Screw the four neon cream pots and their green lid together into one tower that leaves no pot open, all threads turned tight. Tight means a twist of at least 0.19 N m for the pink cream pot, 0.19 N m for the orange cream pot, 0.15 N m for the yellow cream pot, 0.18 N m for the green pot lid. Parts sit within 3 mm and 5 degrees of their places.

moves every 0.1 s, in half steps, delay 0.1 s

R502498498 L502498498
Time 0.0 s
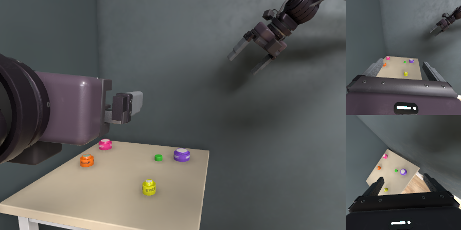C513 R555501434445573540581535547110e667461402 L473512320509507599599506491110e526514201

B501500497
B502500489
R502500500 B505501478
B507501468
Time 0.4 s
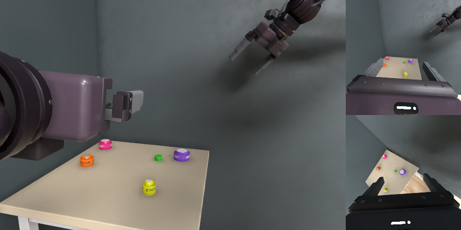C513 R558501435446573541582535546110e668461401 L473512323511507599599506489110e524514202

B510502458
B512502449
B514502441
B515501435
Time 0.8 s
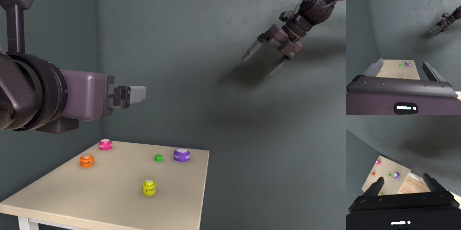C513 R575501442453573549588535532110e679461390 L473512345527507596596506473110e503514218

B516502429
B516502425
B517502423
B518502422
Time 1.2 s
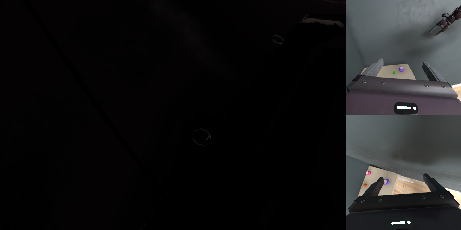C513 R602501445465573558593535511110e691461371 L480512374548507588587506452110e481514244

B518502423
B517502425
B516502429
B515502434
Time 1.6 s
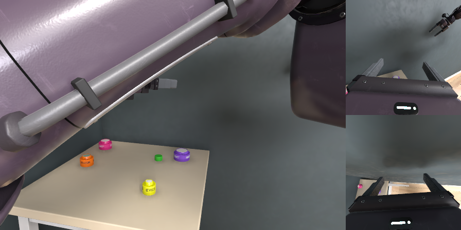C513 R628501444480573565593535489110e698461351 L493512402567507574574506433110e465514275

B513501441
B511501449
B510502458
B508502467
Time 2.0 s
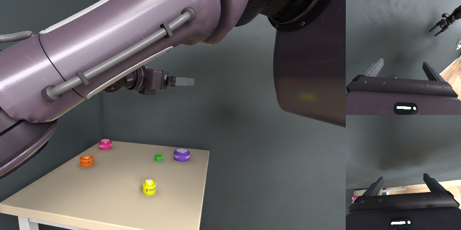C513 R647501438490573567590536475110e700461336 L507512419578507562562506422110e458514298

L498500498 B505501477
B502500488
hold
hold
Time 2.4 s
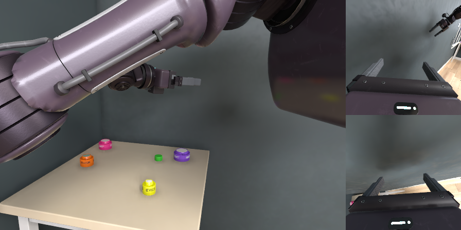C513 R651501436493573568589535471110e700461331 L511512424581507559559506419110e456514305

hold
hold
hold
hold
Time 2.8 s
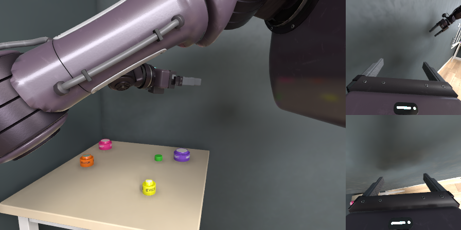C513 R651501436493573568589535471110e700461332 L511512423580507559559506419110e456514305

hold
hold
R494502498500498500474 L498502498496500500464
R484508502500496500500 L494506500490498498500
R462520507502490498500 L484516504474496494500
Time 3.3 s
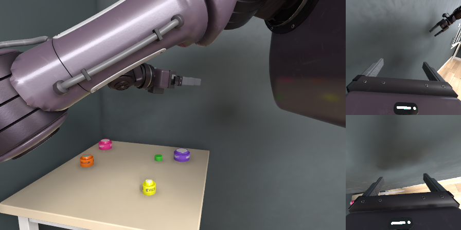C513 R650502437492573568589535472103e701461333 L510513424580509559559503419110e456513305

R440532513502484496500 L474528508456496491500
R416544516502478496500e510532586 L464540511442492489500
R400552518504472496500e504550604 L456548513430486487500
R394554518506470494500 L454550513426480487500
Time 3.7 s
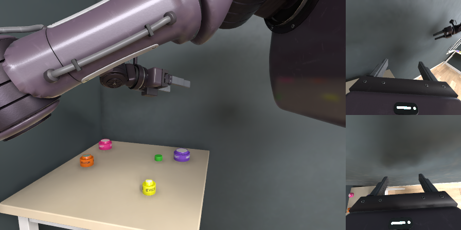C513 R632511441483572567594533488084e702468350 L502521426578527557563465431074e452508310

R394554514506472494500 L454548511428476489500
R394554510506472496500 L452548511428472491500
R392554508508470496500 L452548509430468491500
R394556508508472496500 L450548509432462493500
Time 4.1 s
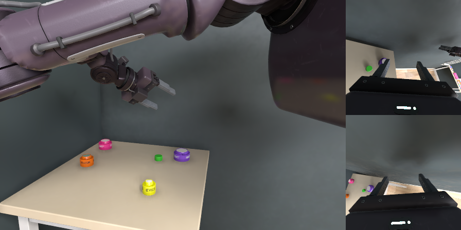C513 R611522444473571566595529507084e699476367 L493531429571548552568434467074e447501316

R394556506508472496500 L450550509434458493500e493494550
R394554504510472496500 L450548509436456495500e501510558
R394554502510472496500 L454548507438454497500e503508560
R394554500512472496500 L454546507442450499500e499490556
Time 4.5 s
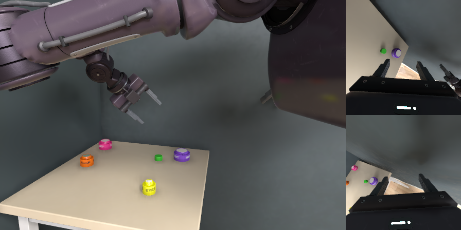C513 R584536446460567562592524532084e687493387 L481544432557571542564430532074e446499329

R394554498512472498500 L452546507444446501500e497480556
R396554496512472498500e445550535 L450544507446444503500e501478558
R396554494514474498500e441546533 L452544509450442505500e505480560
R396554492514474498500 L452544509454438507500e507482560
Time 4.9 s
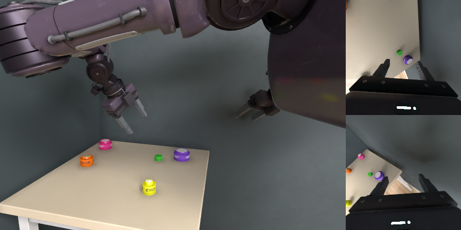C513 R560549445449563559583518552084e674505395 L469554435540587529540455580074e445494340

R396554492514474498500 L450544507456438511500e511480562
R396554490516474500500 L450544507460436513500e513476564
R396554488518474500500 L450544507462434515500e519476566
R398552486518474500500 L452542505466432517500e523478568
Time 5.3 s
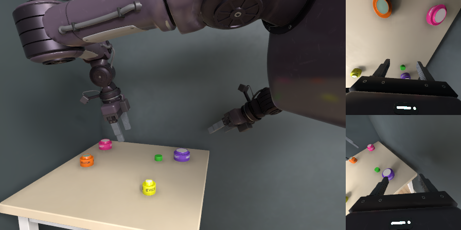C513 R539560443441559555573511567084e662512400 L459563436523596517503482598074e447490350

R400550484516476500500 L454540505472434521500e527480570
R414544484514478500500 L458534505478442522500e531492565
R430534487514482500500 L466526503484454518500e531502555
R458520493510490502500 L482516500490472512500
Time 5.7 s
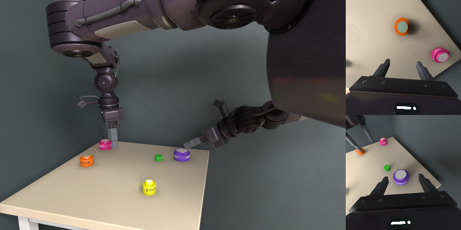C513 R518571440432553550560502580084e644518404 L448572438504600503459499591074e452486363

R482508496504496502500 L494506498496486506500
L500502496498494502500
hold
hold
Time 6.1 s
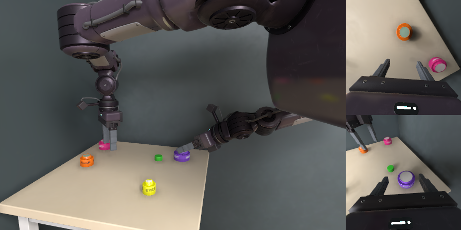C513 R514573439430552550558500582084e639519404 L446574438500600500449500586074e455487368

L502498498
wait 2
L504496496
R504496498 L506494494
hold
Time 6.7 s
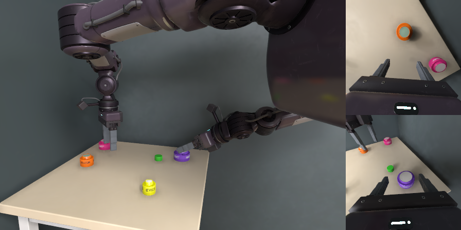C513 R514573440430551550558500582084e639519404 L447574438500600500450500586074e455487367

hold
hold
R498514508502498502500
R494528518
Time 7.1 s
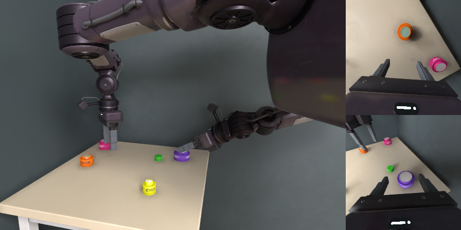C513 R514573440430551549558500582084e639519404 L447573438500600500450500586074e455487367

R490538518502500504500
R486542516504502504500
R488532510504500504500
R494516504504500504500
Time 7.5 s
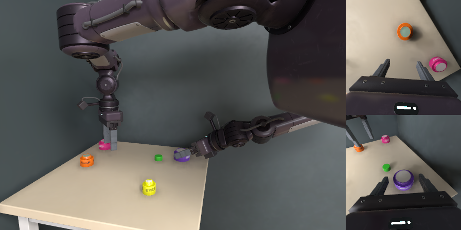C513 R510582444428548550558500582084e633522403 L447574438500600500450500586074e455487367

hold
hold
hold
R502498500500500500464
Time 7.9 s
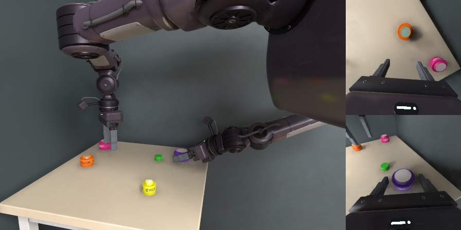C513 R510583444428547551558500582084e632523402 L447573438500600500450500586074e455487367

hold
hold
hold
hold
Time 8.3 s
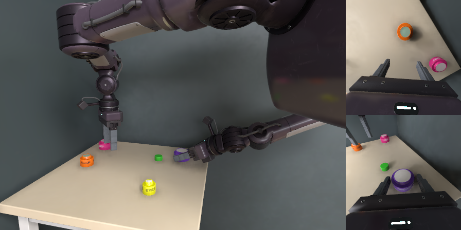C513 R510583444428547551558500582059e632523402 L447573438500600500450500586074e455487367

hold
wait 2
L502492498
L502486498
L502484500502496502500e502490508
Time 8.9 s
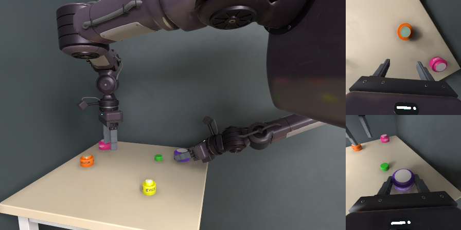C513 R510583445428547551558500582058e632523402 L447573438500600500450500586074e455486367

L500488506506486504500e498488502
L492494520512466506500
L485498534520446506500
R502498498 L481498546528430507500
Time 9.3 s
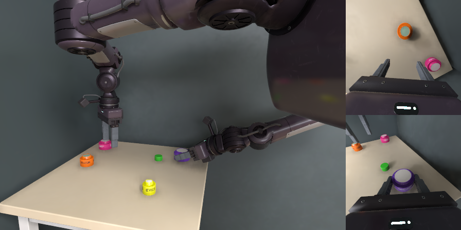C513 R510583444428547551558500582058e632523402 L445571442496600506435493575074e453485365

L479498550532422505500
L479496552536420501500
L479496552540420497500
L477498552542422493500
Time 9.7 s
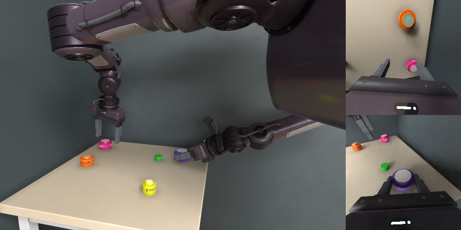C513 R510583444428547551558500582058e632523402 L440571453485596526405479522074e452489362

L479498552544426489500
L479496550544432487500
L481496544540440485500
L489498530530460489500
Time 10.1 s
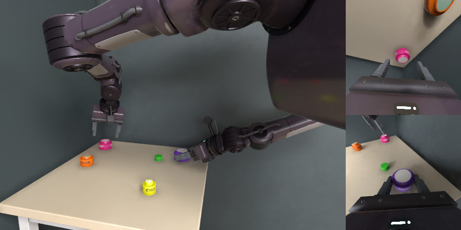C513 R510583444428547551558500582058e632523402 L435571465474586544407491464074e452495360

L496498516518478494500
hold
hold
L502496498500500500500
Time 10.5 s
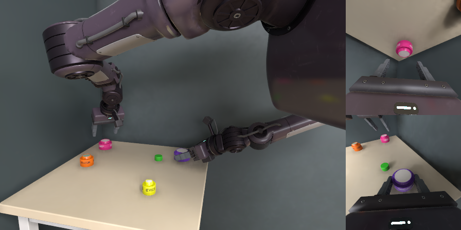C513 R510583444428547551558500582058e632523402 L434571468471582549414500449074e453496359

hold
L504500498
L502512498
L502526498
L502538498
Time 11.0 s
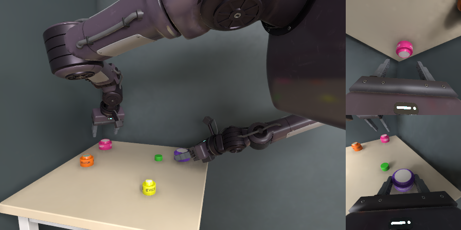C513 R510583444428547551558500582058e632523402 L433573468471582549414500449074e453498360

L502542498
L504532496
L502514496
L502504498
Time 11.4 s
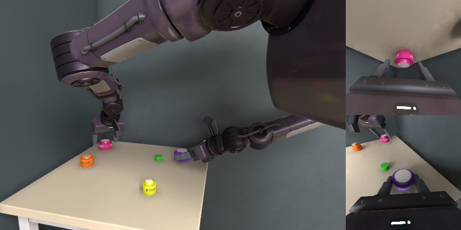C513 R510583444428547551558500582058e632523402 L434581468471582549414500449074e455500361

hold
hold
L502496498500500500466
hold
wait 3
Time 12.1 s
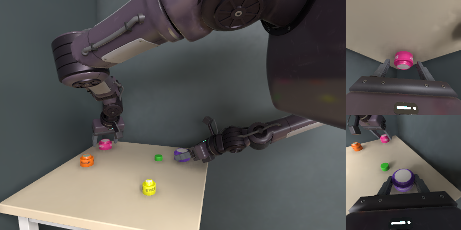C513 R510583444428547551558500582058e632523402 L433582468471582549414500449074e455501361

hold
hold
hold
hold
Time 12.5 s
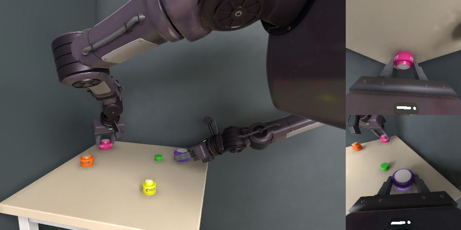C513 R510583444428547551558500582058e632523402 L433582468471582549414500449050e455501361

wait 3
L504484496
L504468496
L502448498
L504440498e492476500
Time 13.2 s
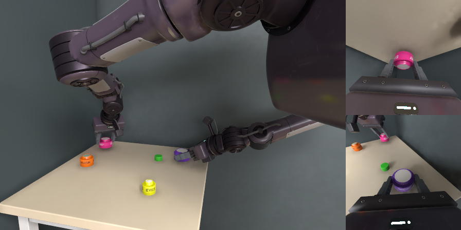C513 R510583444428547551558500582058e632523402 L434577468471582549414500449050e454499360

L516450494500504500500
L532472489498510500500
L562486481496520500500
L588494474496528500500
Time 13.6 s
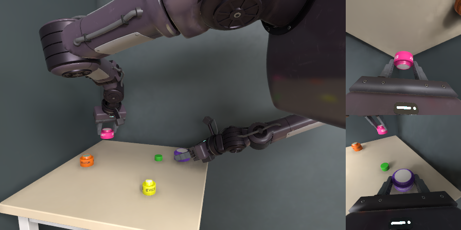C513 R510583444428547551558500582058e632523402 L437569467473582550412500453050e452495358

L603498470496532498500
L605500468496534498500
L607498468498534498500e494496488
L609498468498534498500e496496492
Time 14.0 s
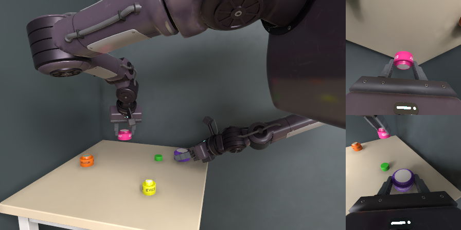C513 R510583444428547551558500582058e632523402 L458569461485584552403499474050e449495352

L607498468500534498500e498500494
L607500468500534498500e500504496
L607498468502536500500e502506500
L609498466502536500500e502506502
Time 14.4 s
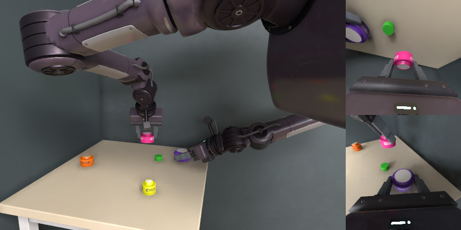C513 R510583444428547551558500582058e632523402 L481569454500584554400500500050e448494350

L607498466504534498500
L601496470504532498500
L580498473504524500500
L558500481504516500500
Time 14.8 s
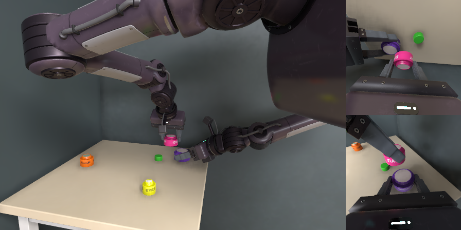C513 R510583444428547551558500582058e632523402 L506569446516583554404500528050e449497350

L530504489502510500500
L510508496
L502508498
L502504498
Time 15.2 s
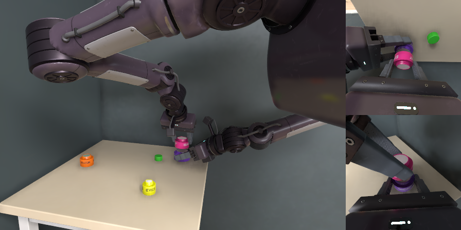C513 R510583444428547551558500582058e632523402 L511570445519582554406500534050e449498350

hold
hold
L502506500
L504514504
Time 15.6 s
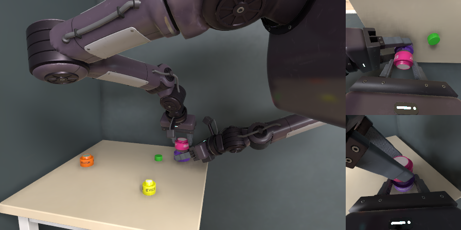C513 R510583444428547551558500582058e632523402 L511571445519582554406500534050e450498351

L504514502
L502510500
L500508498
L500504498
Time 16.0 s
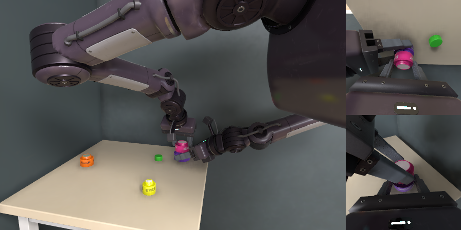C513 R510583444428547551558500582058e632523402 L512574445519582554406500534050e450499351

L500502498
L500502498500500500500
hold
hold
L502498498
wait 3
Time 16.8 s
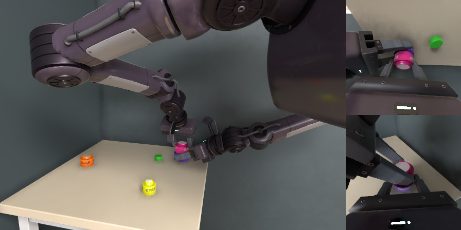C513 R510583444428547551558500582058e632523402 L512574445519582554406500534050e450500351

L502498500500500500511
hold
hold
hold
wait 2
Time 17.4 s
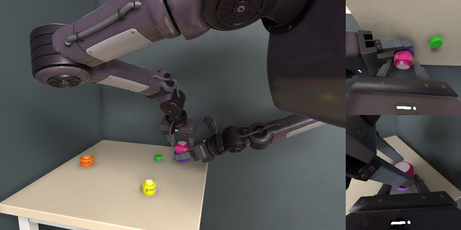C513 R510583444428547551558500582058e632523402 L512574445519582554406500534061e450500351

L502500496496500502500
L502502496486500506500
L502502496474500510500
L500500496462500513500
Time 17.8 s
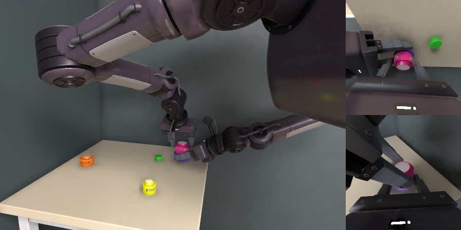C513 R510583444428547551558500582058e632523402 L512575445516588545406500534061e453500357

L500500496454500517500
L502500494450500519500e570478609
L502498492452500517500e572462603
L500494494462500513500e565462581
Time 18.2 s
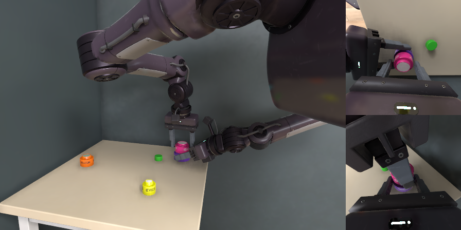C513 R510583444428547551558500582058e632523402 L511575444505599512406501534061e466496377

L498494494474488510500e549464557
L500496496488458506500e527460534
L500498498496436502500e512460518
L500498496500428500500e506458514
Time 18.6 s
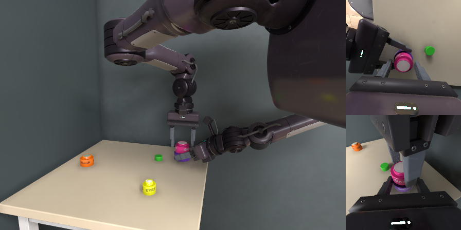C513 R510583444428547551558500582058e632523402 L511575444500600500400500507061e472487385

L502498496500426500500e504468508
L502498498500426500500
L502498498500438500479
L500500498500468500500
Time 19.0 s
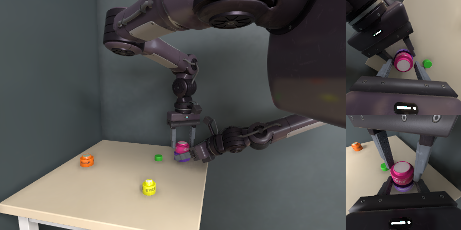C513 R510583444428547551558500582058e632523402 L511575444500600500411500455061e472484386

hold
L502498498
L502498496500500500500
hold
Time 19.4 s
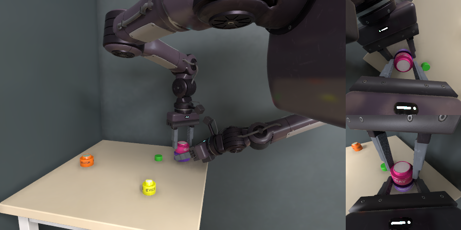C513 R510583444428547551558500582058e632523402 L511575444500600500412500452051e472485386

L502498498
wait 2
L502498498500546500500e508488508
L502498498500592500500
L502500498500606500500e510470510
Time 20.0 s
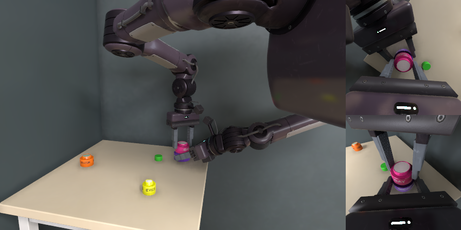C513 R510583444428547551558500582058e632523402 L511575444500600500406500465050e472484386

L502500496502608500500e510460512
L502500496502608500500
L500500498500608500500
L500500498500608500500
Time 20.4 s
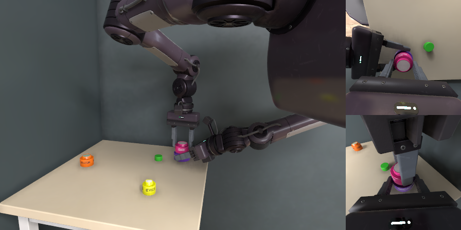C513 R510583444428547551557499582058e632523402 L511575444500600500410500544050e473476387

L500500498500608500500
L500500498500608500500
L500500498502608500500
L500500498502608500500e516476508
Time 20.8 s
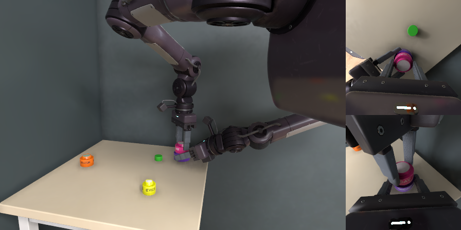C513 R510583444428547551558500582058e632523402 L511575444500600500482500598050e474471389

L500500498500608500500
L500500500500608500500
L500500500502608500500e510494506
L500500500502608500500e506498504
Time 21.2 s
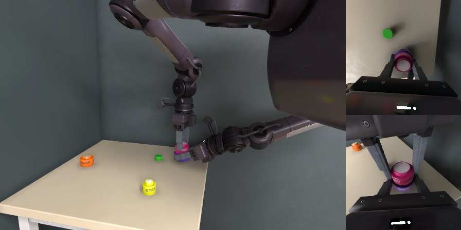C513 R510583445428547551558500582058e632523402 L511575444500600500560500580050e477467390

L500500498502608500500e506502504
L500500498502608500500e502508502
L500500500500608500500e500510502
L500500500500610500500e502506502
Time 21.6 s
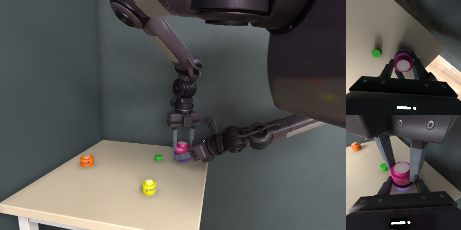C513 R510583445428547551558500582058e632523402 L511575444500600500599500510050e477467390

L502500500502610498500
L502500500502608498500e504500502
L502500500500608500500e500512502
L502500498500608500500
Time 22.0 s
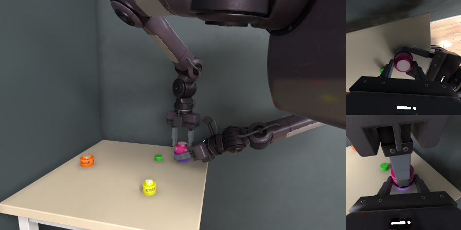C513 R510583445428547551558500582058e632523402 L511575444500600500575500433050e477467390

L502502498500608498500e506502504
L502502498500608500500e506506504
L502502498500602500500e506504504
L502500498500564500500
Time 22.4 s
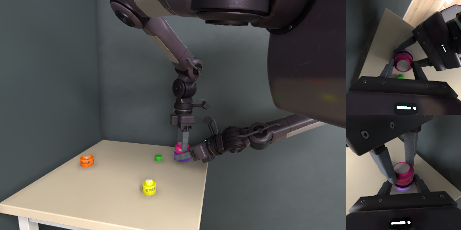C513 R510583445428547551558500582058e632523402 L511576444500600500503500400050e477466390

hold
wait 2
L502500498500500500511
hold
hold
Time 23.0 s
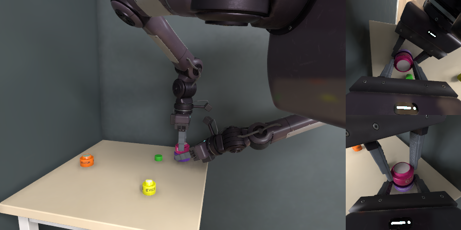C513 R510583444428547551558500582058e632523402 L511576444500600500484500401050e477466390

hold
hold
hold
L502498496500476500500
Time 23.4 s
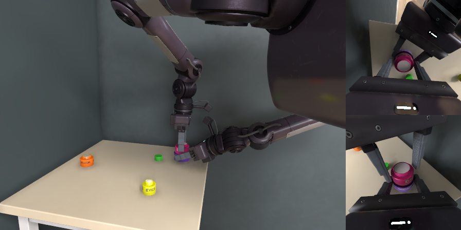C513 R510583444428547551557500582058e632523402 L511576444500600500484500401061e477466390

L502498496500434500500
L502498498500404500500
L502498500500394500500
L500500498500394500500
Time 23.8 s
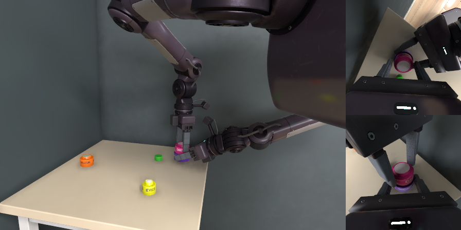C513 R510583444428547551557500582058e632523402 L511576444500600500546500411061e475471389

L502500498500396500500
L502498498500396500500
L502498498500396500500
L500498498500396502500
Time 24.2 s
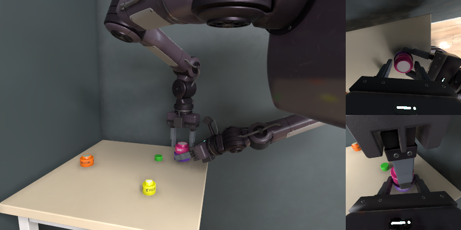C513 R510583444428547551558500582058e632523402 L511576444501600500596500471061e473477387

L500498498500394502500
L502498498500394500500e502512500
L502498498500396500500e506502504
L502498498500396500500
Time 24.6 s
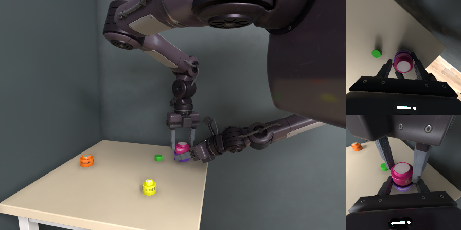C513 R510583444428547551558500582058e632523402 L511576444500600500592500540061e472480387

L502500498500394500500
L502500498500394500500
L502498498500396500500e506504506
L502498496500396502500
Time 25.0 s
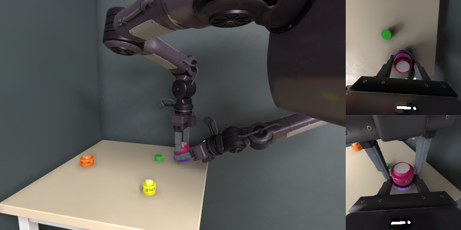C513 R510583444428547551558500582058e632523402 L511576444500600500525500597061e472483386

L502496498500396502500e508498506
L502498498500394500500e506496504
L502498498500396500500e506500504
L502498496500396500500e504502502
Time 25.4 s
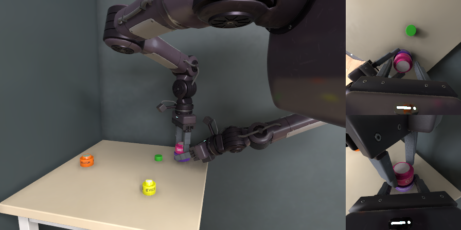C513 R510583444428547551558500582058e632523402 L511576444500600500448500586061e472482386

L502498498500394500500e504500502
L502498498500418500500e508494508
L502498498500462500500
hold
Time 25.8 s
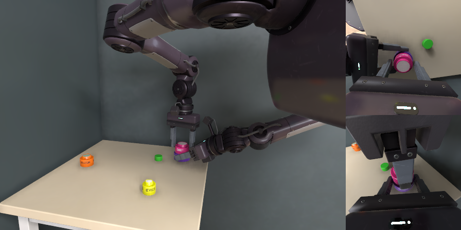C513 R510583444428547551558500582058e632523402 L511576444500600500410500544061e472481387

hold
L500498498500500500485
hold
hold
hold
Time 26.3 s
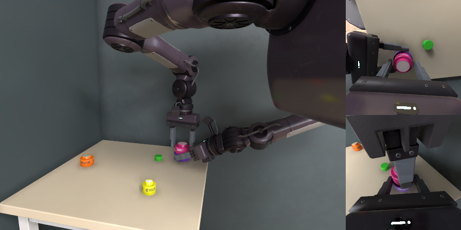C513 R510583444428547551558500582058e632523402 L511576444500600500410500544061e472481386

hold
hold
L502498498500524500500e510488510
L502498498500568500500e512470510
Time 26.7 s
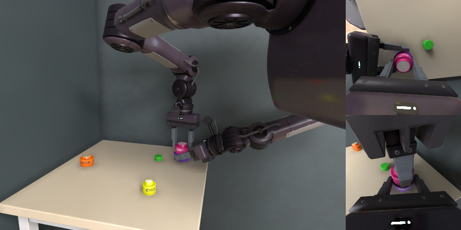C513 R510583444428547551558500582058e632523402 L511576444500600500411500546051e472480387

L502498498500598500500
L502500498500604500500
L502498498500606500500e512480510
L502498498502606500500
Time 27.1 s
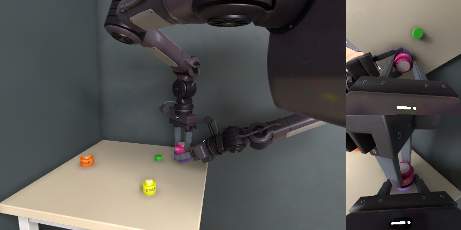C513 R510583444428547551558500582058e632523402 L511576444500600500463500593051e474474388

L502498498502606500500
L500498498500606500500
L500498498500606500500
L502498498500606500500
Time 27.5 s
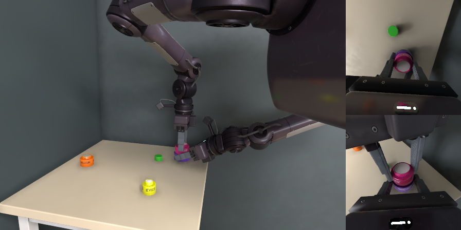C513 R510583444428547551558500582058e632523402 L511576444500600500542500591051e475470389

L502498498502606500500
L502498498502606500500e512490506
L500498498500606500500e506500504
L500498500500606500500e506502504
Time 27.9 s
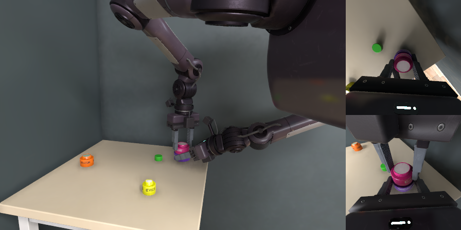C513 R510583444428547551558500582058e632523402 L511576444500600500595500532051e477467390

L500498500500606500500e502506502
L502498498500606500500
L502498498500606498500e502504502
L502498498500606498500e502506502
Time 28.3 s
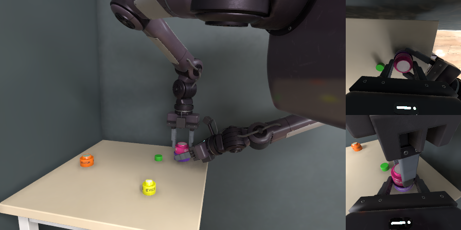C513 R510583444428547551558500582058e632523402 L511576444500600500588500453051e477467390

L500500498500596500500e502502502
L502500498500580500500
L502498498500564500500e502506502
L502498498500554500500
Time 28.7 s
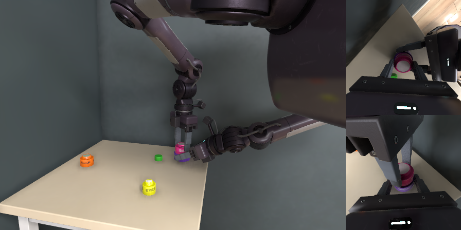C513 R510583444428547551558500581058e632523402 L511576444500600500540500408051e477467390

L500498498500544500500
L500498498500536500500
L502498498500524500500
L502498498500512500500
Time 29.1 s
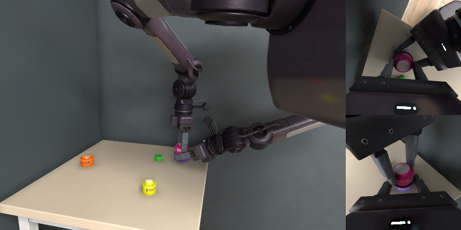C513 R510583445429547552559500581058e632523402 L511576444500600500512500401051e478466390

L502498498500506500500
hold
hold
hold
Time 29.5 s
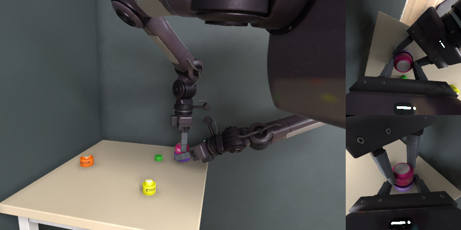C513 R510583445428547552559500581058e632523402 L511576444500600500509500400051e478466390

hold
L500500498
hold
hold
L500500498500502500515
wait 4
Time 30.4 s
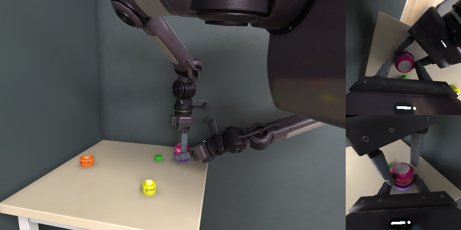C513 R510583444428547551557500582058e632523402 L511576444500600500509500400066e478466390

hold
L502490496500494500500
L502472496500484500500
L494462498500468500500
L484460496500450500500
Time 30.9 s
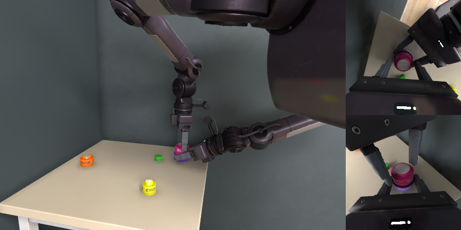C513 R510583444428547551557500582058e632523402 L511573444500600500517500402066e476464389

L460472489500438500500
L428486483500434500500
L396496476500434500500
L370498472500434500500
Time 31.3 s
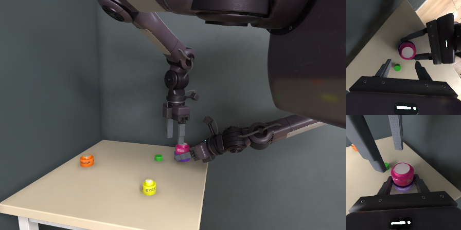C513 R510583444428547551558500582058e632523402 L502568442500600500555500417066e469464383

L357500467500436500500
L353498465500436500500
L353498465498434502500
L353498467498434502500
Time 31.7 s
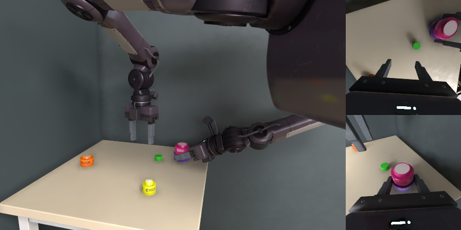C513 R510583444428547551558500582058e632523402 L471568436501600500589500454066e455467369

L359498469500436502500
L371498470500436502500e488508482
L396504476500434500500
L428512485500434500500
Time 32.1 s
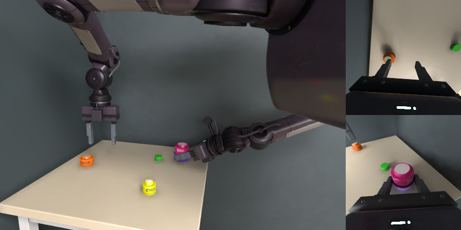C513 R510583444428547551558500582058e632523402 L436569429501600500600499509066e450470361

L460520489500444502500
L484518496500462502500
L498512496500478502500
L502502498
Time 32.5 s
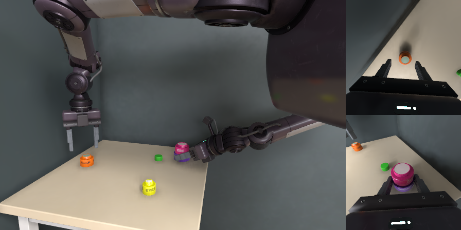C513 R510583444428547551558500582058e632523402 L428573427501600500590500544066e450474362

hold
hold
hold
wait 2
L506498498
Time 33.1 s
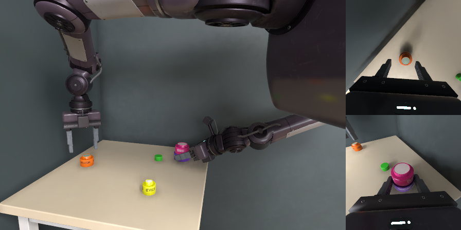C513 R510583444428547551558500582058e632523402 L428573427500600500589500546066e450474362

hold
hold
L502496496
hold
L502500498
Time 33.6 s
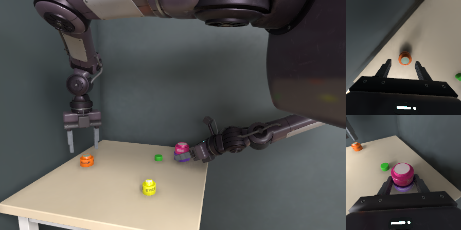C513 R510583444428547551558500582058e632523402 L428573427500600500589500546066e450474361

L506512498
L512526500
L510536500
L506540498
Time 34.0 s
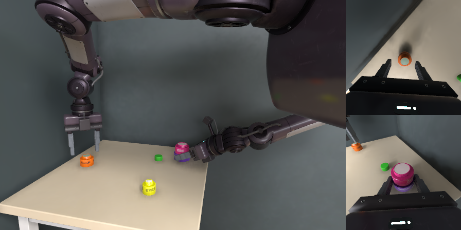C513 R510583444428547551558500582058e632523402 L429577427500600500589500546066e451476363

L502530498
L502514498
L504504498
hold
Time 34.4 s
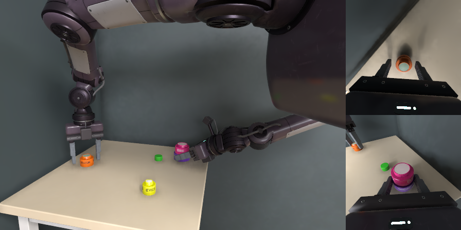C513 R510583444428547551558500582058e632523402 L429583427500600500589500546066e452479364

hold
L502496496500500500466
hold
L502498498
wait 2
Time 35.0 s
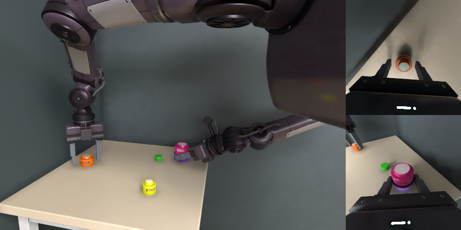C513 R510583444428547551558500582058e632523402 L429584427500600500589500546055e452479364

hold
hold
hold
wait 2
L502476498500484500500
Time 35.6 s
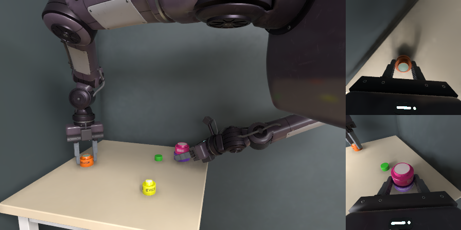C513 R510583444428547551558500582058e632523402 L429584427500600500589500546043e452479364

L502456498500466500500
L506440498500440500500
L514434498500418500500
L532434503500408500500e494480490
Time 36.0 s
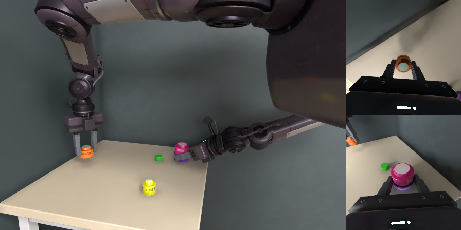C513 R510583444428547551558500582058e632523402 L430572428500600500561499579043e450476360

L554446507498406500500
L584466516498406500500
L608486520498406500500
L628494524500406500500
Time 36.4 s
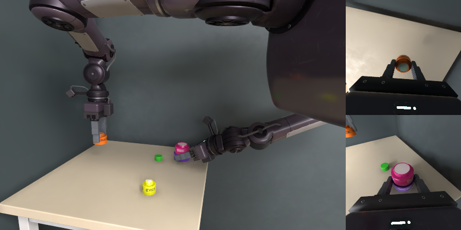C513 R510583444428547551558500582058e632523402 L447564431500600500494500600043e449474360

L638496526500406500500
L640498525500406500500e529512555
L642500527500406500500e539512561
L638498526500406500500e545514561
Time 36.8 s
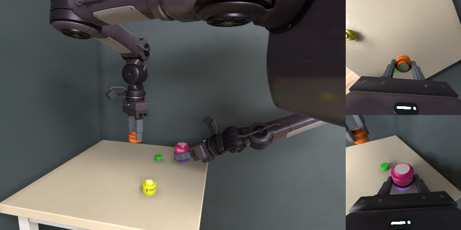C513 R510583444428547551558500582058e632523402 L477564437499600500430499572043e455477369

L634498524500408498500e551498565
L622498522500408498500e555472567
Re498502500 L606496518500406500500e561458561
L580500513500406500500e553458547
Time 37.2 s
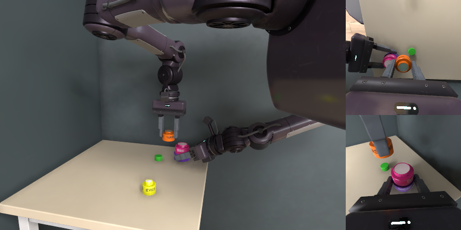C513 R510583444428547551558500582058e632523402 L504564442500600500400500509043e467473383

L552506507500408500500e537482531
L526506504500428498500
L510506500500452498500
L504504498500476500500
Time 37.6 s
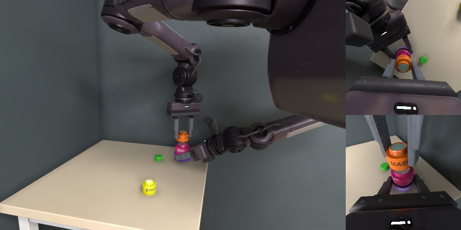C513 R510583444428547551558500582058e632523402 L511566444500600500410500457043e471472386

hold
hold
L502496498
hold
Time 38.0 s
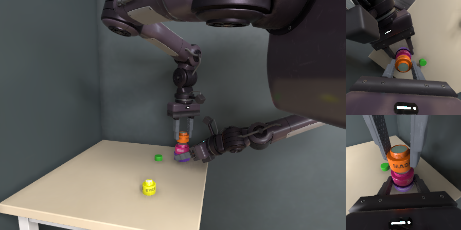C513 R510583444428547551558500582058e632523402 L511566444500600500411500454043e472472387

hold
L500498498
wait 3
L502506498
L502514498
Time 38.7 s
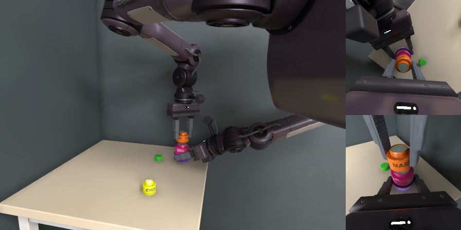C513 R510583444428547551558500582058e632523402 L511567444500600500411500454043e472472387

L502516498
L502512498
L502508498
L502506498
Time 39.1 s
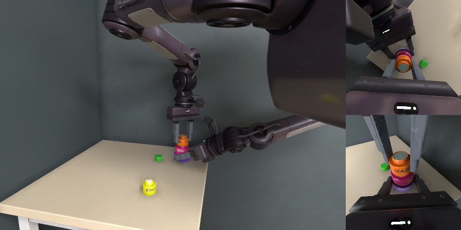C513 R510583444428547551558500582058e632523402 L511570444500600500411500454043e472474387

hold
hold
L500502498500544500500
L500502498500590500500e512480508
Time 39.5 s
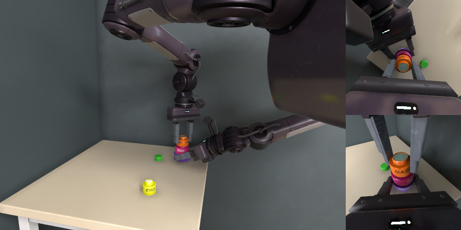C513 R510583444428547551558500582058e632523402 L511570444500600500406500466043e472474387

L502502498500608500500
L502502498502610500500
L502502498502608500500e512478506
L502502498500608500500
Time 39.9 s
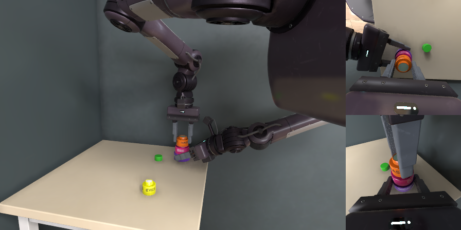C513 R510583444428547551558500582058e632523402 L511570444500600500411500545043e474468388

L502502498500608500500
L502502498500608500500
L502502498500608500500
L502502496500608500500e504498502
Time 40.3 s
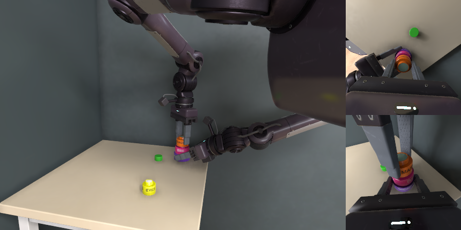C513 R510583444428547551558500582058e632523402 L511570444500600500463500593043e476464389

L502502496500610498500
L502502496500608498500e502506502
L502502496500608500500e504508504
L502502496500608500500e504508504
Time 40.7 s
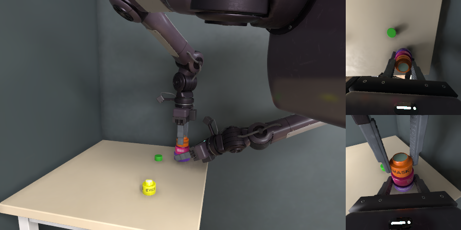C513 R510583444428547551558500582058e632523402 L511570444500600500552500585043e476463389

L502500496500608500500e502504502
L502500496500608500500
L502500498500608498500e502506502
L502500498500608500500
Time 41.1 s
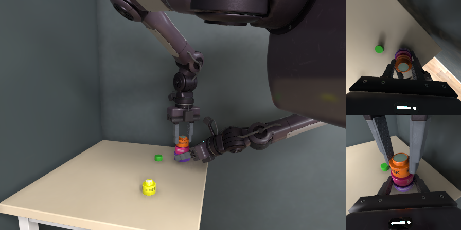C513 R510583444428547551558500582058e632523402 L511570444500600500598500520043e476463389

L500500498500608500500e504506504
L500500498500608500500e500510502
L500500498500608500500
L502500496500608500500e506504504
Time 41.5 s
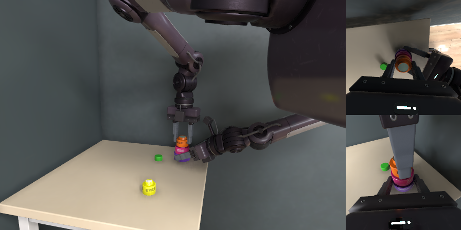C513 R510583444428547551558500582058e632523402 L511570444500600500587500450043e476463389

L502500496500608500500e500510502
L500500498500608500500e504506504
L500500498500608500500e504508504
L502500498500608500500
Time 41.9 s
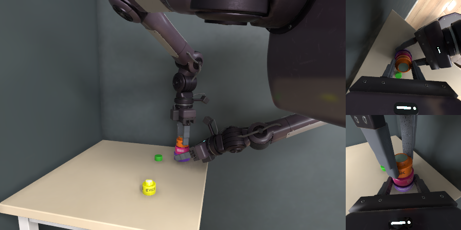C513 R510583444428547551558500582058e632523402 L511571444500600500512500401043e476464389

L502500498500608500500
L502500498500600500500
L502500498500562500500
L502500498500522500500
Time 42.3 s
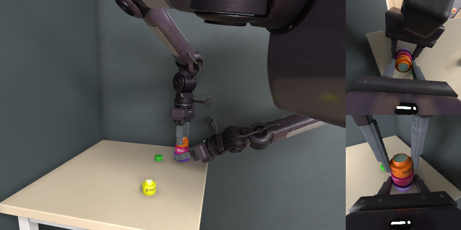C513 R510583444428547551558500582058e632523402 L511571444500600500448500415043e478460389

hold
hold
L500500498500500500511
hold
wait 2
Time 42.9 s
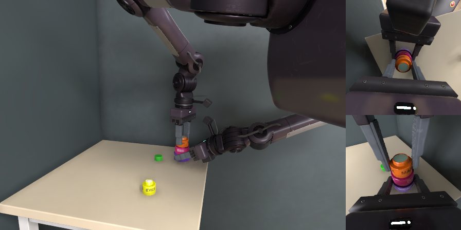C513 R510583444428547551558500582058e632523402 L511571444500600500446500416043e478460389

hold
L502498498
L502498498500492500500
L502498498500454500500
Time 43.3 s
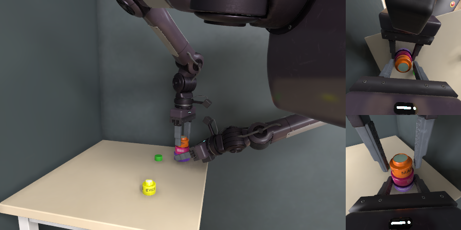C513 R510583444428547551558500582058e632523402 L511571444500600500448500415054e478460389

L502498498500414502500
L502498498500398502500
L502498498500396500500
L500498498500394500500
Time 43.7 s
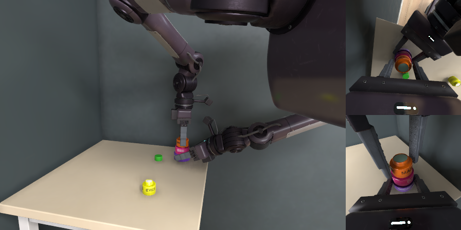C513 R510583444428547551558500582058e632523402 L511571444500600500517500401054e475465389

L500498498500394500500
L502498496500394500500
L502498496500394502500
L502498498500394502500
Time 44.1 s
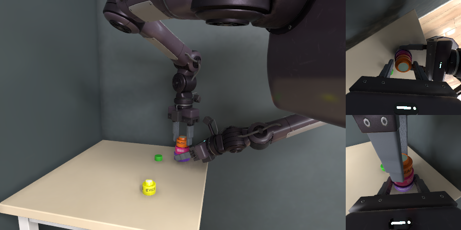C513 R510583444428547551558500582058e632523402 L511571443500600500583500445054e473471387

L502498500500394500500
L502498498500394500500e500518500
Re498500500 L502500496500394500500e506502504
L502498498500396500500
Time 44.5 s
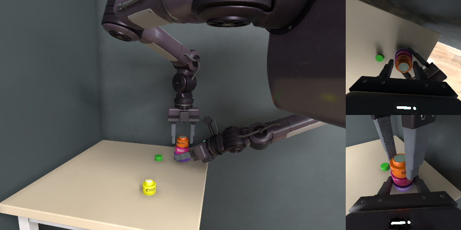C513 R510583444428547551558500582058e632523402 L511571444500600500599500512054e472475387

L502498498500396502500e506502506
L502498498500394502500e508498506
L504498498500394500500e506496506
L502498498500394500500
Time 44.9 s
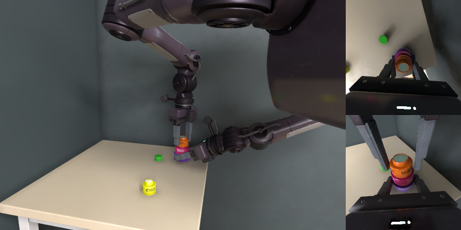C513 R510583444428547551558500582058e632523402 L511571444500600500552500586054e472474387

Re496502500 L500498498500394500500e506504504
L502498498500394500500e504502506
L502498498500402500500e504502506
L502498498500438500500
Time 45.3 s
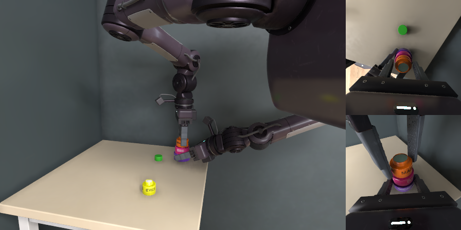C513 R510583444428547551558500582058e632523402 L511571444500600500476500597054e472475387

hold
hold
L502498498500500500484
hold
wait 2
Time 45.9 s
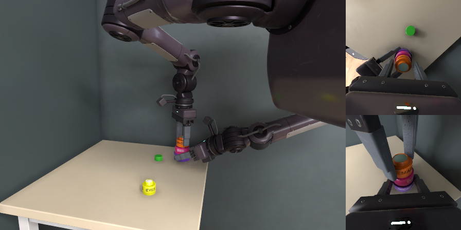C513 R510583444428547551558500582058e632523402 L511571444500600500466500594054e472475387

hold
hold
L502498496500508500500
L502500496500546500494
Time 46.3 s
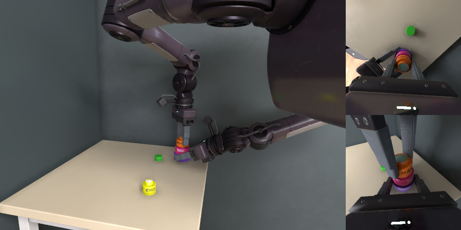C513 R510583444428547551558500582058e632523402 L511571444500600500467500594043e472475387

L502500498500586500500e510482508
L502500498500604500500
L502500498500608500500
L502500498500608500500e514474508
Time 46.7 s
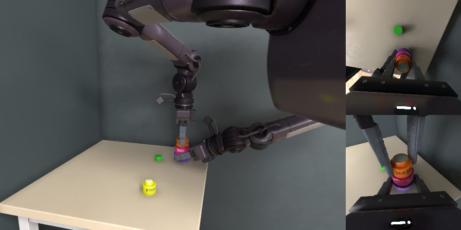C513 R510583444428547551558500582058e632524402 L511571444500600500520500598043e473472387

L502500498502606500500
L502500498502606500500
L502500498500608500500
L502500498500608500500
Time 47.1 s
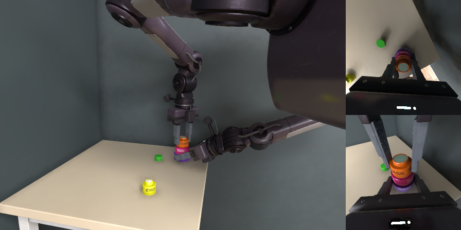C513 R510583444428547551558500582058e632523402 L511571444500600500590500543043e476465389

L502500498500608500500e508492504
L502500498500608500500e502502502
L500500498500606498500e502502502
L500500498500606498500e502504502
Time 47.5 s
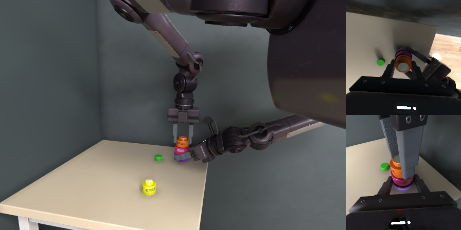C513 R510583444428547551558500582058e632523402 L511571444500600500593500463043e477463389

L500500498500608500500e502504502
L502500498500608500500e506502504
L502500498500604500500e502504502
L502500498500588500500
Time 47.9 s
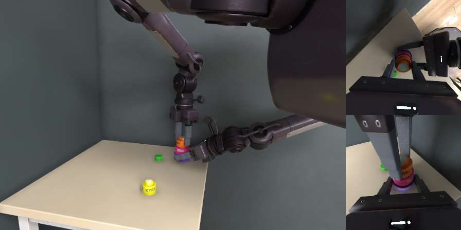C513 R510583444428547551558500582058e632523402 L511571444500600500537500407043e477463389

L502500498500572498500
L502500498500558498500
L502500498500550500500
L502500498500540500500
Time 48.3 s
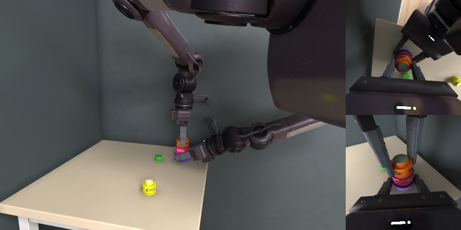C513 R510583444428547552558500581058e632523402 L511571444500600500487500401043e478461389

L500498496500530500500
L500498496500518500500
L502498498
hold
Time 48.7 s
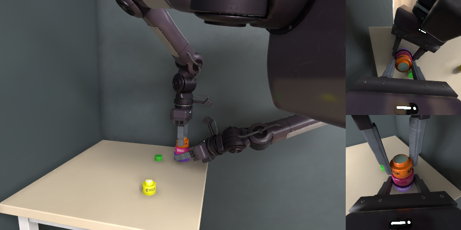C513 R510583444428547552558500581058e632523402 L511571444500600500470500405043e478460389

hold
L502498496500504500515
hold
hold
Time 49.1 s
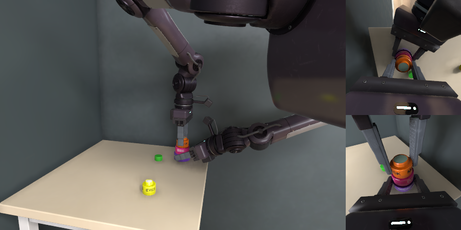C513 R510583444428547552558500581058e632523402 L511571444500600500469500405043e478460389

hold
hold
hold
L502496500500498502500
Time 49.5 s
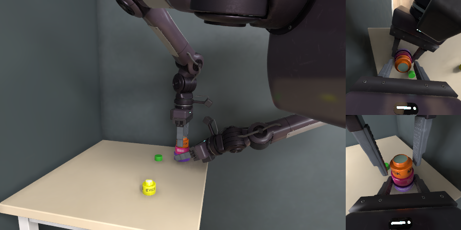C513 R510583444428547551557500582058e632523402 L511571443501600500468500405058e478460389

L502484500500484502500
L502470498500466500500
L498462490500440500500
L494460482500418500500
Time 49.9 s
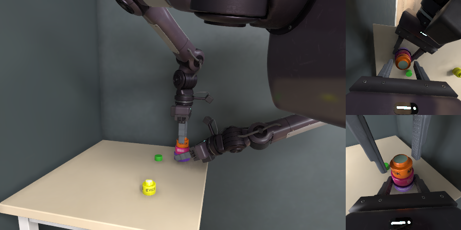C513 R510583444428547551558500582058e632523402 L511566443500600500494500400058e476459388

L485470462500410500500
L475484438500408500500
L466492413500406500500
L458496397500406500500
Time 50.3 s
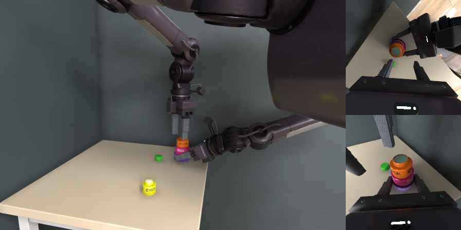C513 R510583444428547551558500582058e632523402 L507562433500600500553500415058e467460381

L456500389500406500500
L456500387498406500500
L456498387498406500500e448516403
L456502389498408502500
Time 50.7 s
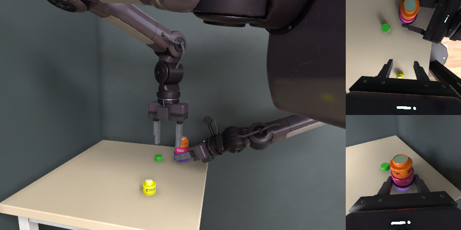C513 R510583444428547551558500582058e632523402 L496562409501600500596499471058e451465362

L460514399498408502500
L466526413498406500500
L477538438500406500500
L487544460500412502500
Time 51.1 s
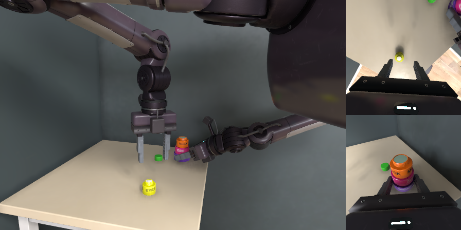C513 R510583444428547551558500582058e632523402 L487567388501600501587499549058e442472335

L494536480498432502500
L500520494500456500500
L502508498500478500500
hold
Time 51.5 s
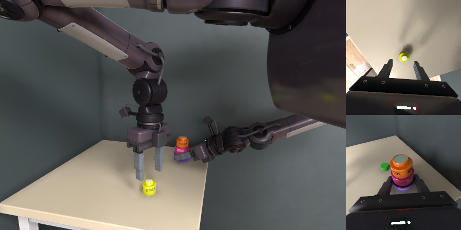C513 R510583444428547551558500582058e632523402 L486573385500600500563500577058e442474334

hold
hold
L500512504
L498530508
L498542506
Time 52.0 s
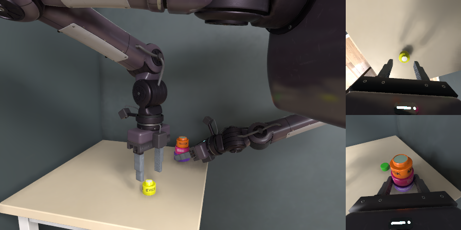C513 R510583444428547551558500582058e632523402 L486575386500600500563500578058e442475336

L500544502
L502532498
L502516498
L502504498
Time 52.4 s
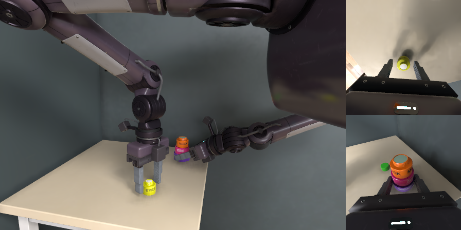C513 R510583444428547551558500582058e632523402 L485584387500600500563500577058e443476339

L502500498
hold
L502498498500500500466
hold
hold
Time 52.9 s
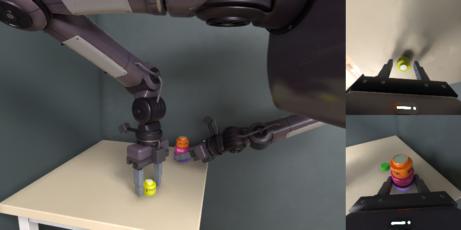C513 R510583444428547551558500582058e632523402 L485584386500600500563500577058e443476339

hold
hold
hold
hold
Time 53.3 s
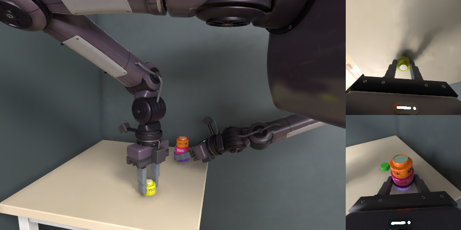C513 R510583444428547551558500582058e632523402 L485584386500600500563500577035e443476339

hold
L502478498500484500500
L502456500500462500500
L504434502500434500500
L508420510500412500500
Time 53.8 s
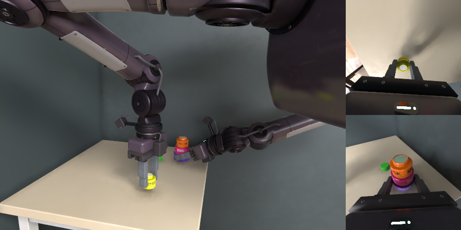C513 R510583444428547551558500582058e632523402 L486575387501600500539500592035e442475335

L517416532500402502500
L529424561498398502500e513472570
L544446593498398500500e528464611
L554470615498398500500e544460629
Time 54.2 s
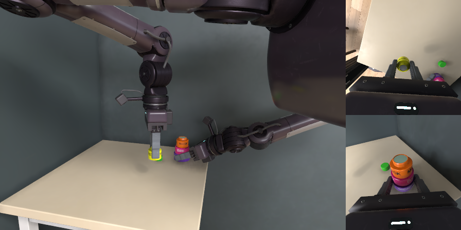C513 R510583444428547551558500582058e632523402 L490561397500600500473500596034e443472341

L560486625500398500500e562460631
L558494625502398500500e570478619
L558498621502398500500e580484609
L556500615502398500500e582494595
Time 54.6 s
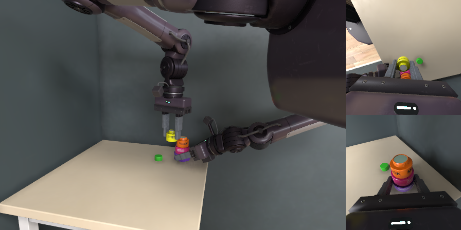C513 R510583445428547551558500582058e632523402 L504559428500600499409500541034e460463375

L544500595502398500500e569512571
L533506567502402500500e551524549
L517508534502424500500
L506506510500452500500
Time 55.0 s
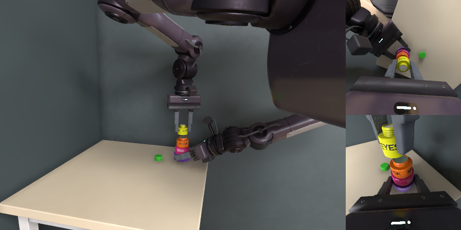C513 R510583444428547551558500582058e632523402 L511560444500600500404500473034e471466386

L500504500500476500500
hold
L502498498
hold
L502500498
L502506496
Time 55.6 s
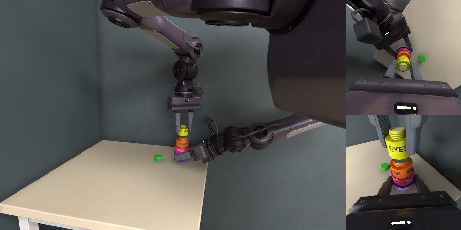C513 R510583444428547551558500582058e632523402 L511560444500600500407500463034e472467386

L502512496
L502512496
L500510498
L500506498
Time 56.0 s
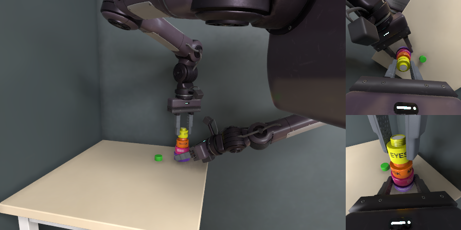C513 R510583444428547551558500582058e632523402 L511563444500600500407500463034e472469386

L502504498
hold
hold
L502502498500544500500
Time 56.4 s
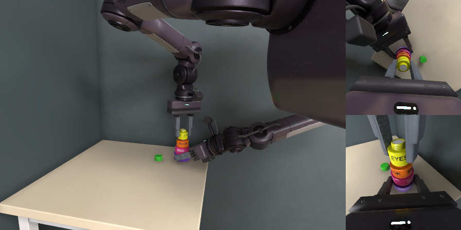C513 R510583444428547551558500582058e632523402 L511564444500600500407500463034e472469386

L502502498500588500500e510484506
L502502498500604500500
L502502498500606500500e514474506
L502500498500608500500
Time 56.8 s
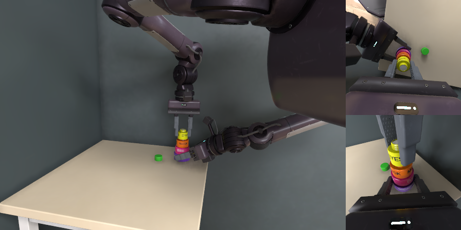C513 R510583444428547551558500582058e632523402 L511564444500600500403500525034e473464387

L502500498500608500500
L504500498500606500500
L502500498500606500500
L502500496500606500500
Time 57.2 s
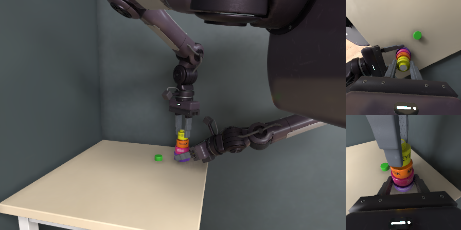C513 R510583444428547551558500582058e632523402 L511564444500600500443500582034e475461387

L502500496500606500500e506500504
L504500496500606500500
L502500498500604500500e500508502
L502500498500606500500
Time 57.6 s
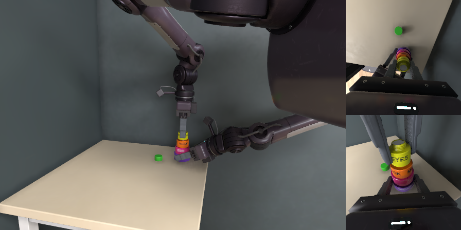C513 R510583444428547551558500582058e632523402 L511564444500600500520500598034e476459388

L502500498500606500500e504506504
L502500498500606500500
L502500496500606498500e504504504
L502500496500606500500e500510502
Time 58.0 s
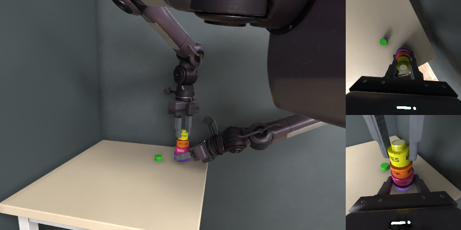C513 R510583444428547551558500582058e632523402 L511564444500600500590500544034e476459388

L502500496500606500500
L502500496500606500500e504506504
L502500498500606500500
L502500498500604498500e504506504
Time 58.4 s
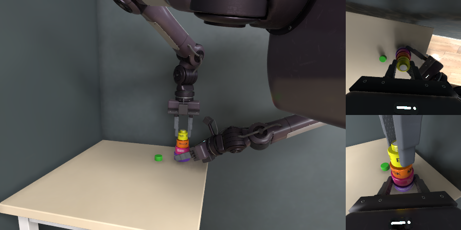C513 R510583444428547551558500582058e632523402 L511564444500600500594500466034e476459388

L502500498500604500500e504506504
L502500498500606500500e504504504
L502500498500606500500e504506504
L500500496500606500500
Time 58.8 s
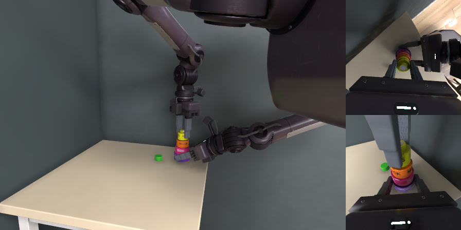C513 R510583444428547551558500582058e632523402 L511565444500600500541500409034e476459388

L500498496500606500500
L502498498500606500500
L502498498498598500500
L502498498500560500500
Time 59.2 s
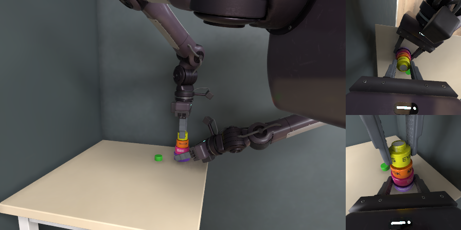C513 R510583444428547551558500582058e632523402 L511565444500600500463500407034e479455388

L502498498500520500500
hold
hold
L502498498500500500511
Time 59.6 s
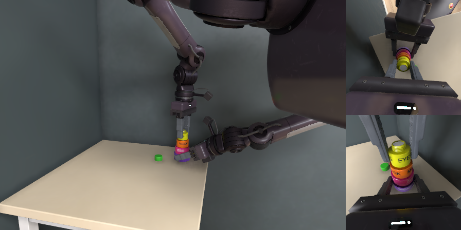C513 R510583444428547551558500582058e632523402 L511565444500600500447500415034e479454388

hold
hold
hold
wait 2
L500498496500478500500
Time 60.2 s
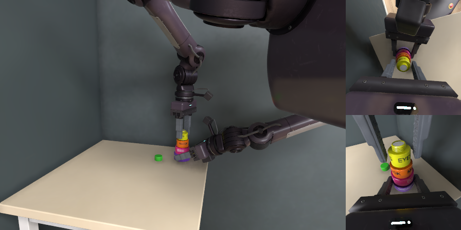C513 R510583444428547551558500582058e632523402 L511565444500600500447500415045e479454388

L500498496500438500500
L500500498500410500500
L502500498500402500500
L502498498500400500500
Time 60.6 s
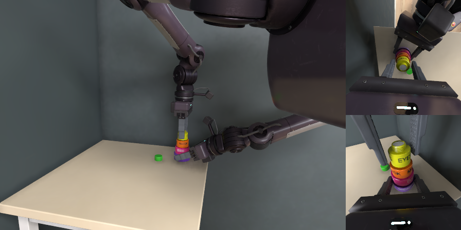C513 R510583444428547551558500582058e632523402 L511565444500600500494500400045e476459388

L500498498500400500500
L502498498500400502500
L502498498500402502500
L502498498500402500500
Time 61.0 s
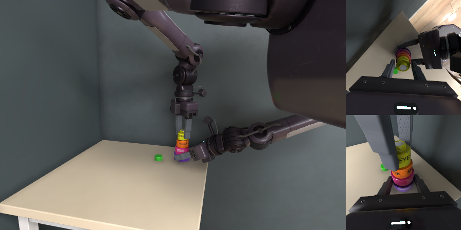C513 R510583444428547551558500582058e632523402 L511565444500600500565500424045e474464387

L502500498500400500500
L502498498500400500500
L500498498500402500500e498516500
L500498498500402500500e502502502
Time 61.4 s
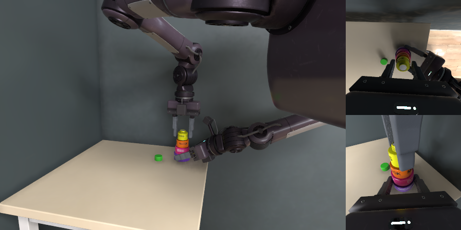C513 R510583444428547551558500582058e632524402 L511565444500600500599500490045e472469386

L504498498500400502500
L504498498500400502500e508500506
L502500496500402500500
L502498498500402500500e506496504
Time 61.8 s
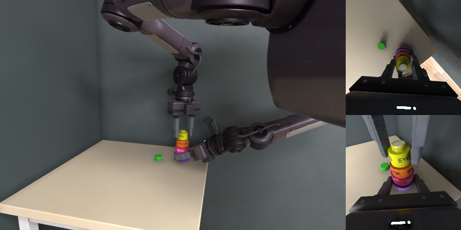C513 R510583444428547551558500582058e632523402 L511565444500600500579500561045e472469386

L500500498500400500500
L502496498500400500500e506500504
L502498496500402500500e506498504
L502498498500402500500
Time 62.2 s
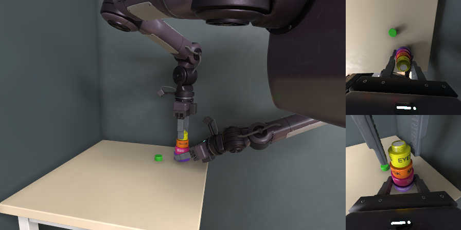C513 R510583444428547551558500582058e632523402 L511565444500600500516500599045e472469386

L502498498500400500500e506500504
L500500498500422500500
L502496498500464500500
hold
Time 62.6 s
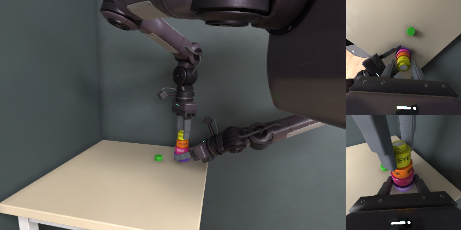C513 R510583444428547551558500582058e632523402 L511565444500600500455500589045e472469386

hold
L502500498500500500483
hold
hold
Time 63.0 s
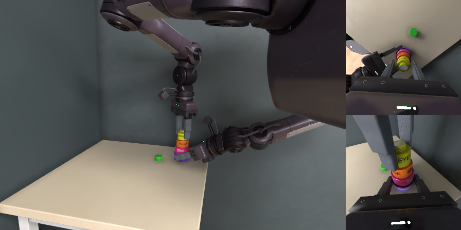C513 R510583444428547551558500582058e632523402 L511565444500600500454500589042e472469386

hold
hold
hold
L502498498500524500492
L502498498500564500500
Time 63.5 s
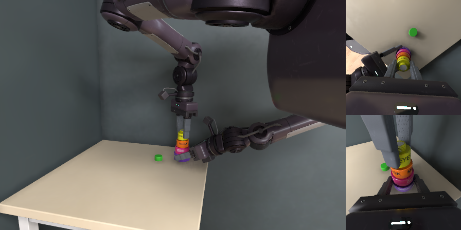C513 R510583444428547551558500582058e632523402 L511565444500600500456500590035e472469386

L502498498500590500500e514480508
L502498498500598500500
L502498496500598500500
L502498496502598500500e514478506
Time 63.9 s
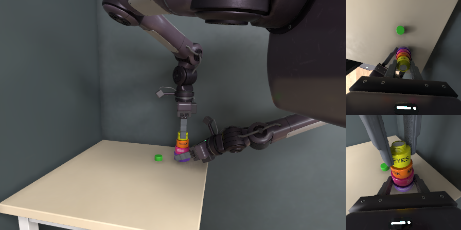C513 R510583444428547551558500582058e632523402 L511565444500600500521500598035e473464387

L502498496500600500500
L502498498500600500500
L502498498500600500500e510492504
L502498498500600500500
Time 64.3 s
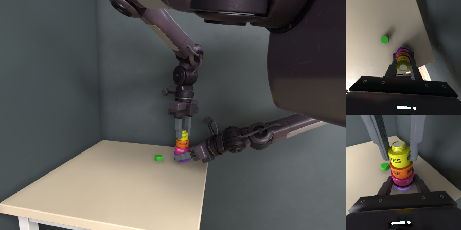C513 R510583444428547551558500582058e632523402 L511565444500600500583500556035e476460388

L502498498500598500500e506500504
L502498498502598500500
L502498498500598498500e500508502
L502498496500600500500
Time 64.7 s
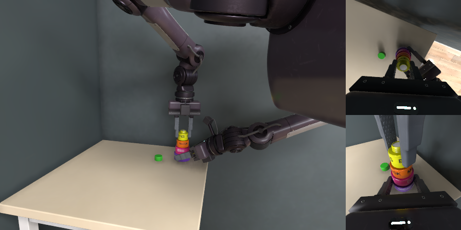C513 R510583444428547551558500582058e632523402 L511565444500600500599500484035e476460388

L502498498500600500500e502504502
L502498498500600498500e500508502
L502498498500598498500e504506504
L502498498500598500500e506502504
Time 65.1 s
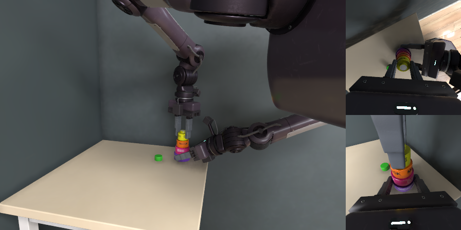C513 R510583444428547551558500582058e632523402 L511565444500600500561500421035e476460388

L502498498500592500500e504506504
L502498496500578500500
L502498496500562498500
L502498496500554498500
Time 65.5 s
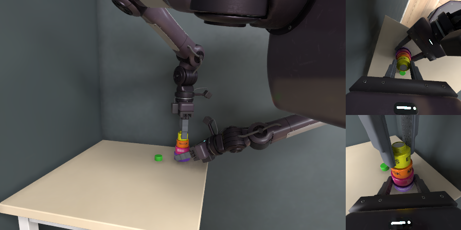C513 R510583444428547551558500582058e632523402 L511565444500600500502500400035e476459388

L502498498500546500500
L502498498498536500500
L502498498500524500500
hold
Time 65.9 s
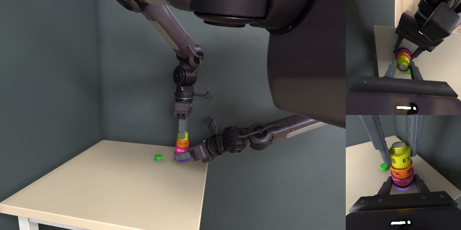C513 R510583445429547552559500581058e632524402 L511565444500600500473500404035e477457388

L502498496500506500500
hold
hold
L502498496500504500515
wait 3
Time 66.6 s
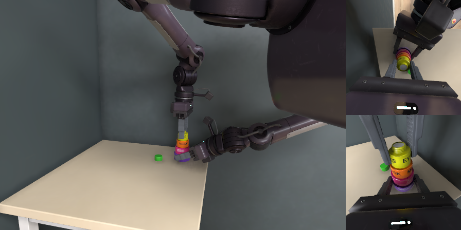C513 R510583444429547552559500581058e632524402 L511565444500600500470500405035e477457388

hold
hold
hold
hold
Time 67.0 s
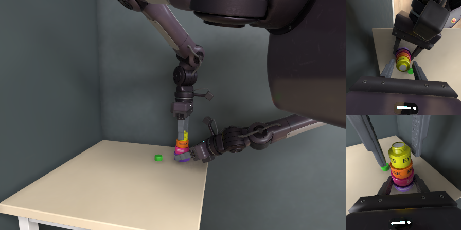C513 R510583444428547551557500582058e632523402 L511565443500600500469500405050e477457388

L502494498500492500500
L502484498500476500500
L500474498500452502500
L498468498500426502500
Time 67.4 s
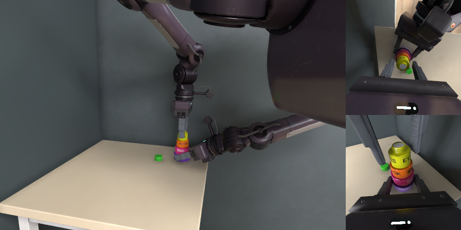C513 R510583444428547551558500582058e632523402 L511562444500600500488500401050e476457387

L488470496500410500500
L474472492500406500500
L458478489500404500500e474504482
L448490487500404500500e470508477
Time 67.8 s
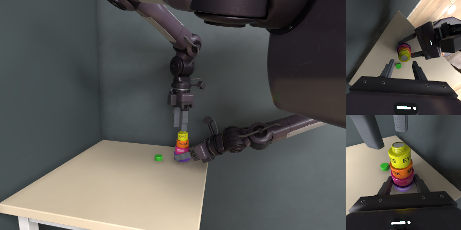C513 R510583444428547551558500582058e632523402 L507557443500600500547500412050e472458384

L446504487500404500500
L444518487500404500500
L448532487500404500500
L460544489500404500500
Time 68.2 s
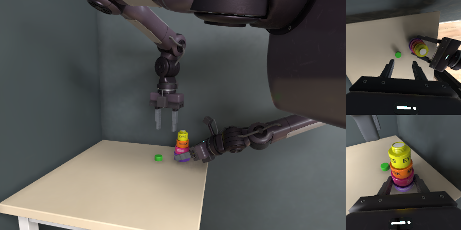C513 R510583444428547551558500582058e632523402 L494559440500600500594500467050e464462379

L474550492500404500500
L488552496500404502500
L498546498500404502500
L502538498500404500500e506530508
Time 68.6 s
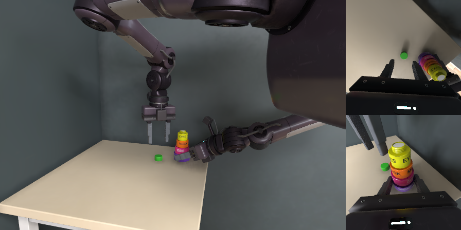C513 R510583444428547551558500582058e632523402 L489572439500600500588500547050e461473377

L502526498500418500500
L502514498500444500500
L502504498500468500500
L502500496500486502500
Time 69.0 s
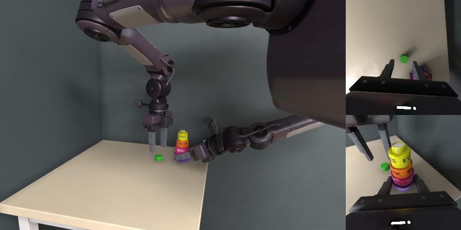C513 R510583444428547551558500582058e632523402 L489576439501600500559500581050e461476377

hold
hold
hold
L502510500
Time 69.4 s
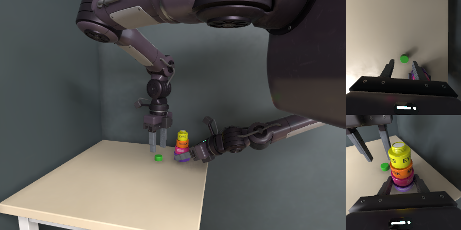C513 R510583444428547551558500582058e632523402 L489576439500600500556500583050e461477377

L504526502
L504536502
L504536500
L502526498
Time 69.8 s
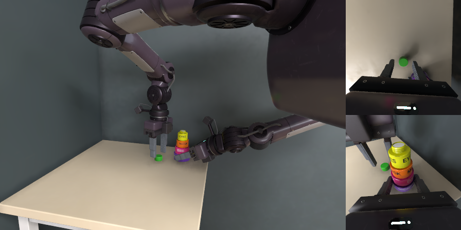C513 R510583444428547551558500582058e632523402 L489583440500600500557500582050e463480379

L502514498
hold
hold
L502498496500500500466
hold
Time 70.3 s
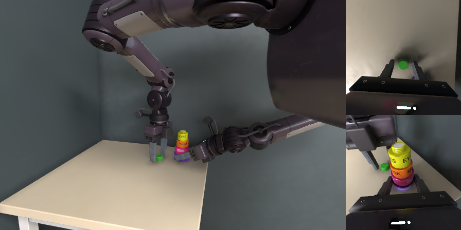C513 R510583444428547551558500582058e632523402 L490585440500600500557500582050e464481379

hold
hold
hold
hold
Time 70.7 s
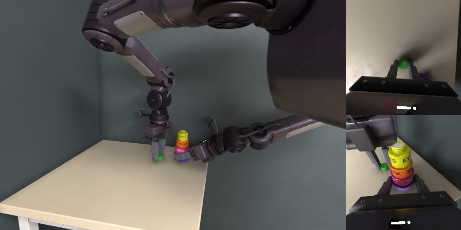C513 R510583444428547551558500582058e632523402 L490585440500600500557500582027e464481379

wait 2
L502484498500484500500
L502466498500462500500
L502446500500434500500
L502432498500412500500e492480494
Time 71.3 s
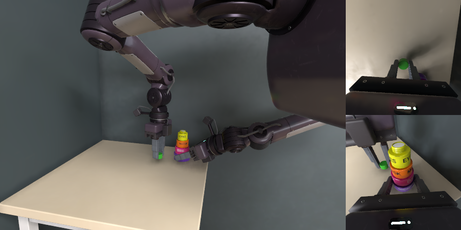C513 R510583444428547551558500582058e632523402 L490581440500600500539500592027e462480378

L502422498500402500500e494456498
Re496500500 L504418498500400500500e504434504
L512420500498398500500e512428508
L526428502498398500500e518442512
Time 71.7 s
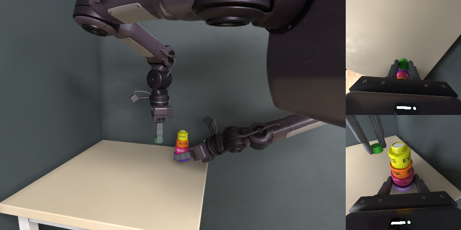C513 R510583444428547551558500582058e632523402 L490564440500600501466499594027e461467376

L548448505498398500500e530456523
L566466509498398500500e539470533
L574482511500398502500e541490537
L574494511500398500500e543494537
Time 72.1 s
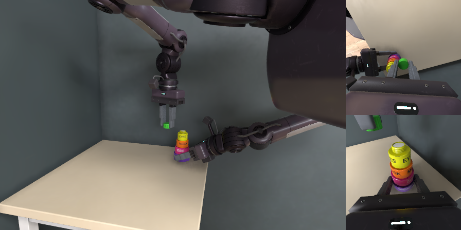C513 R510583444428547551558500582058e632523402 L501553442500600500410500543027e468460382

L556504507500398500500e531508529
L532506505500402500500e518518518
L514508498500424498500
L506506498500452498500
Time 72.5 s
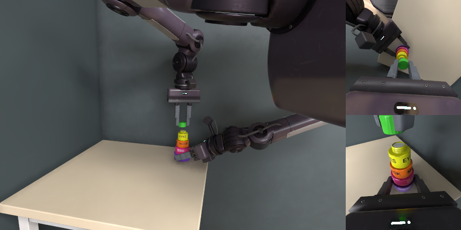C513 R510583444428547551558500582058e632523402 L511555444500600500404500471027e472462385

L502502498500476500500
hold
hold
L502506496
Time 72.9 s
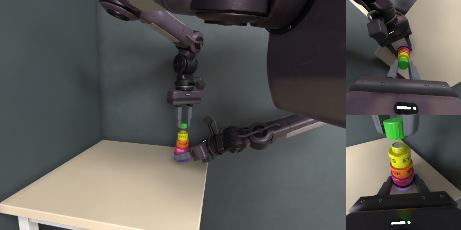C513 R510583444428547551558500582058e632523402 L511555444500600500410500456027e471463385

L502514496
L500516496
L500510498
L502508498
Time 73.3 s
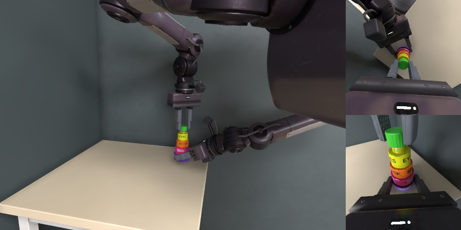C513 R510583444428547551558500582058e632523402 L511558443500600499410500456027e471465386

L502506498
hold
hold
L502502498500544500500
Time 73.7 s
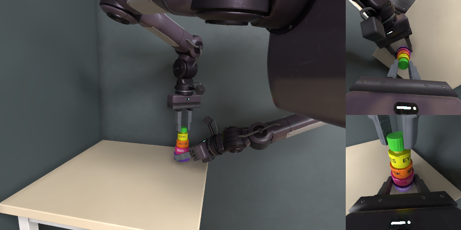C513 R510583444428547551557500582058e632523402 L511559444500600500410500456027e472465386

L502502498500590500500e512482506
L502502498502608500500
L502502498502608500500
L502502498500608500500e516478506
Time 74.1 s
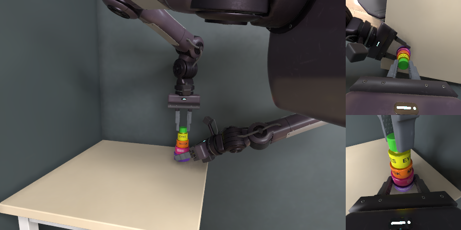C513 R510583444428547551558500582058e632523402 L511559444500600500404500528027e473461386

L502502498500608500500
L502502498500610500500
L502502498500610500500
L502502496502608500500e510492504
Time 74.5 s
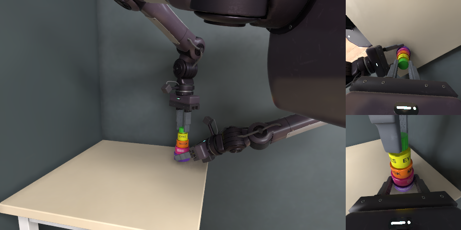C513 R510583444428547551558500582058e632523402 L511559444500600500446500584027e475457387

L502502496502608500500e502504502
L502502498500608500500
L502502498500608500500e504504504
L504502496500610500500e500512504
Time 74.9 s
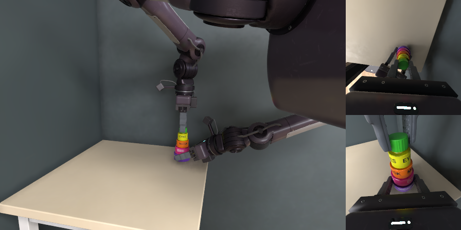C513 R510583444428547551558500582058e632523402 L511559444500600500535500594027e476456387

L502502496500610498500
L502502496500608498500e504504504
L502500496500608500500e504506504
L502500496500608500500e502508504
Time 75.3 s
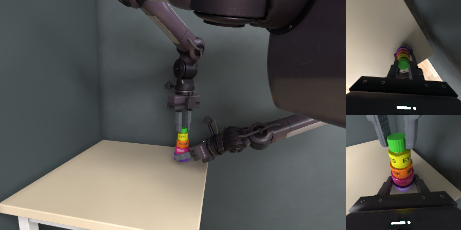C513 R510583444428547551558500582058e632523402 L511559444500600501592500538027e475456386

L502500496500608500500e504504504
L502500496498608500500e508502506
L502500496498608500500e504510506
L502500496500608500500
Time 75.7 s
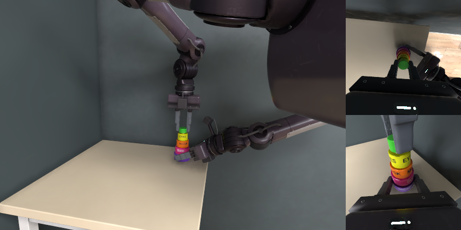C513 R510583444428547551558500582058e632523402 L511559444500600500591500458027e475457387

L502500496500608500500e506502504
L502500498498608500500
L502500498498608500500e506506506
L502500498500608500500e502508504
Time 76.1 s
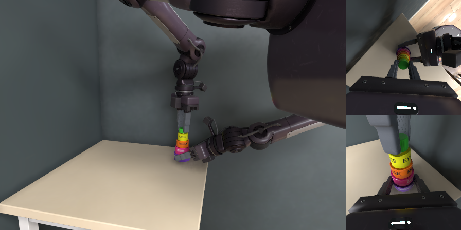C513 R510583444428547551558500582058e632523402 L511560444500600500531500405027e476456387

L500500496500606500500e504504504
L500500496500606500500
L500500496500600500500
L502500498498562500500
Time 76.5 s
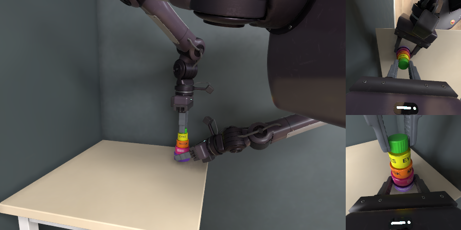C513 R510583444428547551558500582058e632523402 L511560444500600501462501407027e476455386

L502500498498522500500
hold
hold
L502500496500500500510
hold
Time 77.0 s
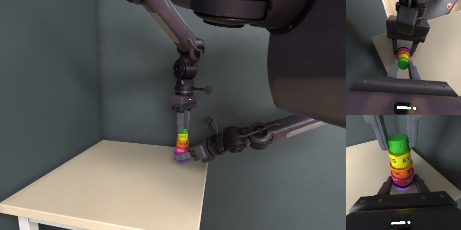C513 R510583444428547551558500582058e632523402 L511560444500600500446500416027e477453387

hold
hold
L502498500500492500500
L502498500500454500500
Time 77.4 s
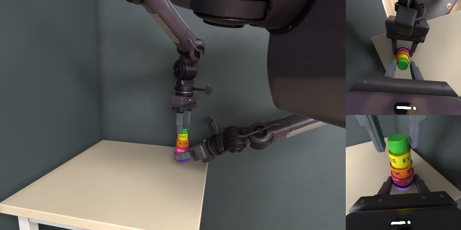C513 R510583444428547551558500582058e632523402 L511560443500600500446500416037e477454387

L500498498500414500500
L500498498500396502500
L500498498500392502500
L502498498500392500500
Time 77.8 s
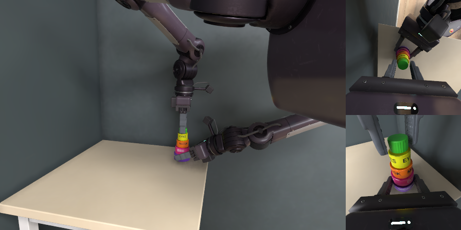C513 R510583444428547551558500582058e632523402 L511560444500600500507500400037e474459387

L502498498500392500500
L502498498500394500500
L502498498500394500500
L502498498500392502500e500510502
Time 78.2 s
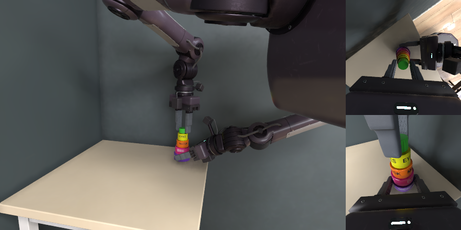C513 R510583444428547551558500582058e632523402 L511560444500600500578500437037e472465386

L502498496500392502500e506498504
L502498498500394500500e506498504
L502498498500394500500e502502502
L502498498500392500500
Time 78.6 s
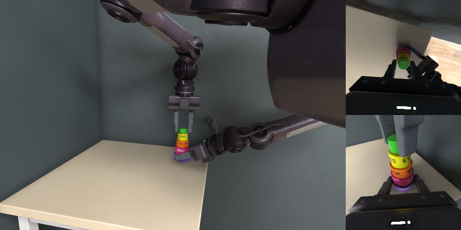C513 R510583444428547551558500582058e632523402 L511560444500600500599500514037e472464386

L502498498500392500500e508504506
L500500498500392502500e506498504
L502498498500392502500e506496504
L502498498500394500500e508502506
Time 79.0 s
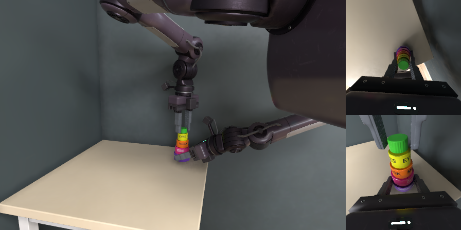C513 R510583444428547551558500582058e632523402 L511560444500600500557500582037e472465386

L502498498500394500500e506500504
L502498498500392500500e502502502
L502498498500400500500e506498504
L502498498500438500500
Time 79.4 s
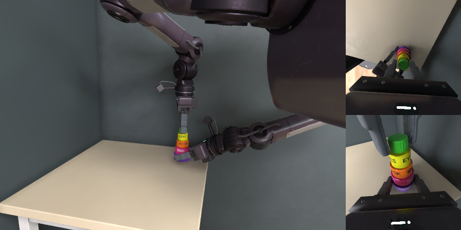C513 R510583444428547551558500582058e632523402 L511560444500600500480500598037e472464386

L502498498500478500500
hold
L502498498500500500479
hold
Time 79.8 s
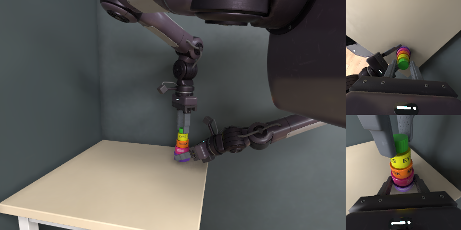C513 R510583444428547551558500582058e632523402 L511560444500600500462500592037e472464386

hold
hold
hold
hold
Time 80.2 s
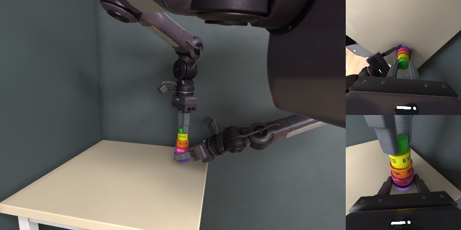C513 R510583444428547551558500582058e632523402 L511560444500600500462500592027e472464386

L502498496500508500500
L502498496500548500500
L502498498500588500500e514480506
L502498498500606500500
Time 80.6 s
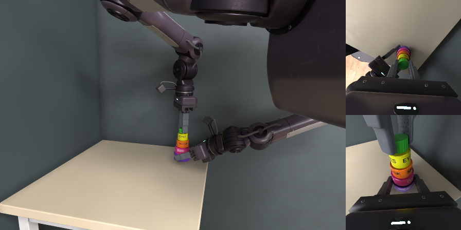C513 R510583444428547551558500582058e632523402 L511560444500600500486500599027e472464386

L502498498500608500500
L502498498502608500500
L502498498502610500500
L502498496500610500500
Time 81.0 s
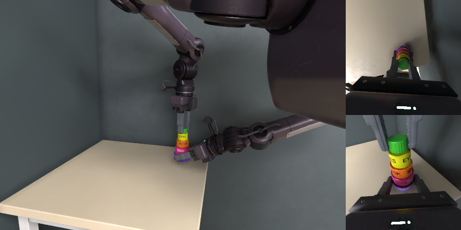C513 R510583444428547551558500582058e632523402 L511560444500600500571500570027e475458387

L502498498500608500500e508494504
L502498498500608500500e500506502
L502498498500610498500
L502498496500610498500e504498502
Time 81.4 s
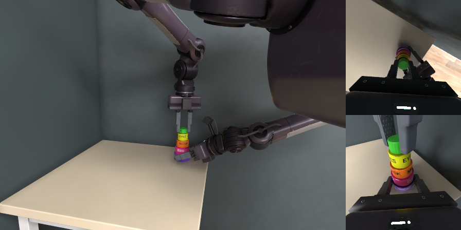C513 R510583444428547551558500582058e632523402 L511560444500600500600500505027e476457387

L502498496500610500500e500508502
L502498498500608500500
L502498498500608498500e504504504
L502498498500610498500e500512504
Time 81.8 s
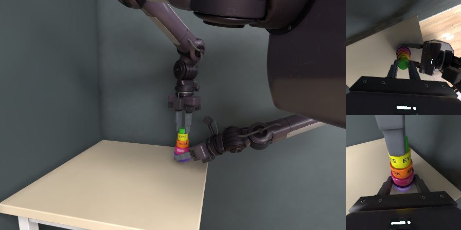C513 R510583444428547551558500582058e632523402 L511560444500600500571500430027e476456387

L502498496500606500500
L502498496500590500500e508496504
L502498496498572500500e502510504
L502498496498558500500
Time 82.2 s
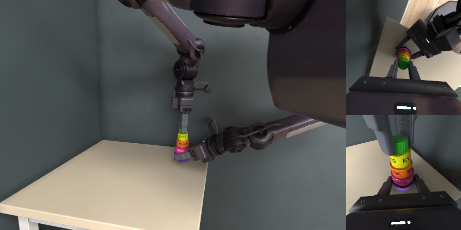C513 R510583444428547551558500581058e632523402 L511560444500600501500501400027e475457387

L502498498498550500500
L502498498498540500500
L502498496500530500500
L502498496500520500500
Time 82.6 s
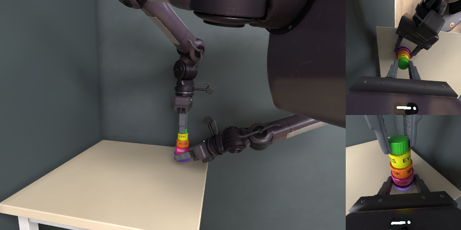C513 R510583444429547552559500581058e632523402 L511560444500600500474500404027e476456387

hold
hold
R500498498500496500527 L502498498500502500533
hold
hold
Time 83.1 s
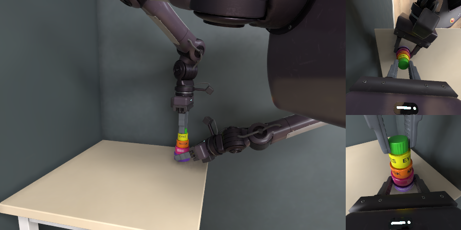C513 R510583444428547552558500581058e632523402 L511560444500600500469500405027e476455387

hold
hold
hold
hold
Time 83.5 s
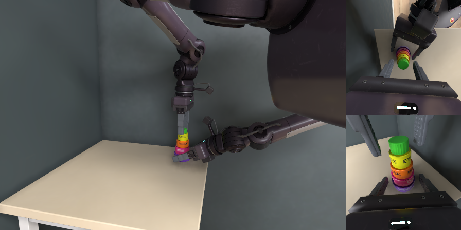C513 R510583444428547551557500582085e632523402 L511560444500600500468500405060e476455387

hold
R502498498
R506496496 L502492496
R510492492 L502482496
R520486484 L500466498506500496500
R532480479 L500454496512500494500
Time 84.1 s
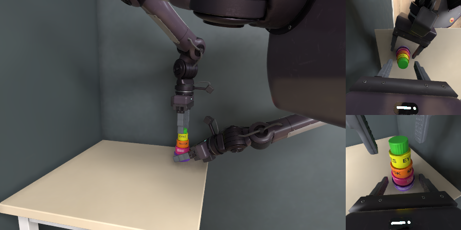C513 R511582443428547551557500582085e635523402 L511558444500600500468501405060e474453385

R541470471 L496444486522500490500
R549464465498500500500 L490440478530500485500
R549460463496500498500 L483446466532500483500
R545458467496500494500 L479458456534500483500
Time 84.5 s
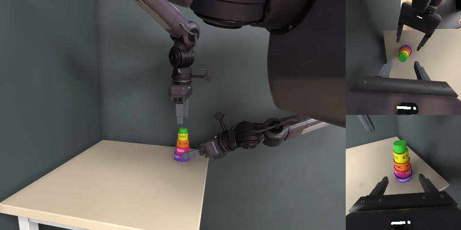C513 R521576437428548550557500582085e647519402 L509546440510598519469521407060e459451368

R538462475496500494500 L479474452534500483500
R528468481496500492500 L481484454532500483500e432568375
R518476488494500492500 L485490464532500483500
R508482494494500494500 L486494474532500483500
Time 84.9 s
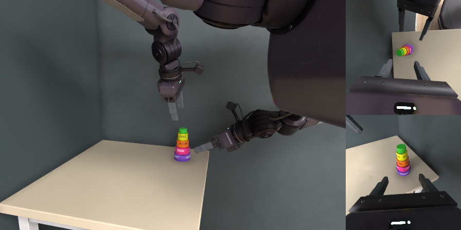C513 R528568431431553549557500582085e654516402 L505540430522587543473548416060e444464340

R506492498 L494496484524500486500
R504494498 L500496492516500492500
L502498498508500496500
hold
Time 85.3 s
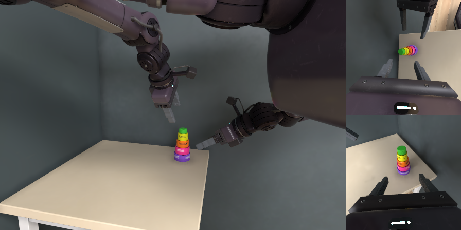C513 R529567431432556548557500582085e654515403 L503540428529577556478563425060e442471328

L502498498
hold
R500498498
hold
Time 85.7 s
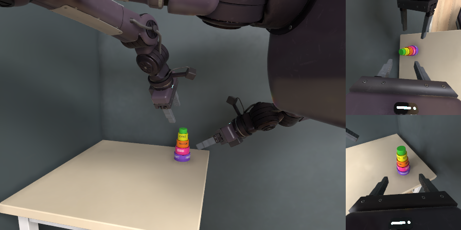C513 R529567431432556547557500582085e654515403 L503540428530577557479563426060e442471327

hold
hold
hold
hold
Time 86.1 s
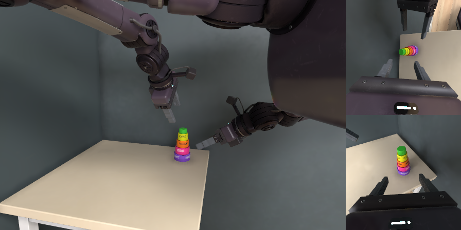C513 R529567431432556547557500582085e654515403 L503540428530577557479563426060e442471327

hold
hold
hold
hold
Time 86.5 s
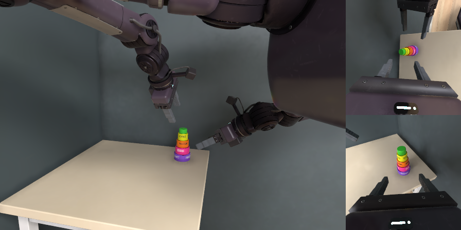C513 R529567431432556547557500582085e654515403 L503540428530577557479563426060e442471327

done
